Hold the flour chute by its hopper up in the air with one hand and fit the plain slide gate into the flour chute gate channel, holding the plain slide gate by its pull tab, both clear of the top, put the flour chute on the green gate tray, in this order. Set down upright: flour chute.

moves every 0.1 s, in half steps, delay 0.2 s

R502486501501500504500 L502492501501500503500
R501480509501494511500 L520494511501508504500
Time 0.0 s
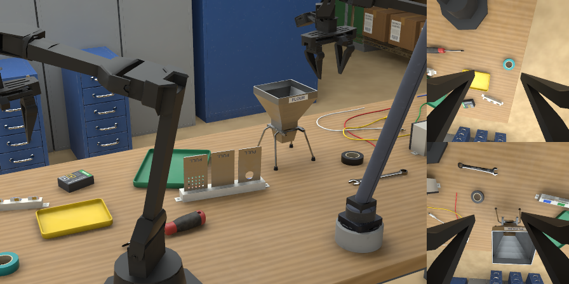C523 R570614633501600500415501447066 L404610515503600499416502447066

R500474523502486520500 L545496528502522507500
R500470538502478530500 L573500546502536507500
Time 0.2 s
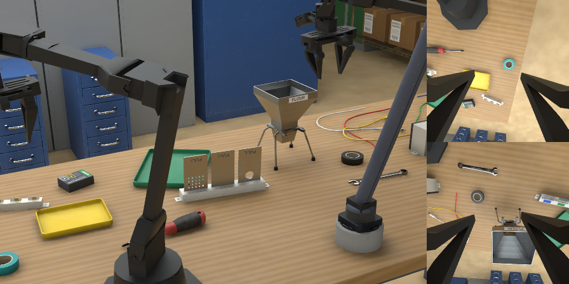C523 R570614633501600500415501447066 L404610515503600499415502447066

R501466547502474537500 L592504557503546510500
R500466549502472539500 L599510564504550508500
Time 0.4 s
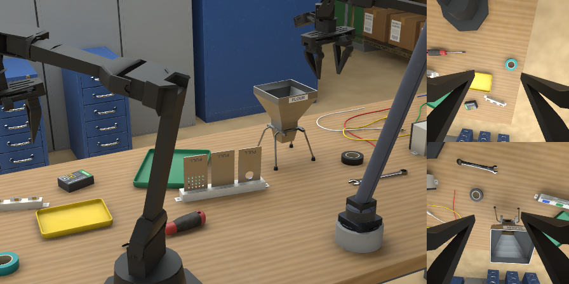C523 R570615634498600500418498443066 L407611518503600498413502451066

R500468551502470539500 L600514566504552506500
R498472550502470539500 L600516566504552506500
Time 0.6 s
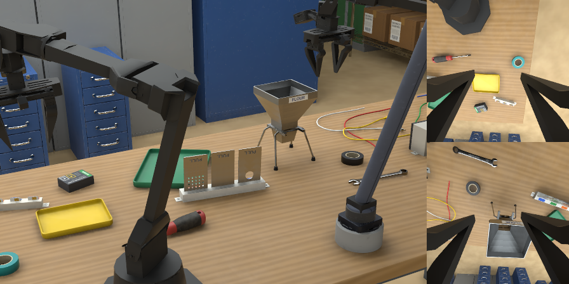C523 R569614637492600499422494438066 L412612521502600498409501459066

R498470550502470539500 L602518567504552506500
R498470548502470539500 L602518567505550504500
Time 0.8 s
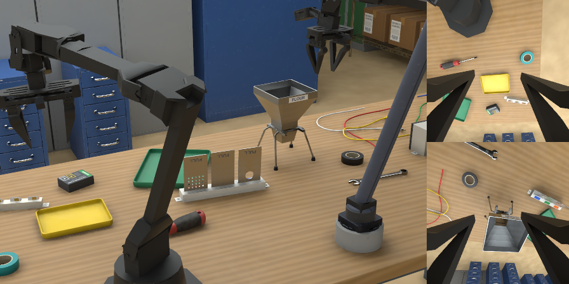C523 R568614642482598498430486430066 L421614528502600498403501475066

R498470548502470537500 L602518567503550503500
R498472548502470537500 L601520569503552503500
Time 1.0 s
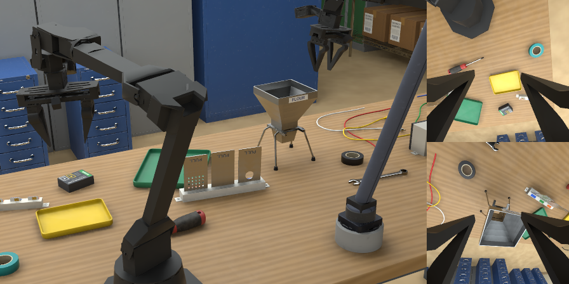C523 R567614646475597495438480424066 L429616534501600498401501489066

R496472547500470536500 L601524571502552501500
R496476547500470536500 L598526572500552500500
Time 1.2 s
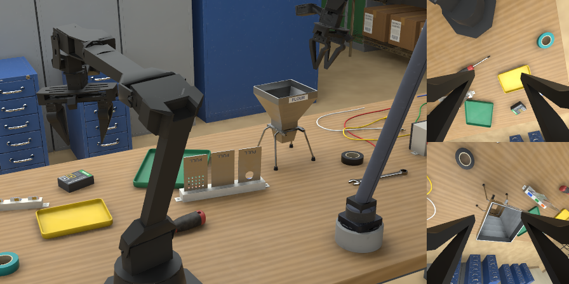C523 R567614650468594493448475418066 L436619539501600498400501502066

R494480549498470535500 L597530574498552499500
R491488550499472534500 L599530576498552499500
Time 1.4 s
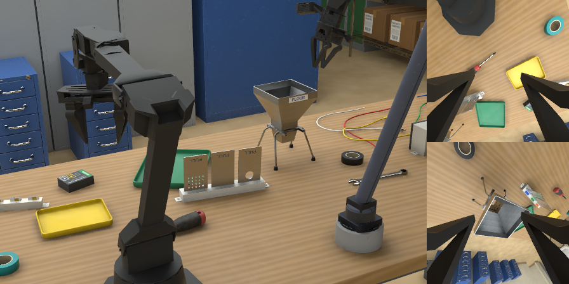C523 R566614654461591489457471414066 L444620545500600498401500516066

R488498553498472531500 L600526579500552500500
R488506553497470528500 L600520579502552501500
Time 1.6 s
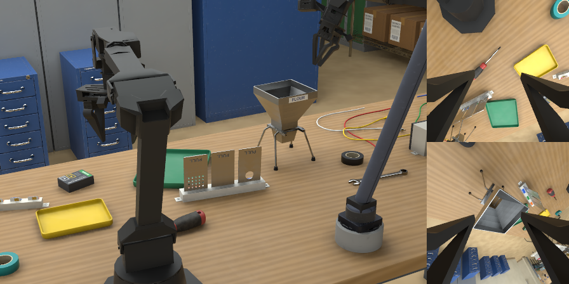C523 R565613657454588485468468411066 L451623550500600497405501530066

R488504553497470528500 L601518581504552501500
R491494552496470530500 L602518579506552502500
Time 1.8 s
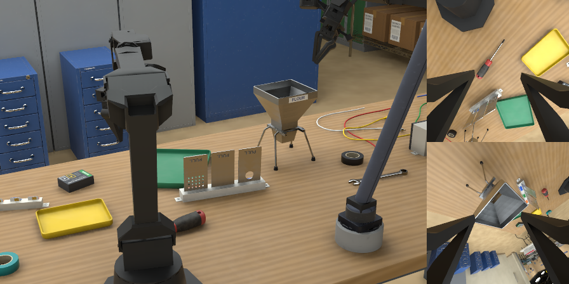C523 R565613661449584480479466408066 L459625556500600496410502543066

R491486552497470533500 L602520577506554500500
R491482552497468533500 L603522576504554499500
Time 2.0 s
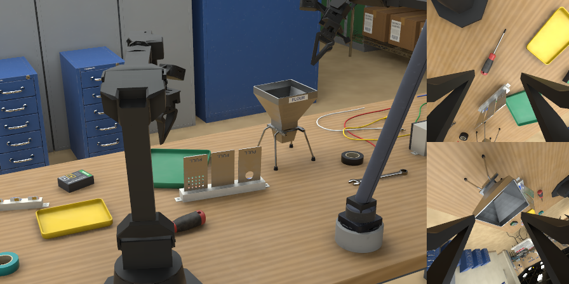C523 R564615665446580475490464407066 L467627562499600496416501555066

R491484552499468534500 L603524576504552499500
R491486550500468532500 L603526576504552501500
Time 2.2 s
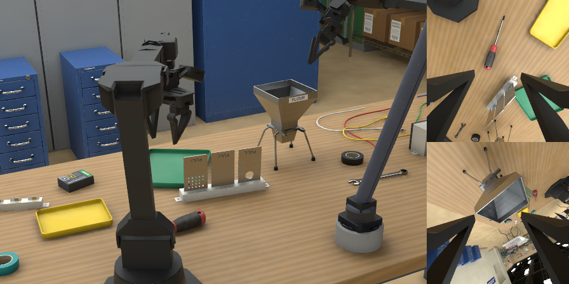C523 R563615669442575469501463407066 L474629567499600498425501566066

R491488550500468532500 L602528577504552501500
R492488548498470531500 L599528574504550501500
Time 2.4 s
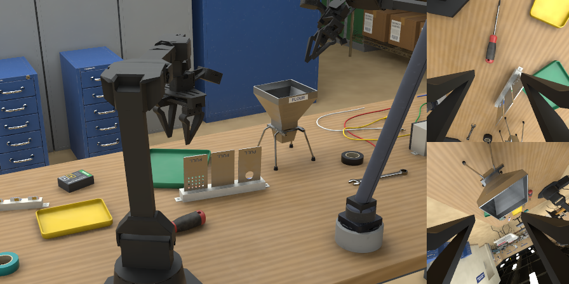C523 R563614673439570463513463408066 L482632573499600498435501576066

R495488545498470529500 L595528573504548499500
R495488540497474527500 L587524566504542499500
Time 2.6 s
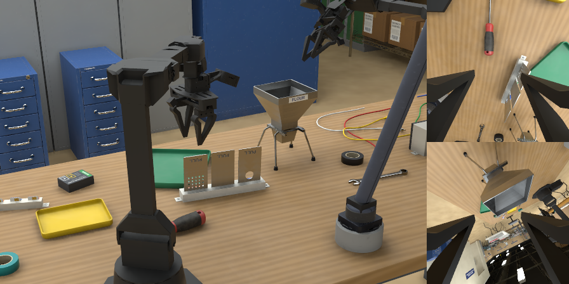C523 R562614677437565458524464410066 L490634578498600498446500584066

R497486535499478523500 L577520558504538499500
R495486526500484519500 L559512544504528499500
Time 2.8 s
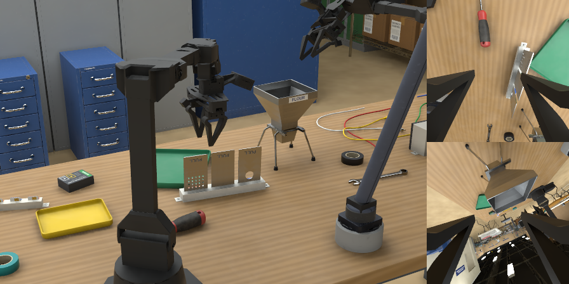C523 R562615680437561452533465412066 L497637583497600499458500591066

L537504528
hold
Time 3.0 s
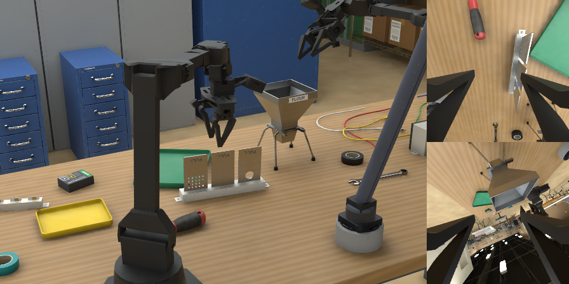C523 R561615683437557448540467415066 L502639587497600499467500594066

hold
hold
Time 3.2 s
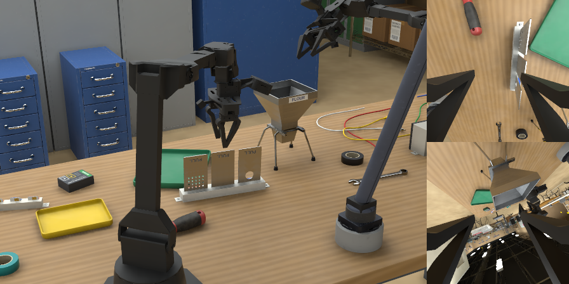C523 R561615684436555446543467416066 L505640589497600499471500596066

hold
R480500489 L495500532508496501500
R461516478501500504500 L486512559512492502500
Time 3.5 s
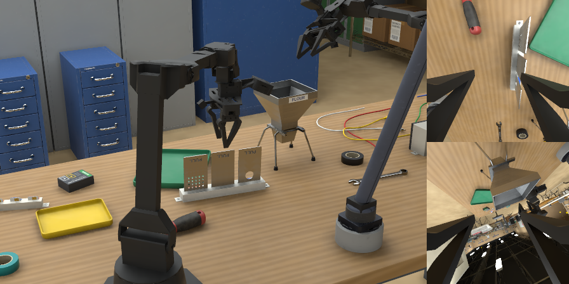C523 R561615684436555446543467416066 L505640589497600499471500596066

R442532465499500504500 L481526580516488503500
R432542458 L482538585515488505500
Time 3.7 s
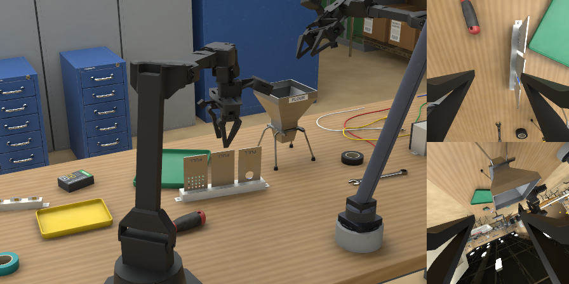C523 R561615684436555446543468416066 L505641590497600500471499596066

R432544458497500503500 L485552567511490504500
R434540458 L491564544508494503500
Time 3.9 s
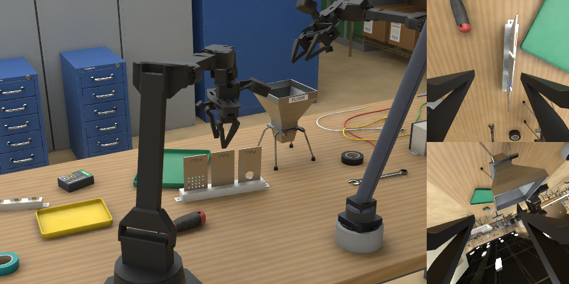C523 R557617682436555446543468416066 L504643595496600502469496595066

R443534463497500503500 L493564525
R452528469 L496558511
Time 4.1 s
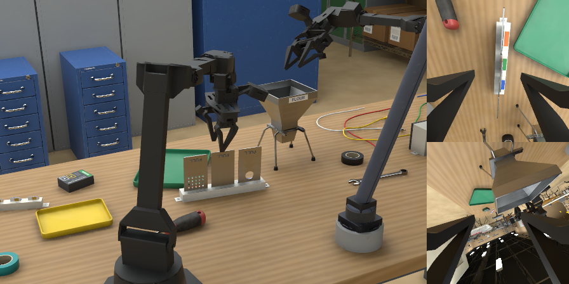C523 R551622678436554446543467416066 L502648601494600505466493594066

R465516478 L496540505
hold
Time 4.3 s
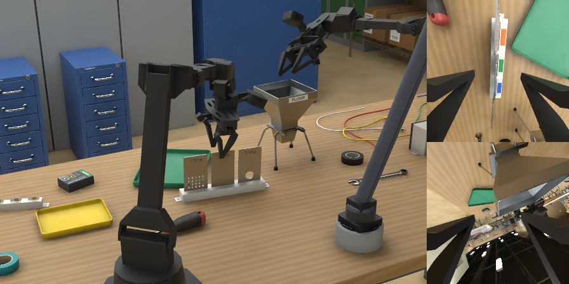C523 R547626675436554445544467416066 L502654603494600506465492593066

hold
hold
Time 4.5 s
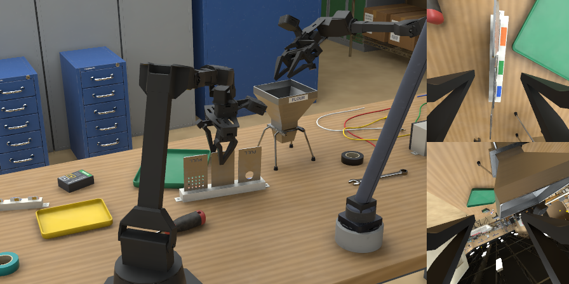C523 R544628674436553445544466417066 L502657603494600506465492593066

hold
R486506487499502502479 L502494505501500498479
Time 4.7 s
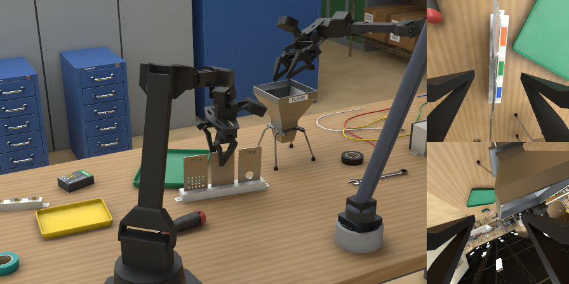C523 R544628674436553445544466417066 L502658603494600506465492593066

R473520474501502503461 L504492506499500497461
R464532464499502504500 L506490506
R461536459499502504462 L506488508499500497460
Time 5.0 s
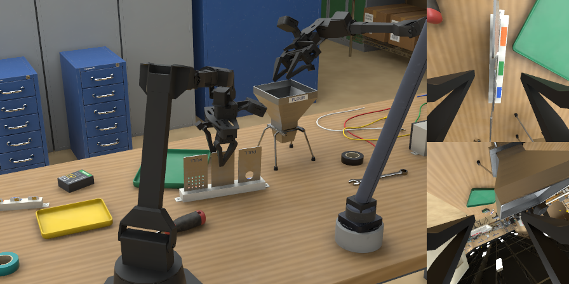C523 R543628673436553445543466416064 L502658603494600506465492593064

R464534462 L504490508
R471526469
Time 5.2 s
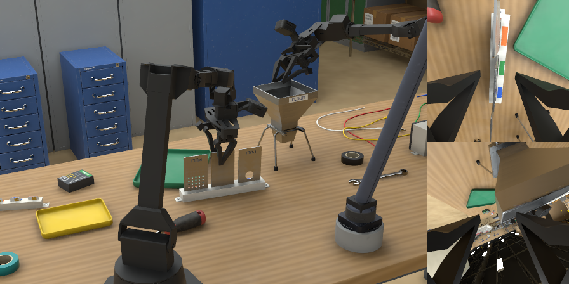C523 R541631671435553446543466416046 L502658603494600505465493593046

R480514478
R486520478502498501480 L500490506503500499482
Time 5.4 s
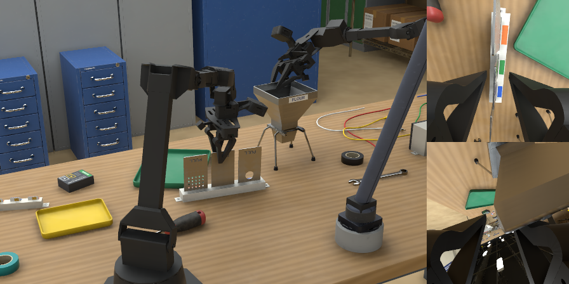C523 R538635668435553446543466416028 L503658603494600504465494594028

R491520482
hold
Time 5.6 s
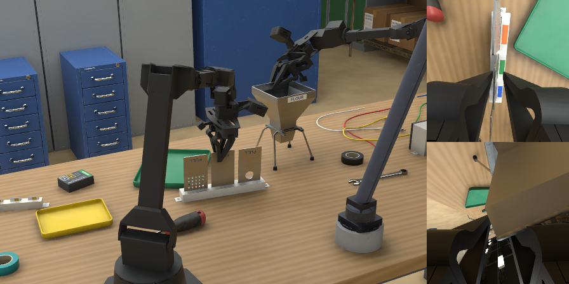C523 R537634668433551446542466416018 L503658603494600504465494594015

R498526489503496497500
hold
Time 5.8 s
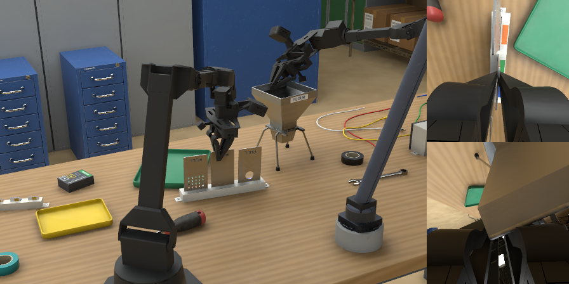C523 R536633667432551446541465416007 L503658603494600504465494594002

hold
R499476489504496501500 L501442504505500498500
R504426489506498506500 L500394500508500496500
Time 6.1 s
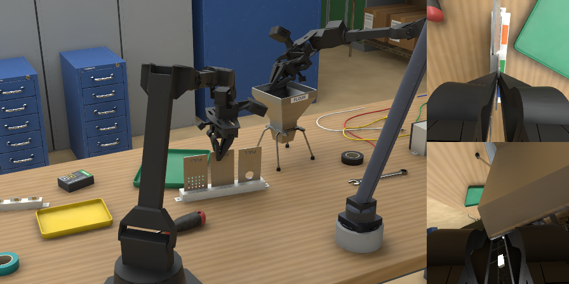C523 R536633667432551447541466415007 L503658604494600504465494594001

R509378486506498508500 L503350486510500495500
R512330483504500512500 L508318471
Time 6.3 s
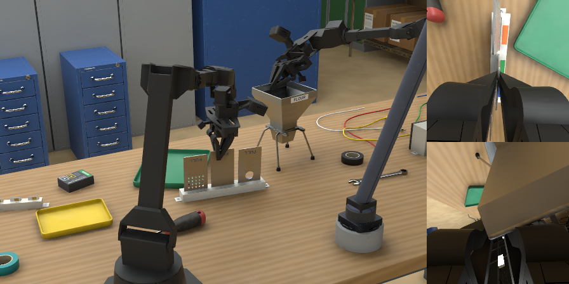C523 R536633667433551447542467415006 L503657603494600503465495594001

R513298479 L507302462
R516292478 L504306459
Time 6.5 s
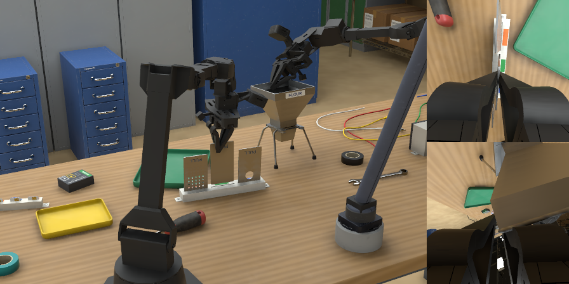C523 R536631667434553446541466416005 L502649602494600502465496594001

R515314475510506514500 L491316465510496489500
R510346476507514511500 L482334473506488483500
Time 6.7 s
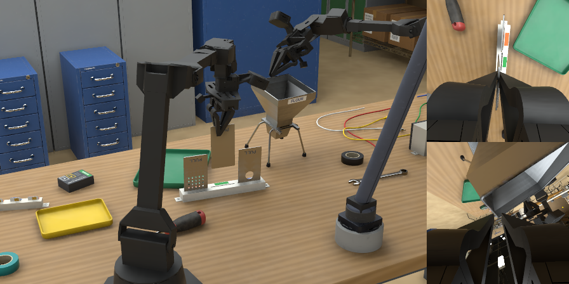C523 R537619666433551446541465416011 L503637600494600503465495594001

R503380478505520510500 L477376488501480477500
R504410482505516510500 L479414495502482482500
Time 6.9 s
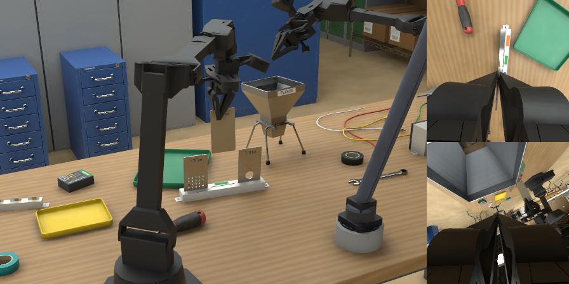C523 R537609665432551448540466415000 L503626597496600503464496593001

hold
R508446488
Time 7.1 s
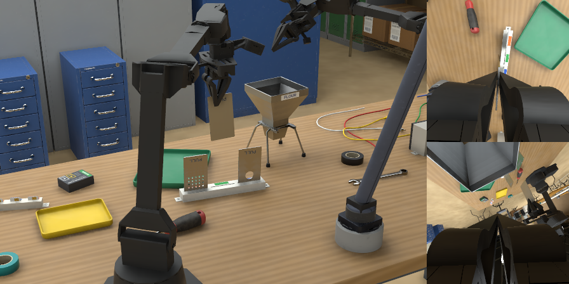C523 R537604664429551451535465413000 L501619597501600501459499591001

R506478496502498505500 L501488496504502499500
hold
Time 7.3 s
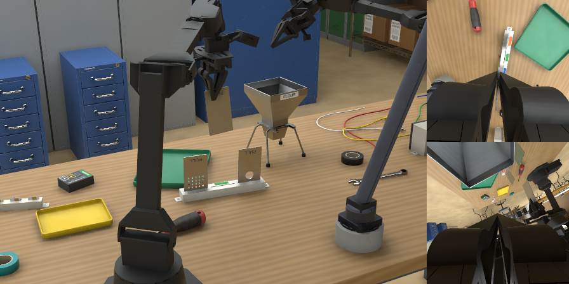C523 R536602664428551453533466412000 L500616597503600501457500590001

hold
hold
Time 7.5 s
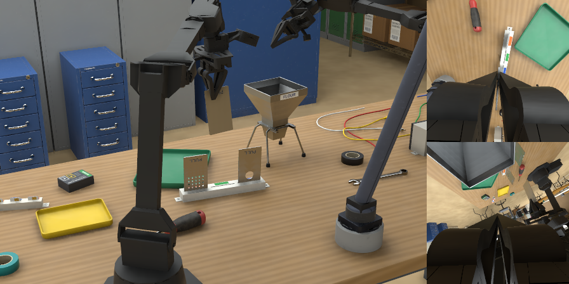C523 R536602664428551453533466412000 L500616597503600501457500590001

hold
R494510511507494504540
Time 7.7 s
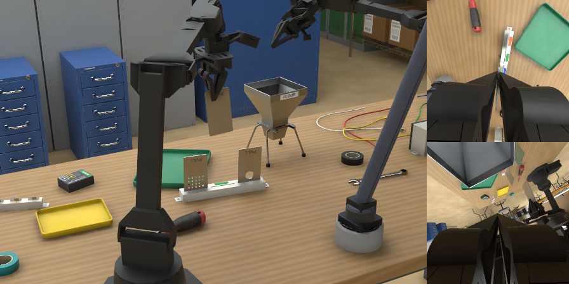C523 R536602664428551453534466412000 L500617597503600501457500590001

R485540525512488502540
R476570538518484502540
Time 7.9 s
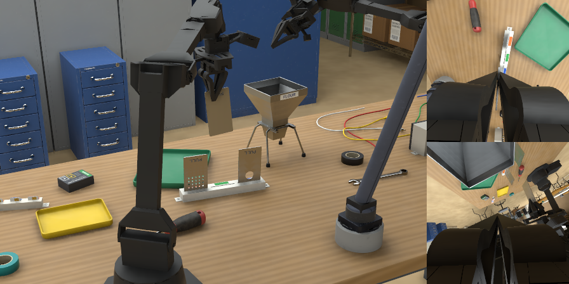C523 R536602664428551453534466412000 L500617597503600501457500590001

R474580544521482501540
R475576542521482501540
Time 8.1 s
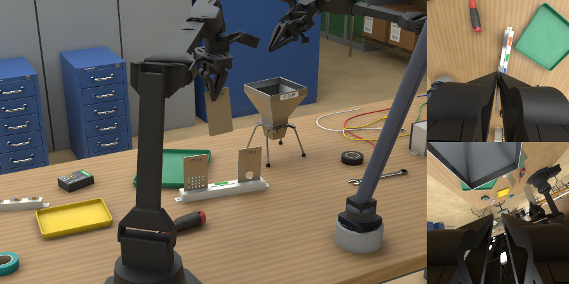C523 R536605665429552452536468412012 L500617597503600501457500590001

R476568538521482501536
R478558533518484502500
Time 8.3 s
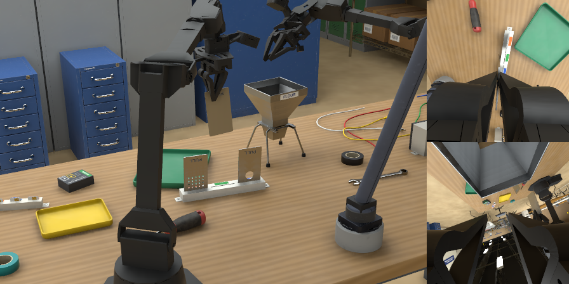C523 R534612668432554451541473413030 L500617597503600501457500590001

R480544527516486503500
R487524519
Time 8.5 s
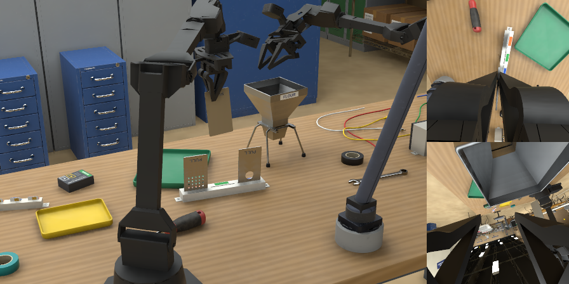C523 R531620672435558451546478414052 L500617597503600501457500590001

hold
R498492506
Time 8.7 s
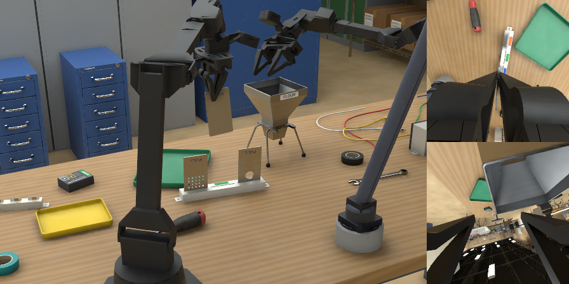C523 R530625674437560451549481415066 L500617597503600501457500590001

hold
hold
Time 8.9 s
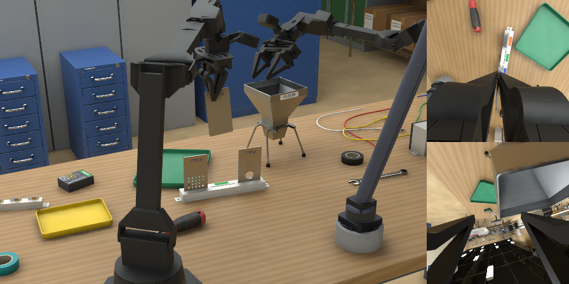C523 R529627674438560450550482415066 L500617597503600501457500590001

R491506489503496492487
R485528476501494484473 L501484498
R484542467499492478500
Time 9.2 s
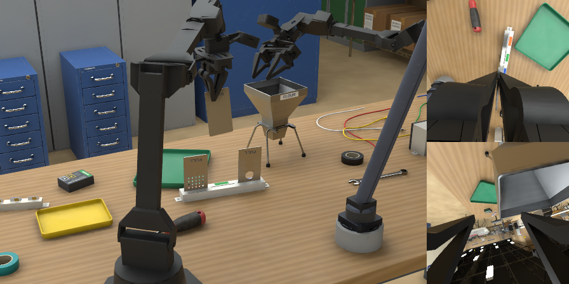C523 R529627674438560450550482415066 L500617597503600501457500590001

R486542468496492482474
R491530476496494486500
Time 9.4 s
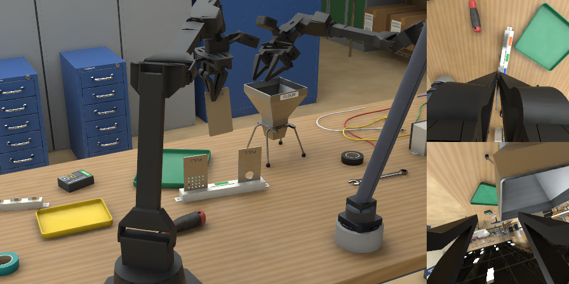C523 R529629674440563450550480415053 L500617597503600501457500590001

R495520484497496490500
hold
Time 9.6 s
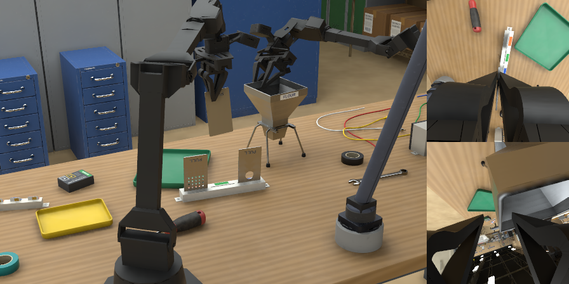C523 R528633671445566449550477416040 L500617597503600501457500590001

hold
hold
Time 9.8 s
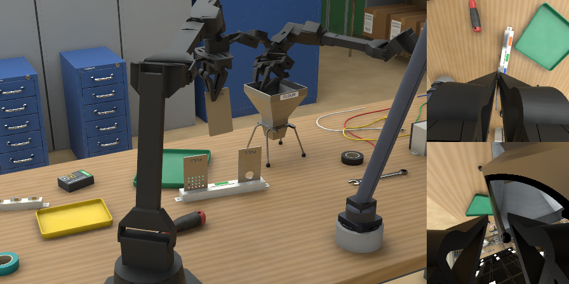C523 R527638670449567446550472418027 L500617597503600501457500590001

hold
R497484497501500503500
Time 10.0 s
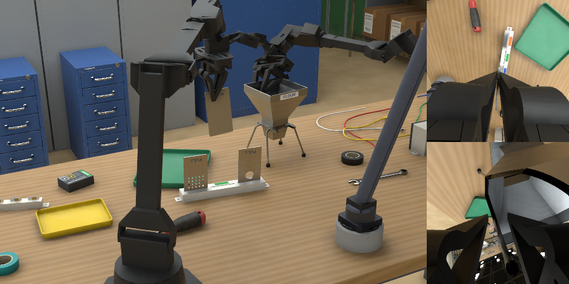C523 R527639669450568446549471418027 L500617597503600501457500590001

hold
R497484497501500503473
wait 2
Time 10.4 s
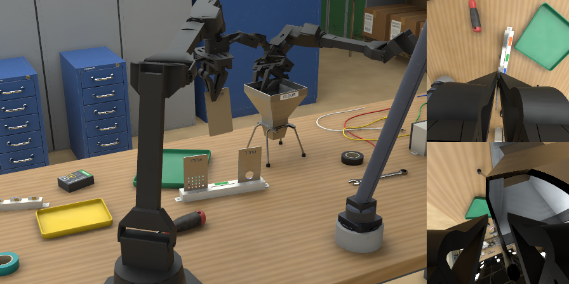C523 R527639669450568446549471418027 L500617597503600501457500590001

hold
hold
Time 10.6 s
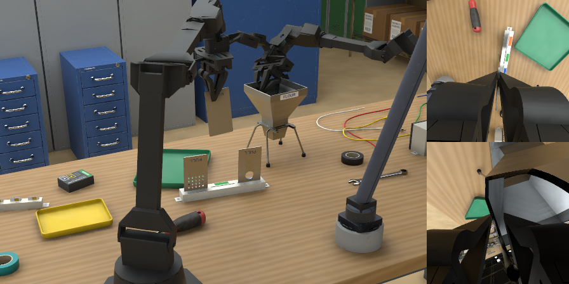C523 R527639669451568446549471418012 L500617597503600501457500590001

R498484499504496506500
hold
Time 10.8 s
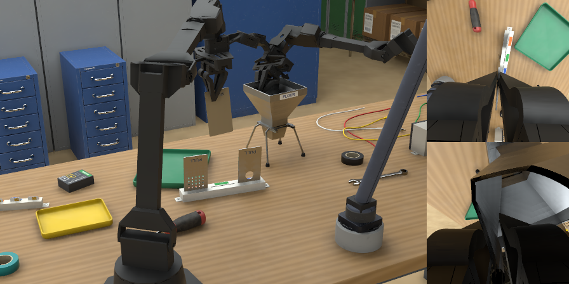C523 R527639669451568446548470418004 L500617597503600501457500590001

hold
R516440491506498508500 L496490505501490490500
R536396483505498510500 L489494513496480482500
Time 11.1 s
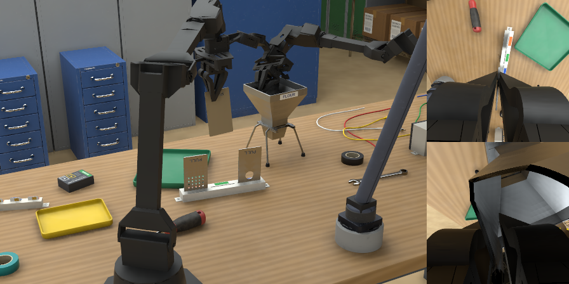C523 R527639669451568446547469418003 L500617597503600501457500590001

R562356475505500510500 L481496519493472472500
R579324472 L475496523492468468500
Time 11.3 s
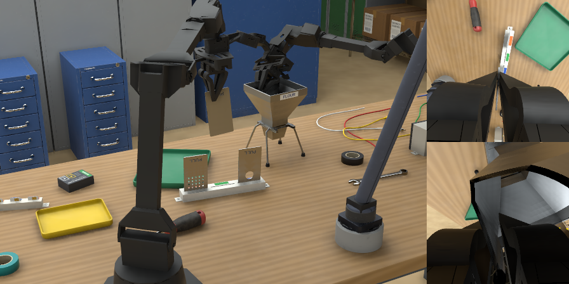C523 R528638668451568445547468418003 L500617597504600500456502590001

R587300469 L475490523493466466500
R590282461507504515500 L475486523493464466500
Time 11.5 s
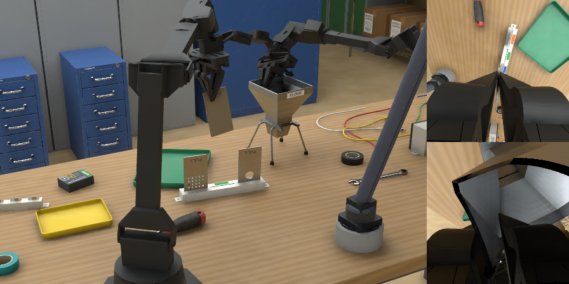C523 R531636667453568444548467419002 L499618598512599498449508586001

R499470497504500508500 L504482495507506504500
R483458500
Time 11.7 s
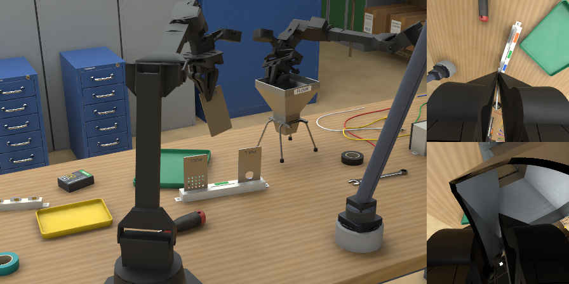C523 R536636667457569442545460420002 L497618599521598496442515580001

hold
hold
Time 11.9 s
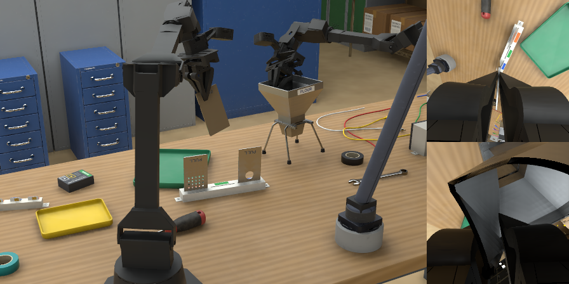C523 R537637667458569441545459421002 L496618600521598496441516579001

hold
R497434490 L489474494503492491500
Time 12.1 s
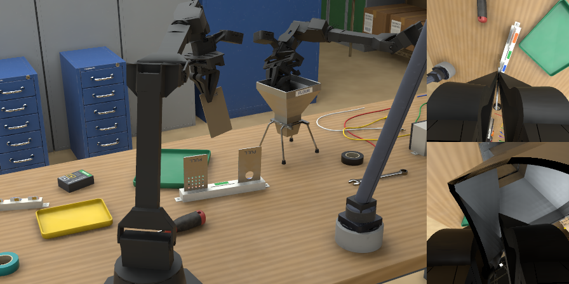C523 R536637667456569443546463420002 L498619599516599496445512583001

R500412483503504510500 L480474497500482481500
R496392475502510511500 L468472500497472472500
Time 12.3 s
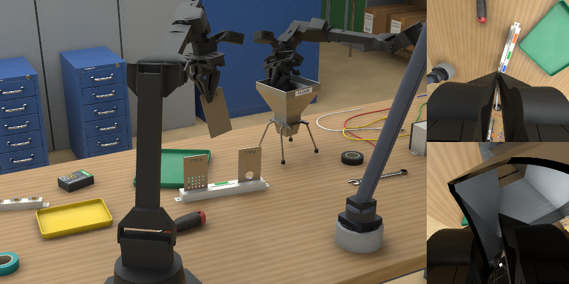C523 R536637667456569443547463420002 L498619599516599496445512583001

R491374470502516513500 L461468502497466467500
R482354466503524516500 L461466503497466467500
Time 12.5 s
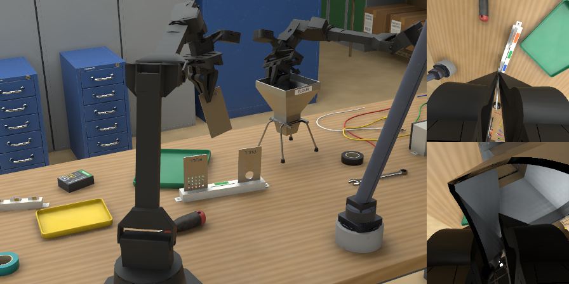C523 R535636667456569443546463419002 L497619599519598496444514581001

R476344466504530518500 L461464503497466465500
R466344465504536520500 L461464502499466466500
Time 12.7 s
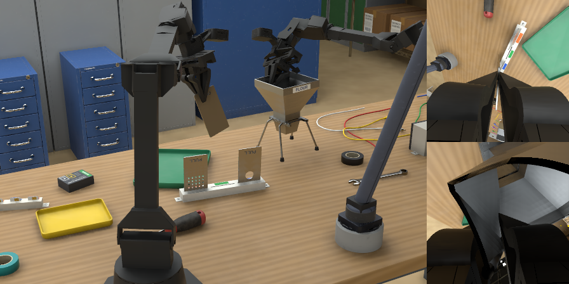C523 R534633665455569444542461418002 L493619600529595495437524574001

R459348465503542522500 L461464503497464467500
R458358469501544522500 L461462503498464468500
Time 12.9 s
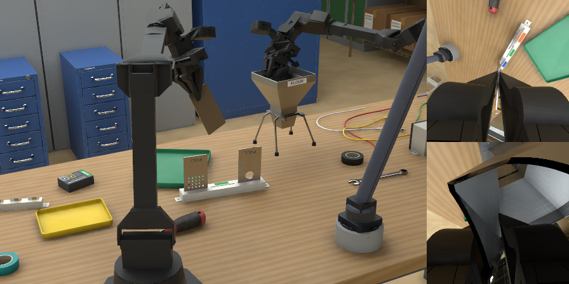C523 R532628663450569447535460415002 L490618601538592495433531567001

R460372469500546519500 L461458503498464468500
R462386474498546518500 L461460503499466466500
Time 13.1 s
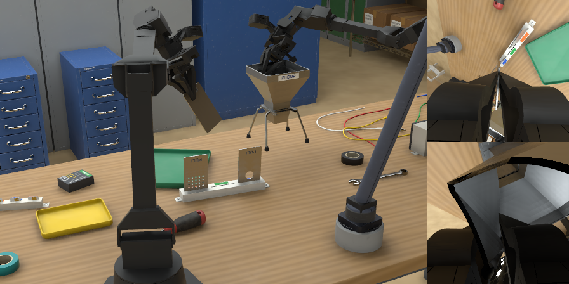C523 R528623662444568453526460412002 L487618602546589496429539559001

R465394479498546518500 L461458502499466466500
R468396483497546520500 L461458502498466468500
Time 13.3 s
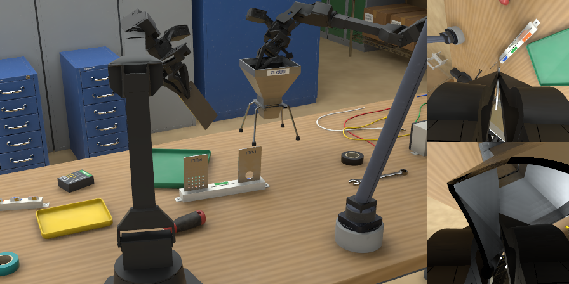C523 R524619661438567460515460410002 L484617603553585499428547551001

R471394486497546520500 L463458502498464468500
R477392488499548521500 L463458504498464468500
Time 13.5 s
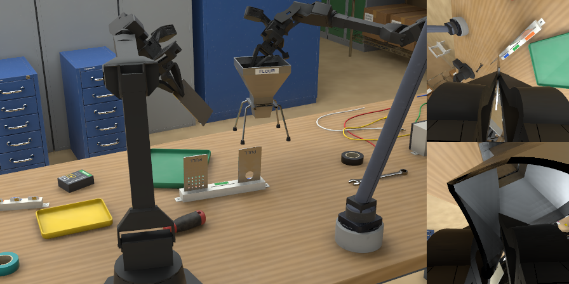C523 R520618660433567467504459409002 L481617603561579501428554543001

R482388490499548521500 L463458504498464468500
R487386489499546523500 L463456504500466468500
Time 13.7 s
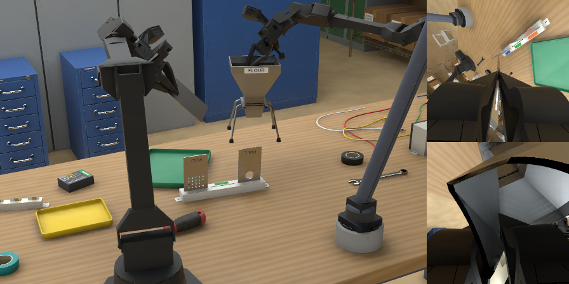C523 R517617660429566475493458410002 L478616604567574505429562534001

R492386491499546523500 L463456504500466468500
R497386490499546523500 L466458507500466468500
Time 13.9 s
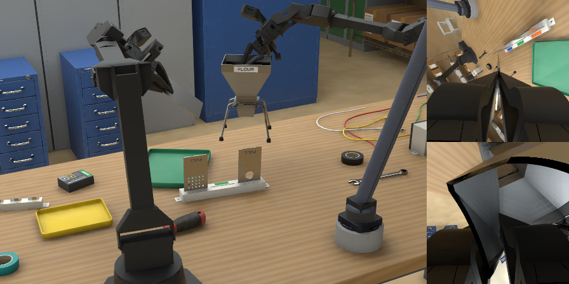C523 R515617661427566482484457411002 L475616605571570509431567528001

R503386492499546523500 L471460511498464468500
R508386494500544523500 L479464518498464468500
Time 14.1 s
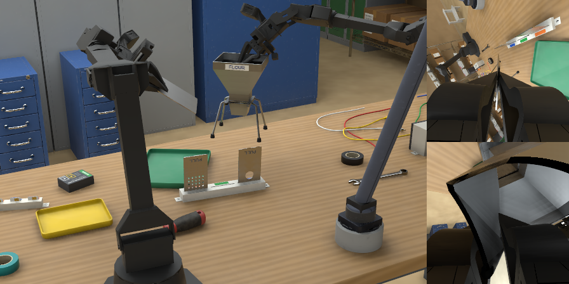C523 R512615661424565492471456415002 L471615606577562515436575518001

R513386494500544523500 L488470523497464467500
R519386494500544525500 L496476530497464467500
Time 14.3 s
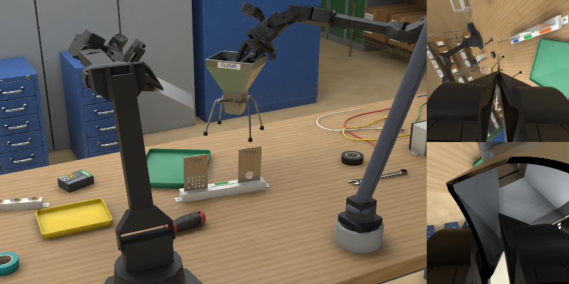C523 R511615661424565499463455419002 L469614607580557519440579512001

R523386493498544525500 L502482537497464467500
R530386493499544523500 L505486542494464468500
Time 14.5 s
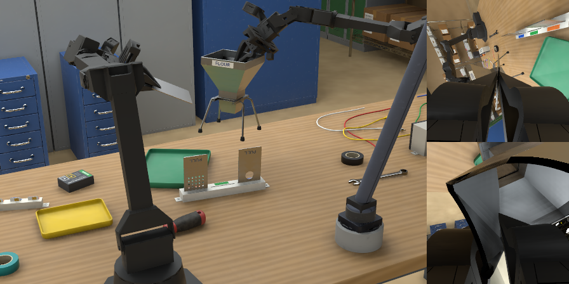C523 R511614662424564510451454426002 L468614609583549527448586502001

R536390493499544523500 L508490545494466468500
R540392495501542522500 L510492544494468468500
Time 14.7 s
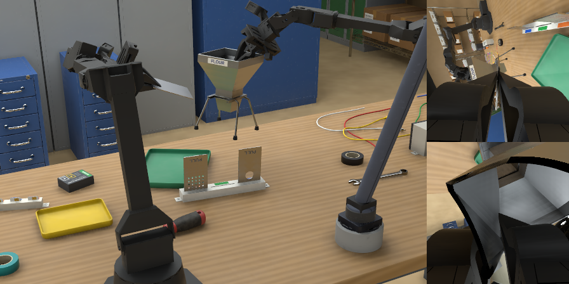C523 R511613662425563519443453433002 L468614612584543534456590495001

R542396493501538522500 L513494542494470468500
R542398493501532522500 L512498538495474473500
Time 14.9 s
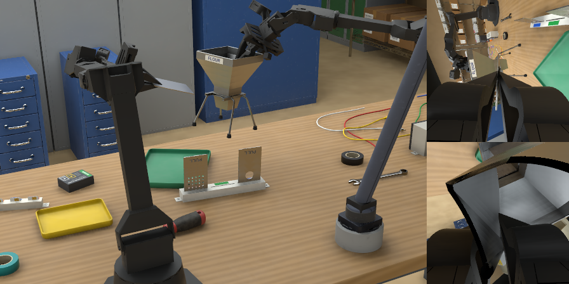C523 R512612662427563527436452441002 L468614616583537541464593489001

R540400495501526522500 L509498530495478477500
L505496521497484484500
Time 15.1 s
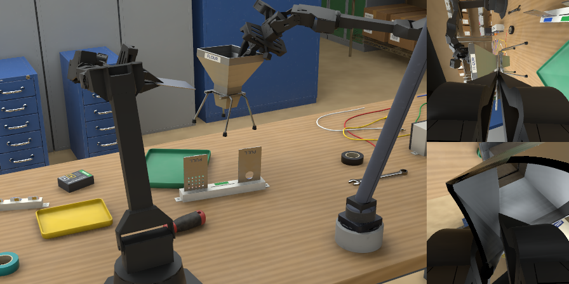C523 R514611662430563535430451448002 L469615619583531547473595485001

R527402495502510520500
hold
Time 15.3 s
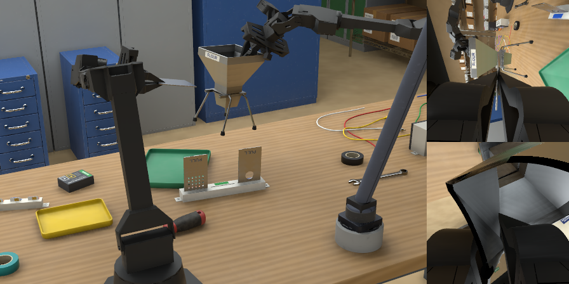C523 R516611662432563539427451452002 L469615621581528551479596481001

hold
hold
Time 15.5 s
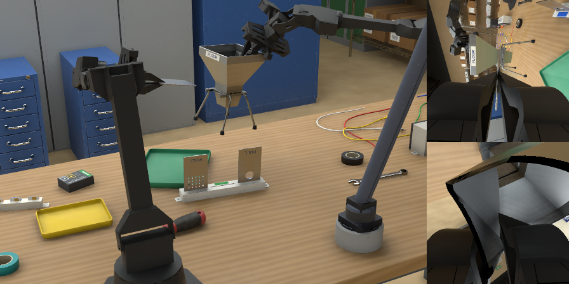C523 R516611662433562540426451453002 L469616622581527552481596480001

L517512506506498496500
L533534509509496492500
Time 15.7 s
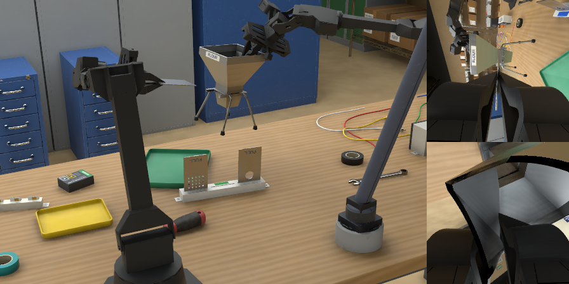C523 R516611662434563541426451454002 L469616622581527553481596480001

L544550513511494491500
L550550515512492489500
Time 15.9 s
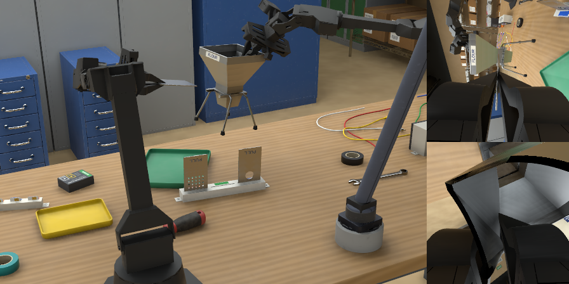C523 R516611662434563541426451454002 L470617622581526553482596481001

L548544514512492489500
L542536512512494489500
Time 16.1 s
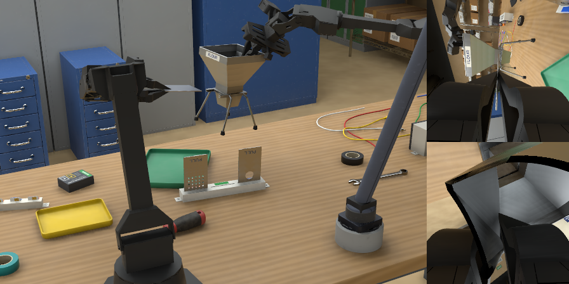C523 R516611662434563541426451454002 L473620623581523554484597483001

L535526510510494491500
L525516508507496492500
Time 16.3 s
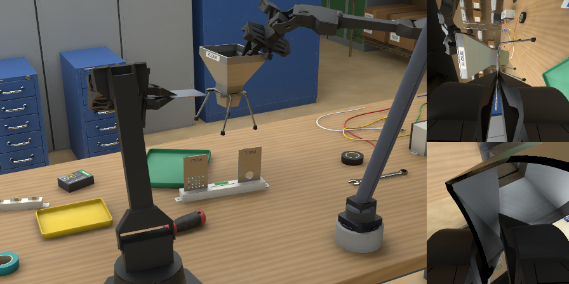C523 R516611662434563541426451454002 L477626624580519557487598486001

L515506505
hold
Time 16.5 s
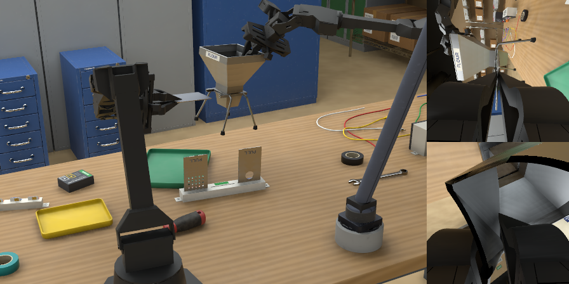C523 R516611662434563541426451454002 L479628625580517558488599488001

hold
hold
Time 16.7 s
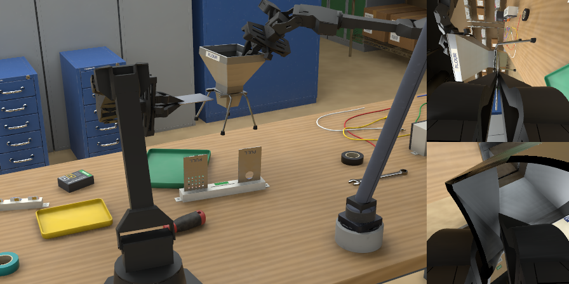C523 R516611662434563541426451454002 L481630625580515559490599489001

hold
L509486503507498498500
L515482505509498499500
L517480506509500499500
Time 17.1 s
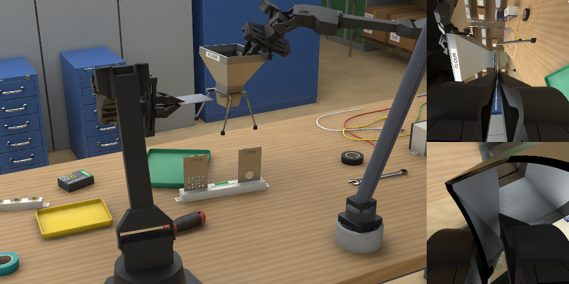C523 R516611662434563541426451454002 L481630625580514559491599489001

L515480505
hold
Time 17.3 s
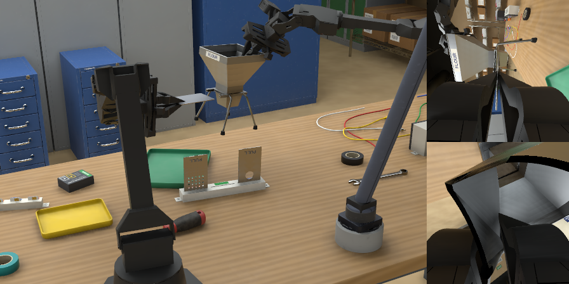C523 R516611662434563541426451454002 L481630626579514559491599489001

hold
hold
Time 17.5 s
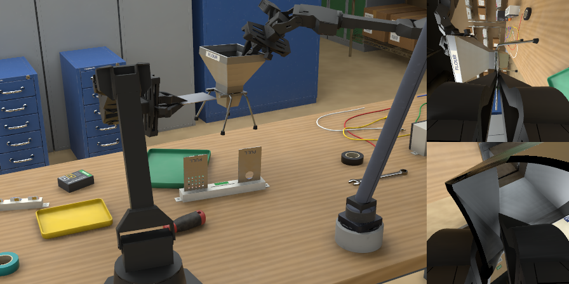C523 R516611662434563541426451454002 L483629626580513559491599490001

hold
hold
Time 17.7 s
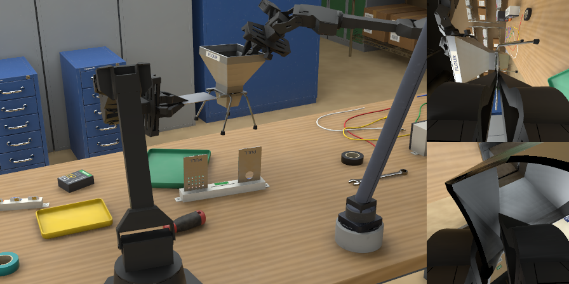C523 R516611662434563541426451454002 L483629626580513559491599491001

L502478505507498498500
L504476506509498499500
L508476507
L511478506507498498500
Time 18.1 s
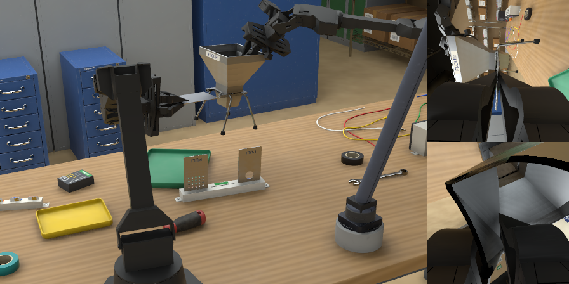C523 R516611662434563541426451454002 L483629626580512559491599491001

L509478505
L507478504507498498500
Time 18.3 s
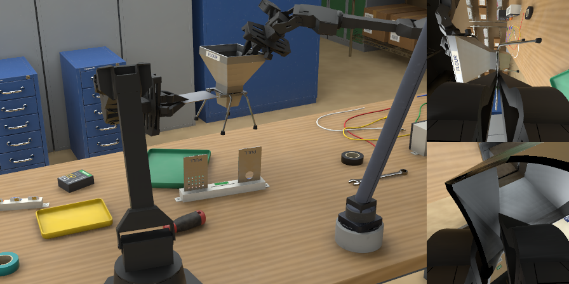C523 R516611662434563541426451454002 L484629627579512560491599492001

R519406494 L507476504
L505478504507498498500
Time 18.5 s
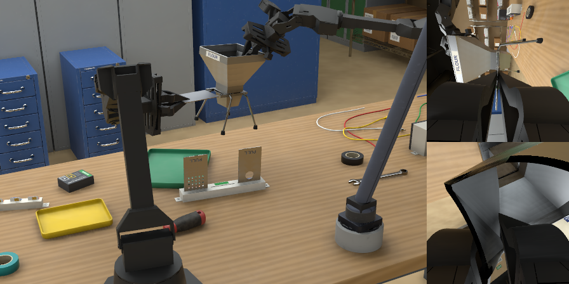C523 R516611662434563541426452454002 L484629627579511560492599492001

L506480502504500499500
L508484501
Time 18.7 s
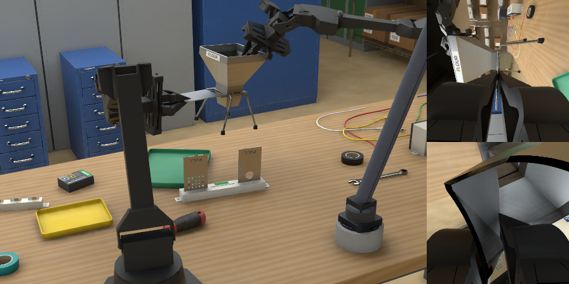C523 R516611662434563541426451454002 L485628627579511560492599493001

L509486499502500501500
L511486499
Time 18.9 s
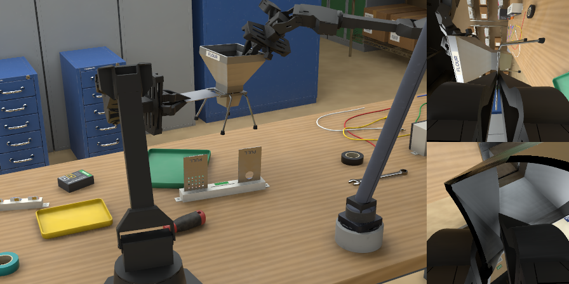C523 R516611662434563541426451454002 L485628627579511560492599493001

L512484502
L513482506504498499500
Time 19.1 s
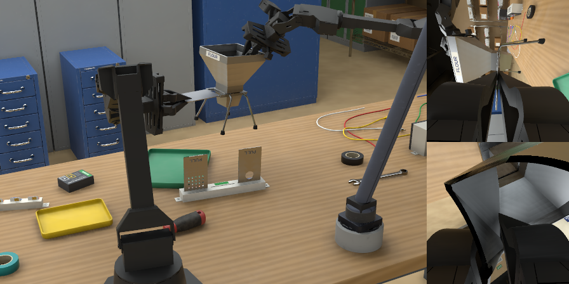C523 R516611662434563541426451454002 L485628627579511560492599493001

L511480506
hold
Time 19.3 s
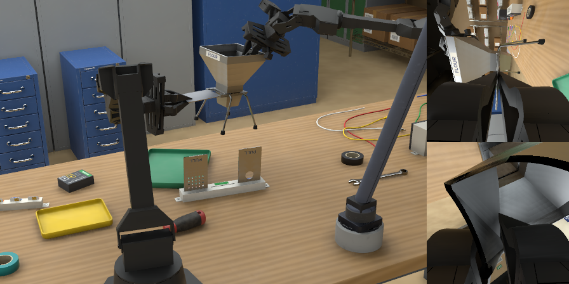C523 R516611662434563541426451454002 L486629627579511560492599492001

hold
hold
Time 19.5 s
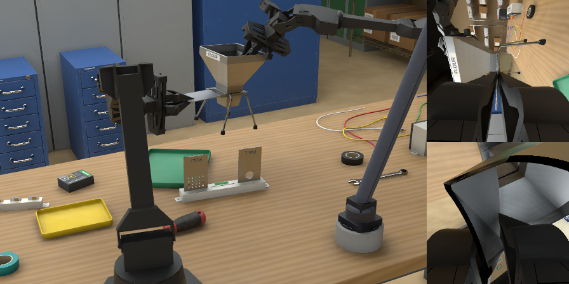C523 R516611662434563541426451454002 L487629628579511560492599492001

L508486513503510499500
L515490524500518500500
L528492535
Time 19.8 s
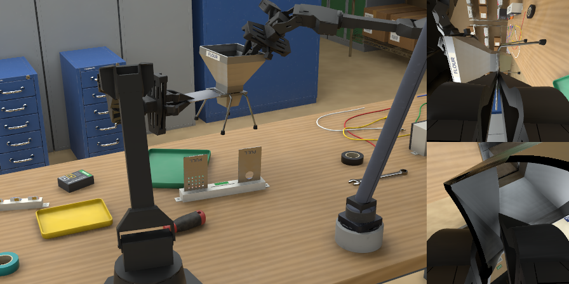C523 R516611662434563541426451454002 L487629628579511561492599492001

L539492539
L550492538503504499500
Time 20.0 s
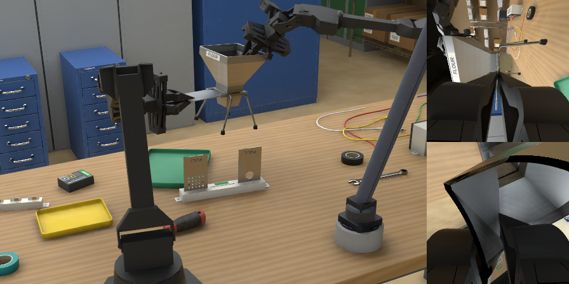C523 R516611662434563541426451454002 L487629629580512559492599492001

L554494540
L557492538
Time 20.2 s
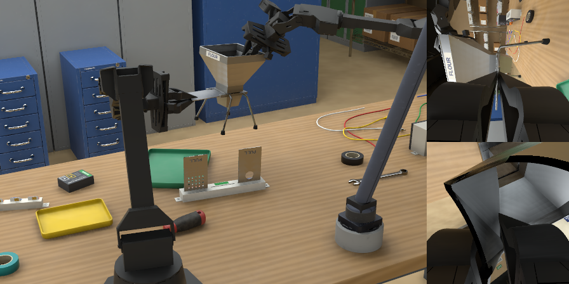C523 R516611662434563541426451454002 L490629632583512555491599491001

L553492535
L547490529
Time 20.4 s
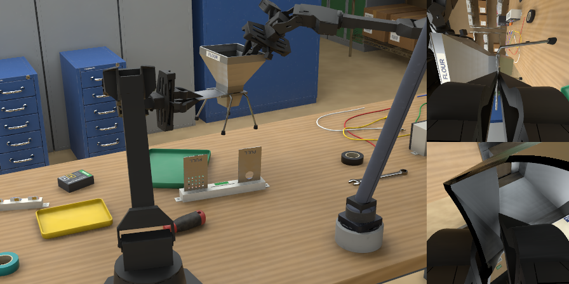C523 R516611662434563541426452454002 L494630635583512554491599491001

L538490524
L531490519
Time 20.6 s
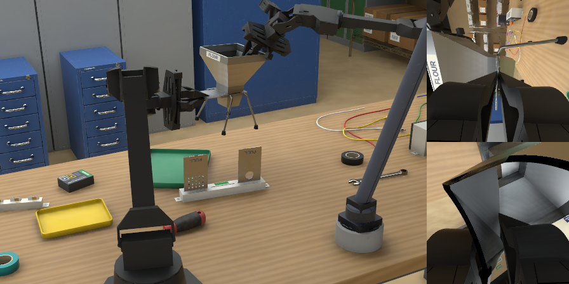C523 R516611662434563541426452453002 L497630637583512554491599491001

L525490515
L518488510
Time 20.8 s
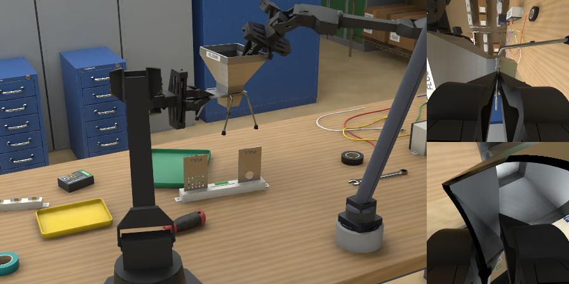C523 R517611662434563541426452453002 L500630639583512554491599491001

L514488507
hold
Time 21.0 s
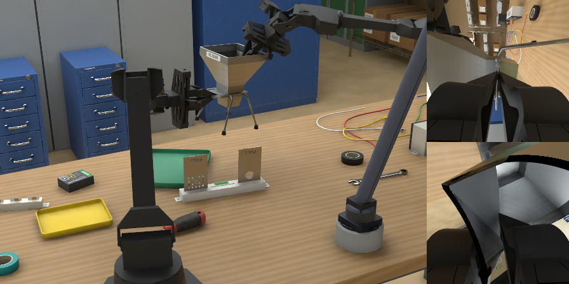C523 R517611662434563541426452453002 L502630640583512555491599491001

hold
hold
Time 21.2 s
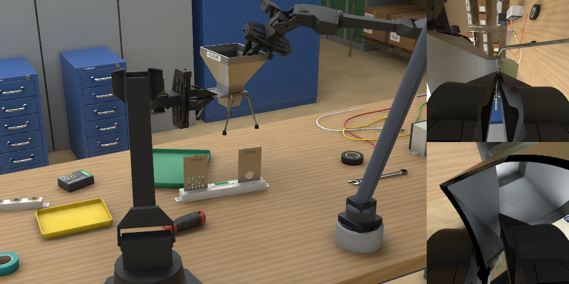C523 R517611663434563541425452453002 L502630641583512555491599491001

L512486502503502499529
hold
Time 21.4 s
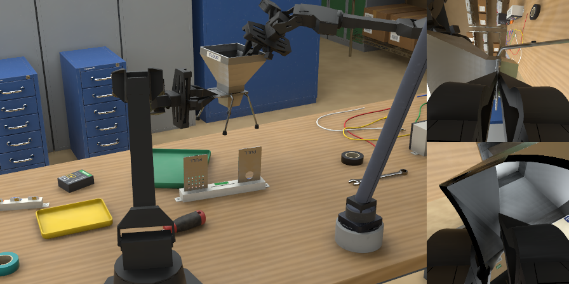C523 R517611663434563542425453453002 L502630641583512555491599491001

hold
hold
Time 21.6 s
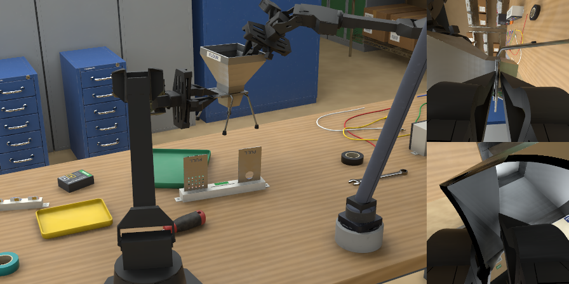C523 R517611663434563541425452453002 L502631641583512555492599491007

L503484503
hold
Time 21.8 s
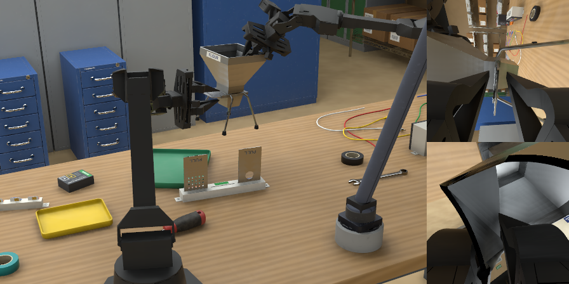C523 R517611662434563541426452453002 L503631641583512554492599491029

L482476490506500500500
L447460465508500501500
L416446444513498506536
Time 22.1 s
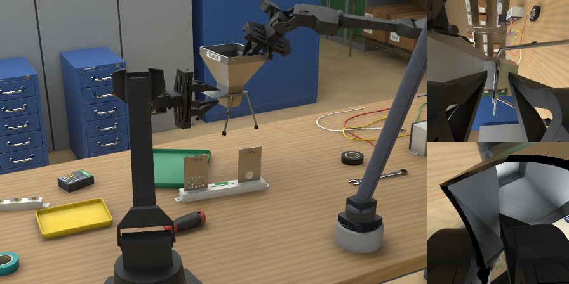C523 R517611662434563541426452453002 L503631641583512554492599491030

L402420435516498516500
R512412496501498522500 L420398445521498531500
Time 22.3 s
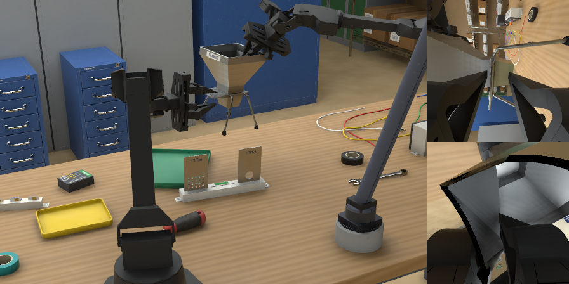C523 R517611662434563541426452453002 L500633639583513554491599489030

R506424500502490518500 L450394466524498540500
R501432503505480516500 L478396484526498547500
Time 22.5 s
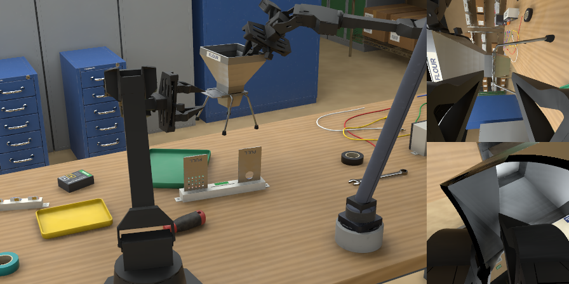C523 R517611662434563541426452453002 L492630634582515555487599491045

R501440503506474515500 L491398495527498551500
R497452501504470514500 L496396499526498553500
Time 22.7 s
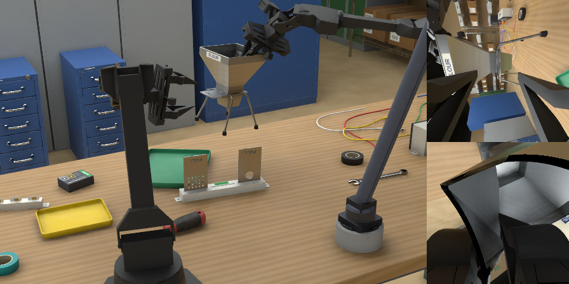C523 R516611662432563539427452450002 L488626632580522555477597494063

R495468496501466511500 L499396496526498553500
R489474494501464509500 L501396496527498551500
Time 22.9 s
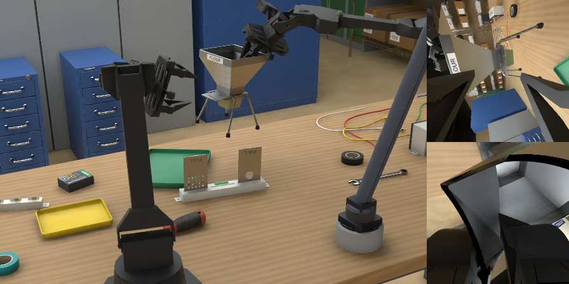C523 R515612662430563534431454444002 L487623632577531556464593497066

R487478495501464509500 L503396497527500551500
R484482497499464508500 L507398498527500551500
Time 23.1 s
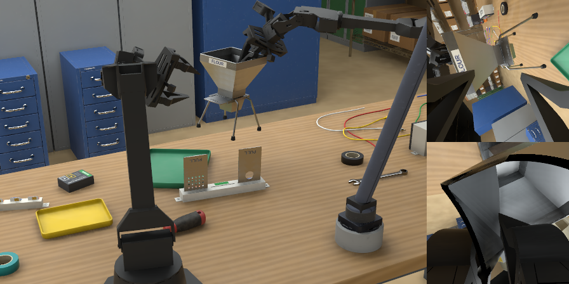C523 R514613662427563527437455436002 L487619632572540558451587500066

R484482497499464508500 L516402501527500551500
R487474495499464508500 L526408505527498551500
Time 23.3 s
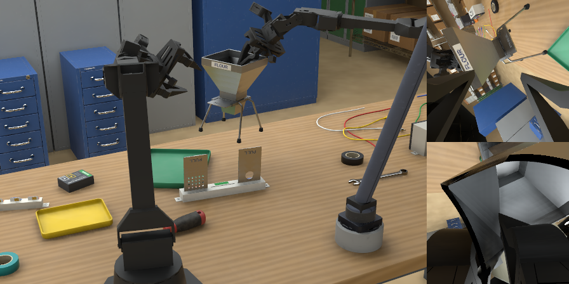C523 R514615661426564520444457429002 L487615633566547559440580503066

R487468494499464508500 L535418510525498549500
R490468492497466508500 L540430514524500548500
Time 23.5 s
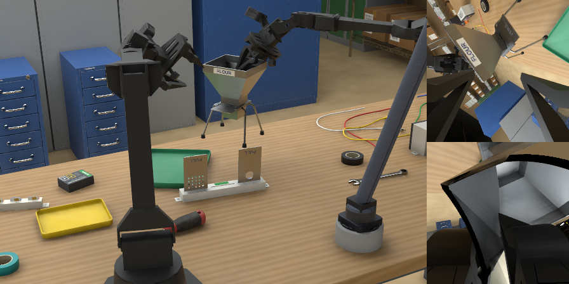C523 R513617661425565513450458424002 L487613633561552560432573505066

R490468492497468509500 L541438516522500548500
R492466493497472509500 L538446517519500543500
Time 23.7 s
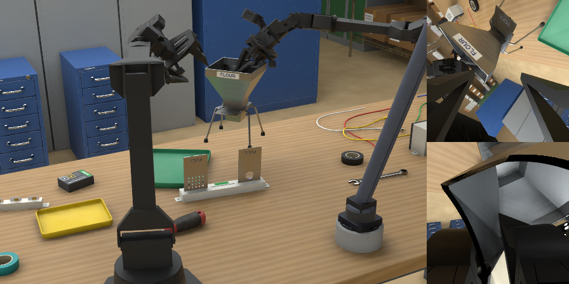C523 R512619660425566504461460417002 L490611635551559562421561508066

R492464493497476509500 L533454515515502537500
R493460496497482509500 L525464513512502527500
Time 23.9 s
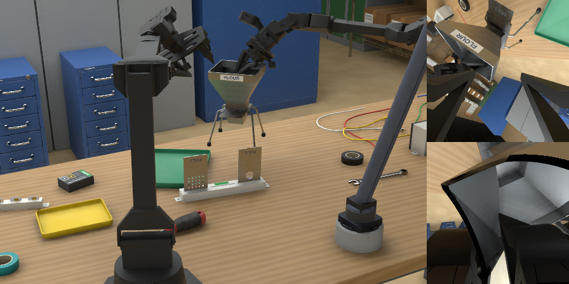C523 R511621660425566496469460414002 L493608636544563565414550510066

hold
R497452497 L509480503506500508500
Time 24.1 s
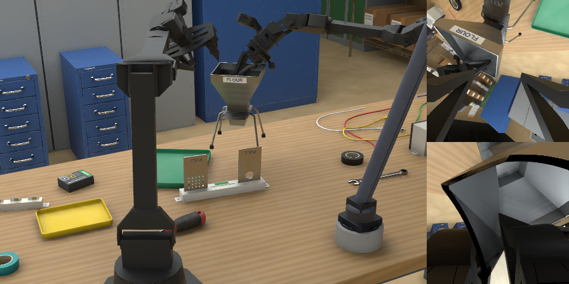C523 R511622660426567492474460412002 L495606637539564566410543511066

hold
hold
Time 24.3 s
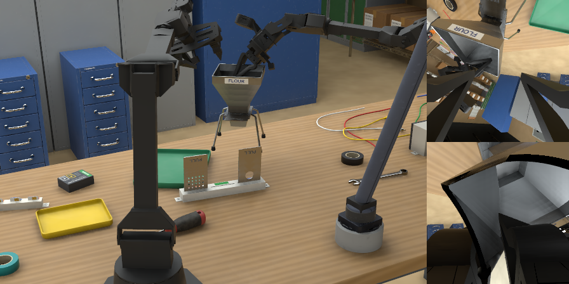C523 R510623659427567489478460411002 L496605638535565567408537513066

hold
L513506524503496499500
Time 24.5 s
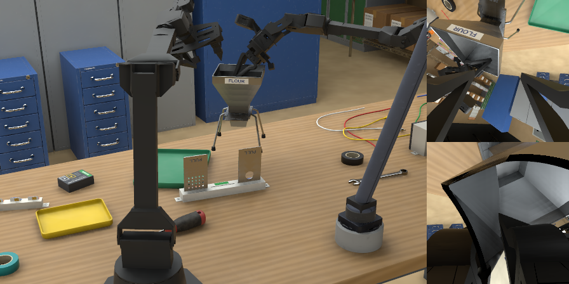C523 R510623659427567488478460411002 L497605638534566567407535512066

L522528546501494496484
L533546564
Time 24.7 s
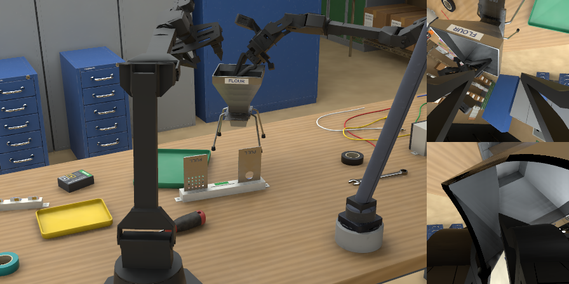C523 R510623659427567488478460411002 L497605638534566567407535512066

L540552569503496497472
L538548562
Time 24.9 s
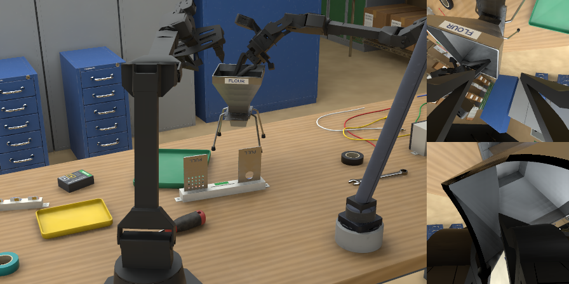C523 R510623659427567488478460411002 L498607640533566567407536511066

L535540552506500500480
L527526539506500500500
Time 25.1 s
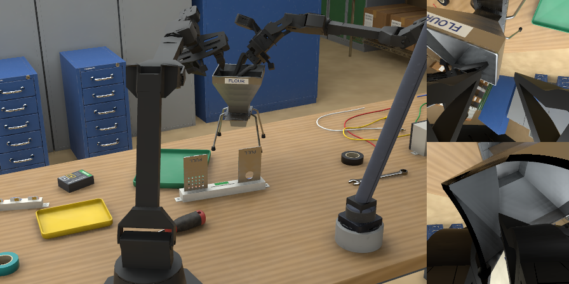C523 R510623659427567488478460411002 L500613646533566567407537509047

L521514526506500500471
L514500515
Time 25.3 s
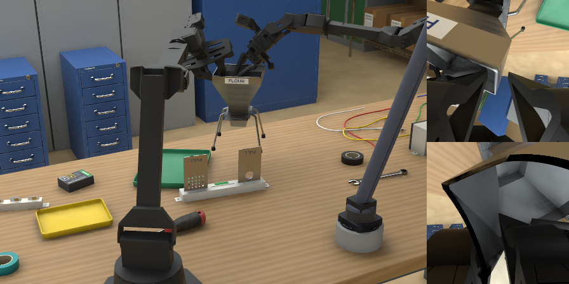C523 R510623659427567488478460411002 L503618650533566567407537509029

hold
hold
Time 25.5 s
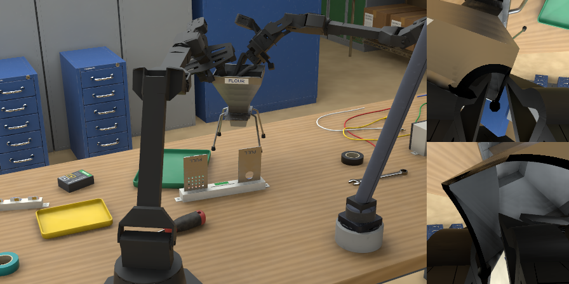C523 R510623659427567488478460411002 L505622652532566567407536509014

hold
hold
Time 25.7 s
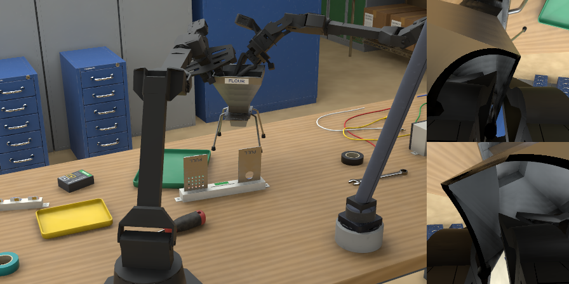C523 R510623659427567488478460411002 L505622653532566568407537508003

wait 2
R499464497497502508500 L506464502510500497500
R499478497499502504535 L508452503512500496500
R501480498 L506448502
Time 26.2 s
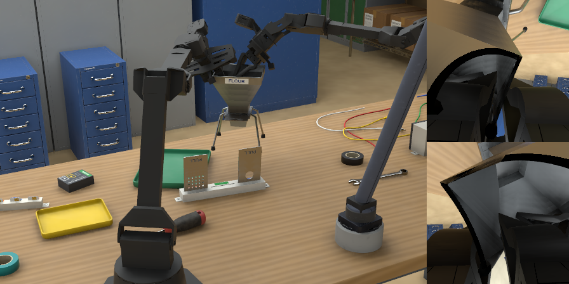C523 R510623659427567488478460411002 L505622653532566568407537508003

R501482498
L506448500
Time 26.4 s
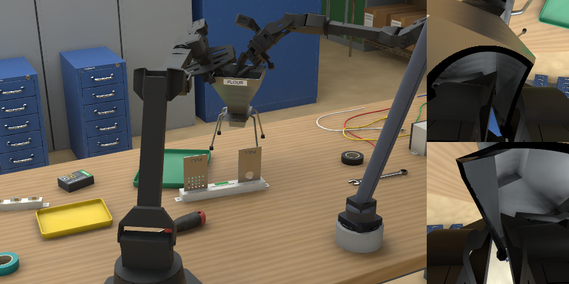C523 R510623659427567488478459411012 L505622653532566568407536509003

hold
hold
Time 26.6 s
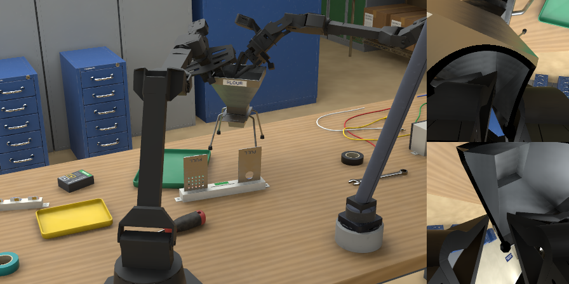C523 R510623659427567488478459411030 L505622653532566568407536509003

R504474499
R521438505502500507500
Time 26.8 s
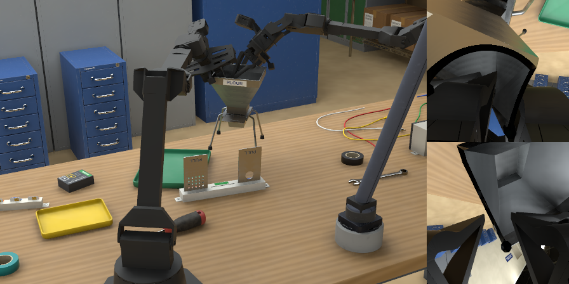C523 R510623659427567488477459412037 L505622653532566568407536509003

R545396511
R570360518503500510500
R588330520504498512528 L501444498
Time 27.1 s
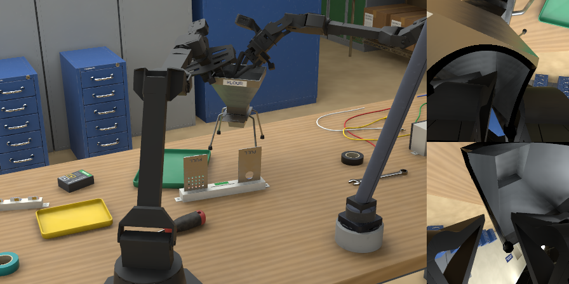C523 R511623660427568487477459412037 L505622653532566568407536509003

R607352514502490507500 L478426490513496494500
R621398504496480499500 L451408481515494494500
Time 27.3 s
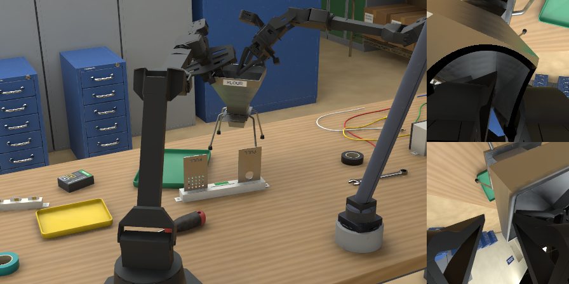C523 R514620661429569487477459412037 L505622653532566568407536509003

R629452494492470493500 L419396472516492495500
R627488487489466488500 L393378465518490498500
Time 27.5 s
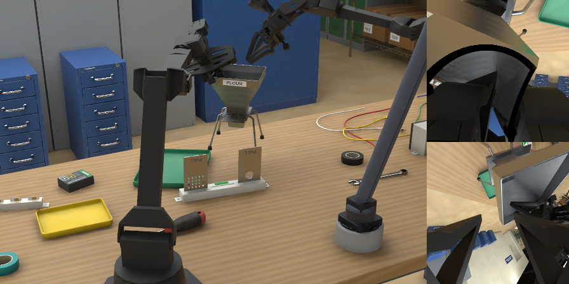C523 R523610663429569485479459411051 L504623653532566568407535509003

R620504484487466487500 L381352457522488497500
R610506483487468487500 L375324451528488499500
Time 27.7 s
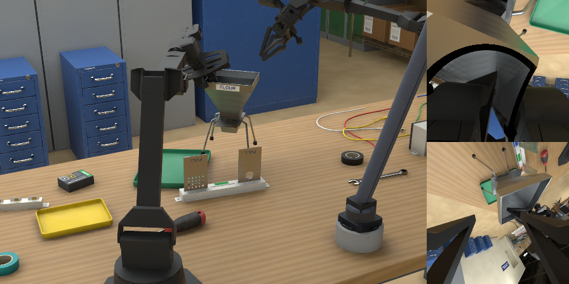C523 R532610663434571477485457411065 L498627653530569566406535507003

R485466499506506508500 L504466499507500498500
R455452501509516516500
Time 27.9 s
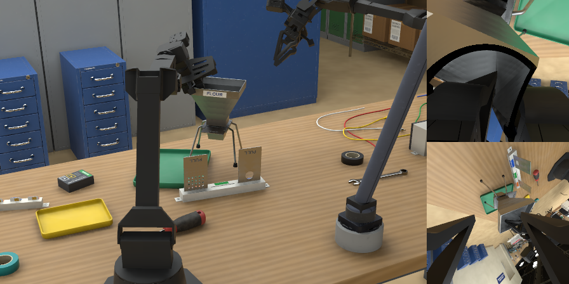C523 R540614662441574468491454412065 L489632652528572564406533504003

hold
hold
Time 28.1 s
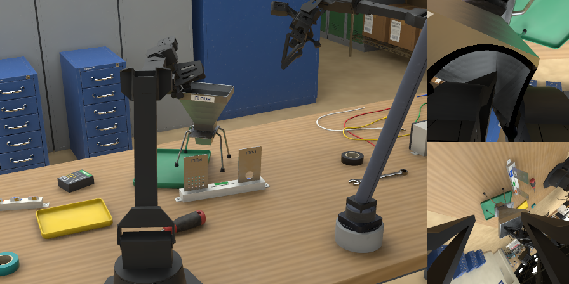C523 R542614663442574468490454412065 L484634652526574563405531502003

hold
L498412499516494495500
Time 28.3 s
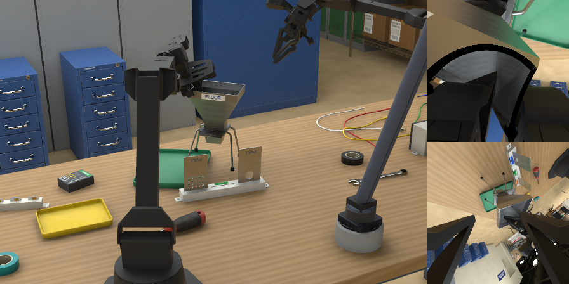C523 R538611662437573472488455411065 L491633651528573562405532505003

L496378492522492493500
L494358487524490491500
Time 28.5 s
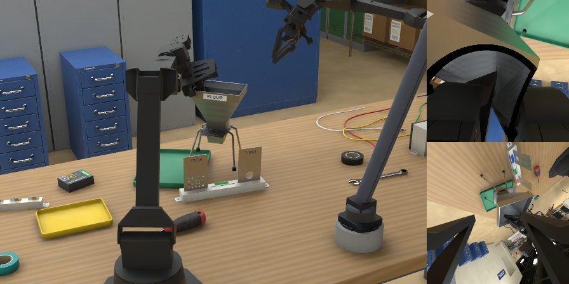C523 R537611662437572472488455411065 L492633651528573562405532506003

L489342482525490489500
L483328477527490490500
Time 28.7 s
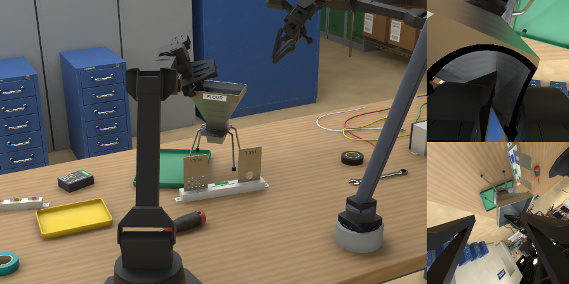C523 R537611662437572472488455411065 L491633651528573562405532504003

L476314473529490491500
L467304472533490490500
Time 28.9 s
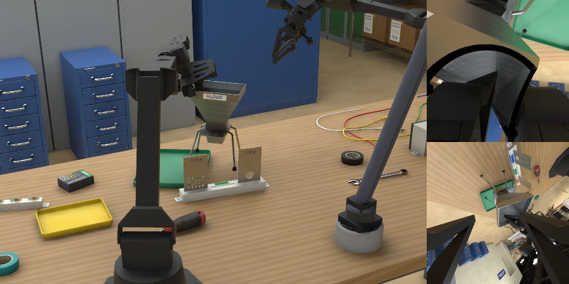C523 R537611662437572472488455411065 L491633651527574562406533502003

L460296469
L455294465536492489500
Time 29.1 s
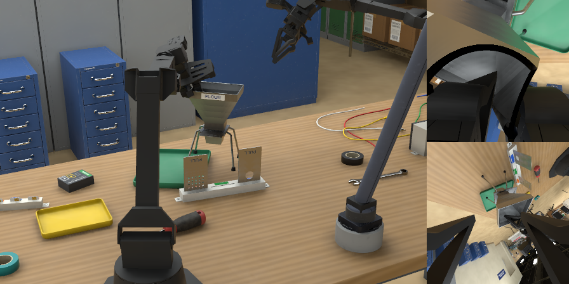C523 R537611662437572472488455411065 L489633651526575561406533500003

R503476497502500505500 L502468501506500500500
L511468499
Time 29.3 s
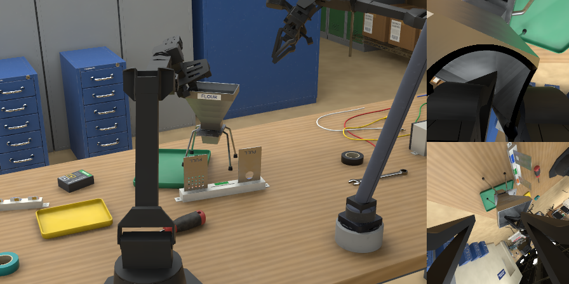C523 R537611662437572472488455411065 L486633651526575561406534498003

L523464500508502501500
hold
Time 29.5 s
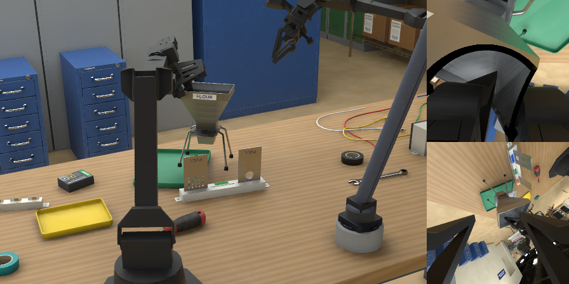C523 R537611662437572472488455411065 L483634651526575561406534498003

R503476497 L506462502
L503460503
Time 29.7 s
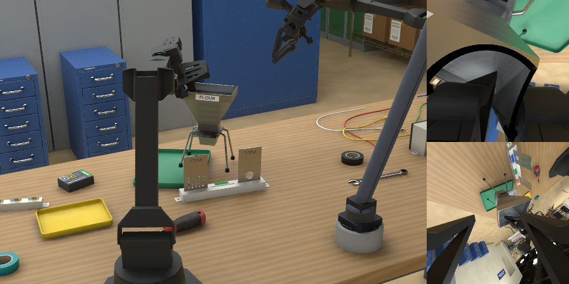C523 R537611662437572472488455411065 L486634651525575561405532500003

L501434503513496494500
L501394503521498495500
L499348502530498493500
L495302496536498493500
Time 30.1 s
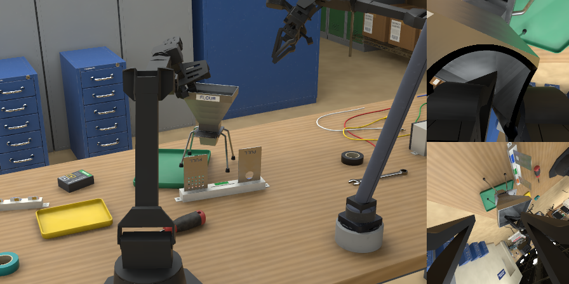C523 R537611662437572472488455411065 L486634651525575561405532500003

L488286492539498492500
L479290487537498491500
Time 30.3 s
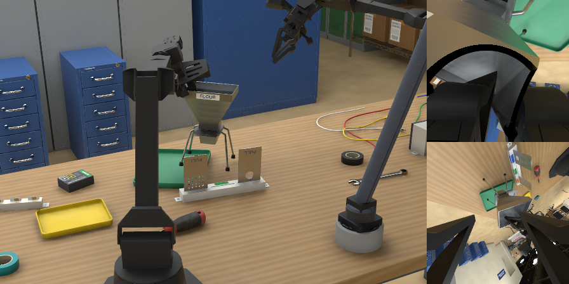C523 R537611662437572472488455411065 L486633651525575561405532500003

L467300485537498491500
L454310480536500493500
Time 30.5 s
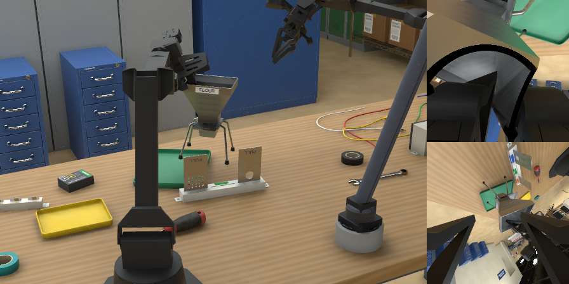C523 R537611662437572472488455411065 L485627652526573564405532501003

L444320479536500493500
L436328478535500495500
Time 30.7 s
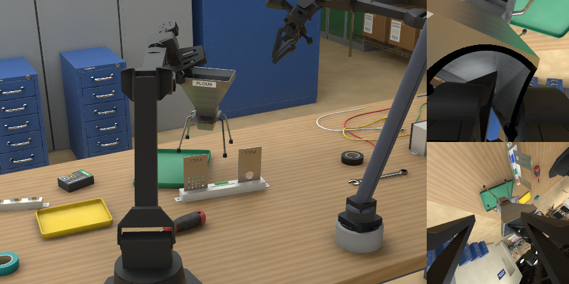C523 R537611662437572472488455411065 L483623653526571565406533502003

L433334475535498495500
L431338472534498495500
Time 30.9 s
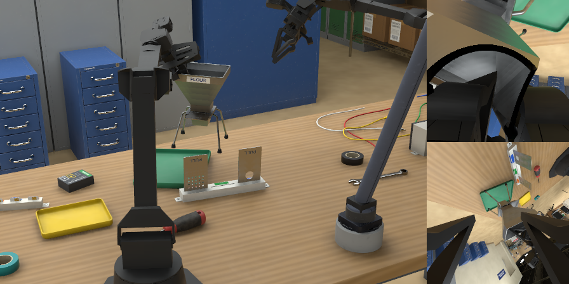C523 R537611662437572472488455411065 L479620653527569567406533504003

L436342470533498497500
L443344468
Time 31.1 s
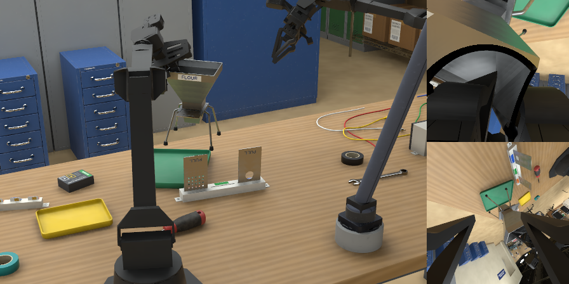C523 R537611662437572472488455411065 L474619654528568568406533505003

L458346469530498498500
L471348469
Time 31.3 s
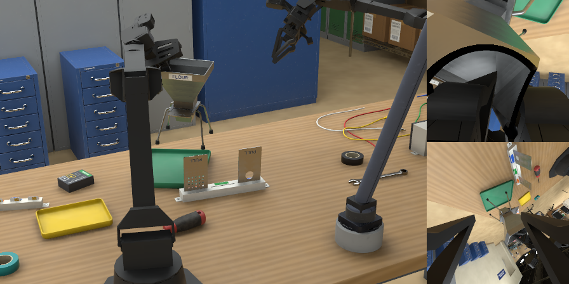C523 R537611662437572472488455411065 L468618653528567569406534506003

L487352470
hold
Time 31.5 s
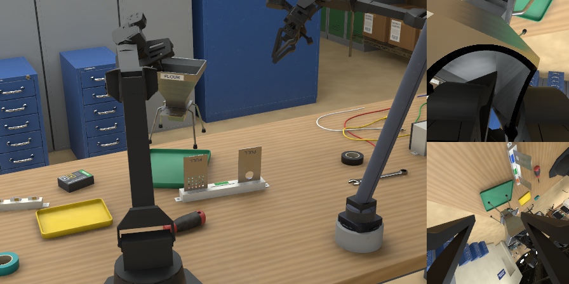C523 R537611662437572472488455411065 L463617653528566569406533506003

L505356472
hold
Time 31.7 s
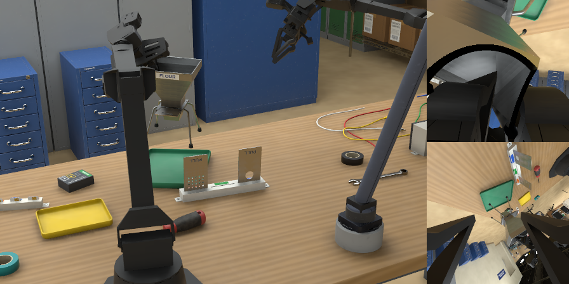C523 R537611662437572472488456411065 L461617653528566570406533506003

hold
L504406482518498496500
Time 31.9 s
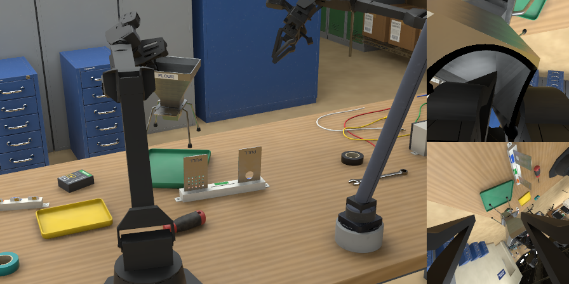C523 R537611662437572472488456411065 L461616653528566570406534506003

L501454490511498493500
L496506492501496490500
L494546494495494490500
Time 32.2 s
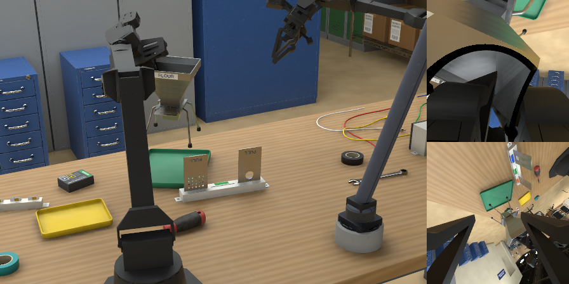C523 R537611662437572472488456411065 L461616653528566570406534506003

L492556493493494489500
L492556491496494488500
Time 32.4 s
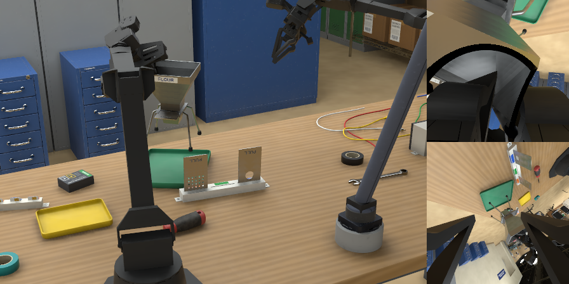C523 R537611662437572472488456411065 L460621652529567568407535506003

L492542491498494489500
L494526492501494490500
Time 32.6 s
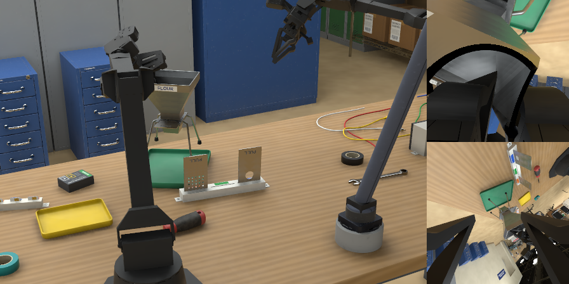C523 R537611662437572472488456411065 L460628651530569566407537504003

L496514494
L499506497
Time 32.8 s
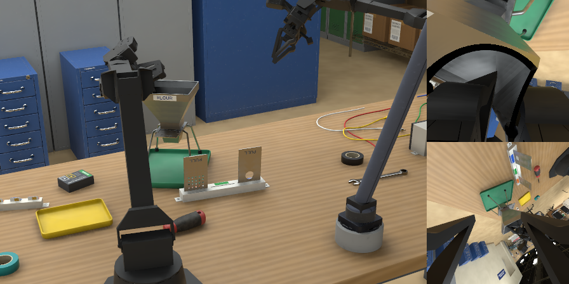C523 R537611662437572472488456411065 L459634650531570564408538502003

L499500497
L501500498
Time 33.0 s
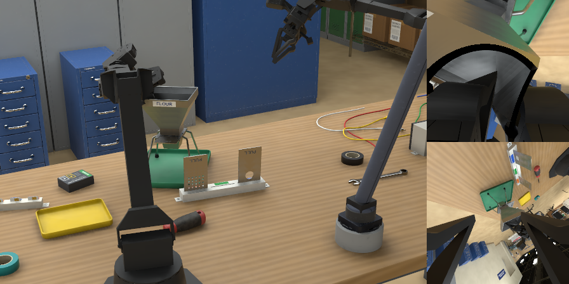C523 R537611662437572472488456411065 L459637650531570564408539502003

L501504496501496496500
L501508496
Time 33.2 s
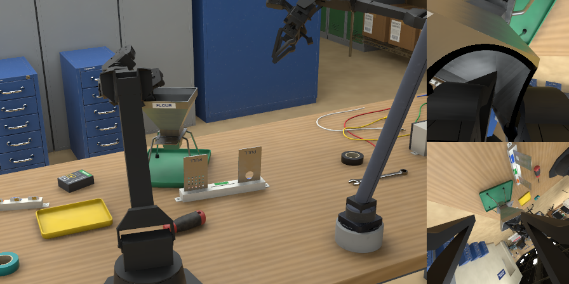C523 R537611662437572472488456411065 L458638650532568566408540502003

hold
hold
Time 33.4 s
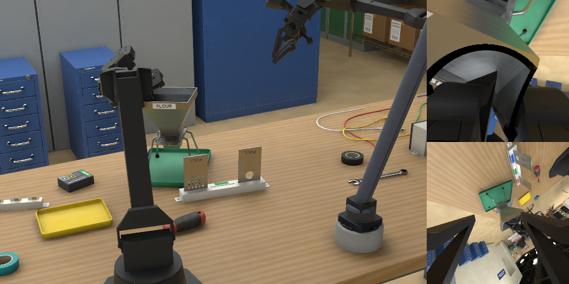C523 R537611662437572472488456411065 L458638650531568566408540502003

L501508496
hold
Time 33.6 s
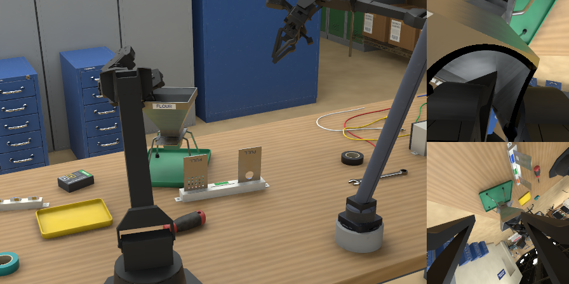C523 R537611662437572472488456411065 L458638650531568567409540502003

hold
L502474501504498499540
L501446503511498499540
L498438506512498502539
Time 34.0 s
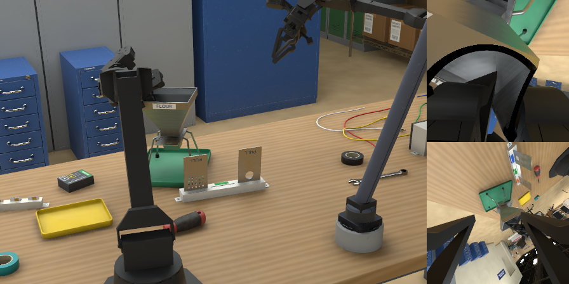C523 R537611662437572472488456411065 L458638650531567567409540502003

L496432505514498503500
L494416504
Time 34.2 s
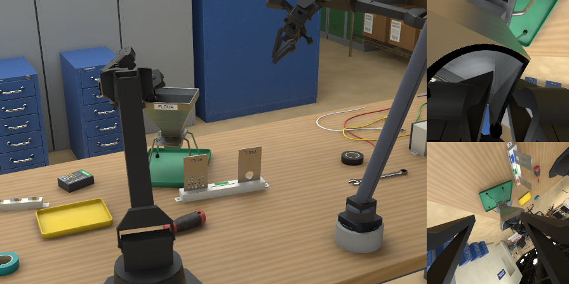C523 R537611662437572472488456411065 L459638650532568567409541502018

L491396501514500503500
L486380497514500503500
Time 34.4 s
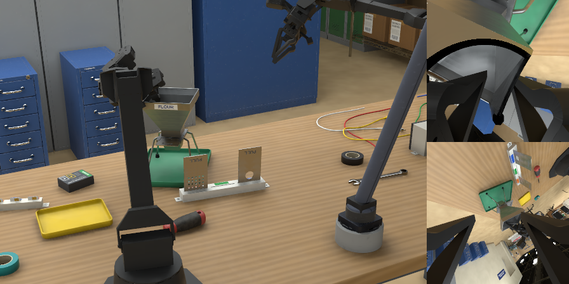C523 R537611662437572472488456411065 L459638650531567567409541502036

L477372492
L470366488513500505500
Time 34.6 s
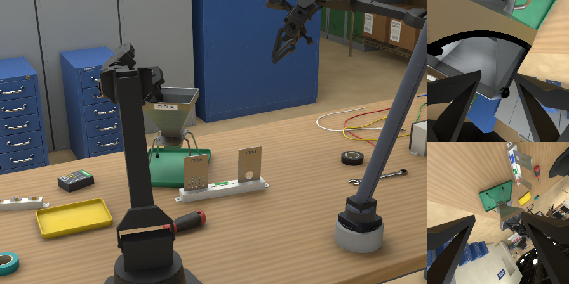C523 R537611662437572472488456411065 L458635650531567567409541502048

L463362483513500505511
L458362479
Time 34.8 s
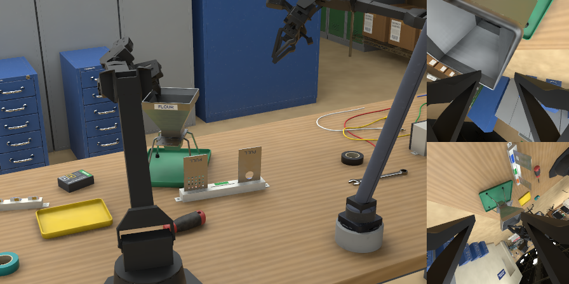C523 R537611662437573472488456411065 L457631650531567567409541502048

L452366475513500505515
L447376469
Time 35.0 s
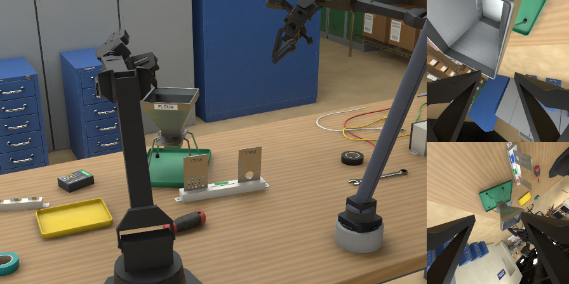C523 R537611662437573472488456411065 L455626650531567567408540502051

L444388466
L452404467511500504500
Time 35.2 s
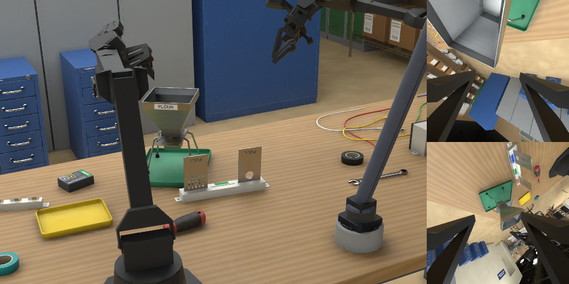C523 R537611662437573472488456411065 L452621649531567568408540502063

L464414471511500504500
L479424476
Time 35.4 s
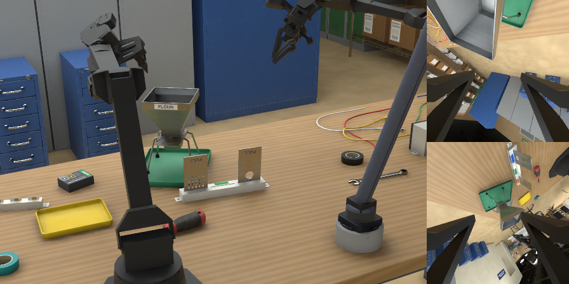C523 R537611662437573472488456411065 L447615647531567568408539503066

hold
hold
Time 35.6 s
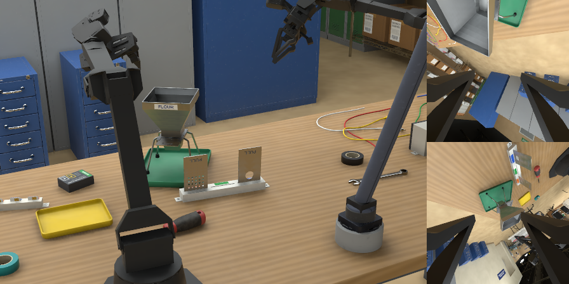C523 R537611662437573472488456411065 L443613645530567568408539502066

hold
hold
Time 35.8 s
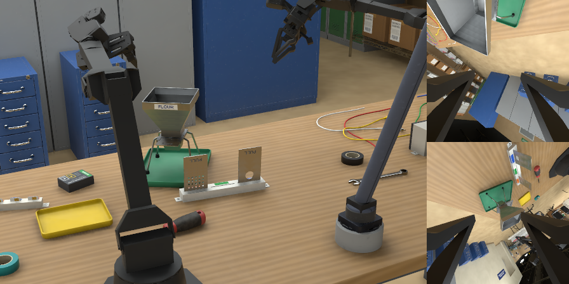C523 R537611662437573472488456411065 L442612644530567568408539502066

hold
hold
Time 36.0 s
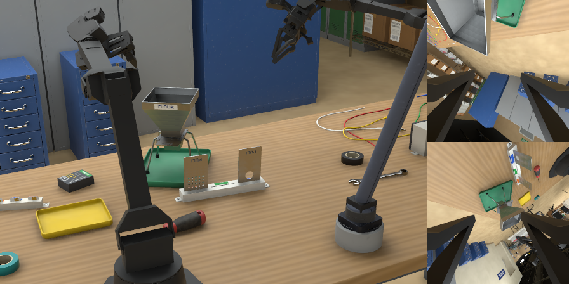C523 R537611662437573472488456411065 L441612644530567568408539502066

hold
hold
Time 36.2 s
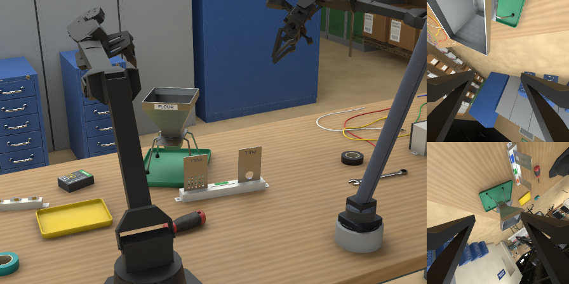C523 R537611662437573472488456411065 L441612644530567568408539502066

hold
hold
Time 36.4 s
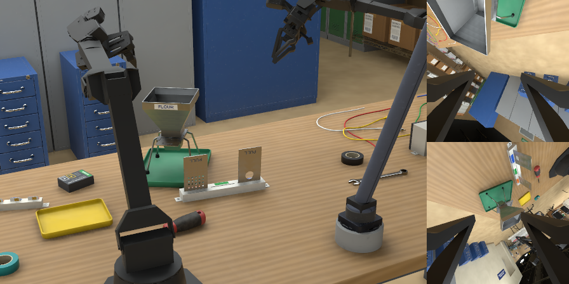C523 R537611662437573472488456411065 L441612644530567568408539502066

hold
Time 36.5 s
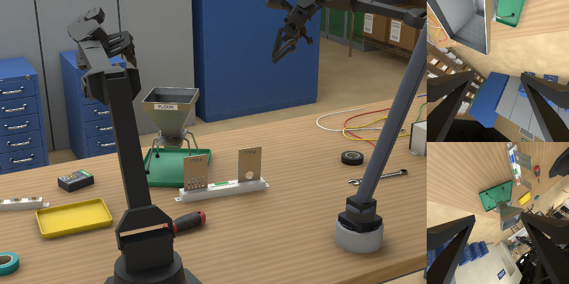C523 R537611662437573472488456411065 L441612644530567568408539502066

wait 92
L505448491
hold
hold
hold
hold
hold
hold
hold
hold
hold
hold
hold
hold
hold
hold
hold
hold
hold
hold
hold
hold
hold
hold
hold
hold
hold
hold
hold
hold
hold
hold
hold
hold
hold
hold
hold
hold
hold
hold
hold
hold
hold
hold
hold
hold
hold
hold
hold
hold
hold
done
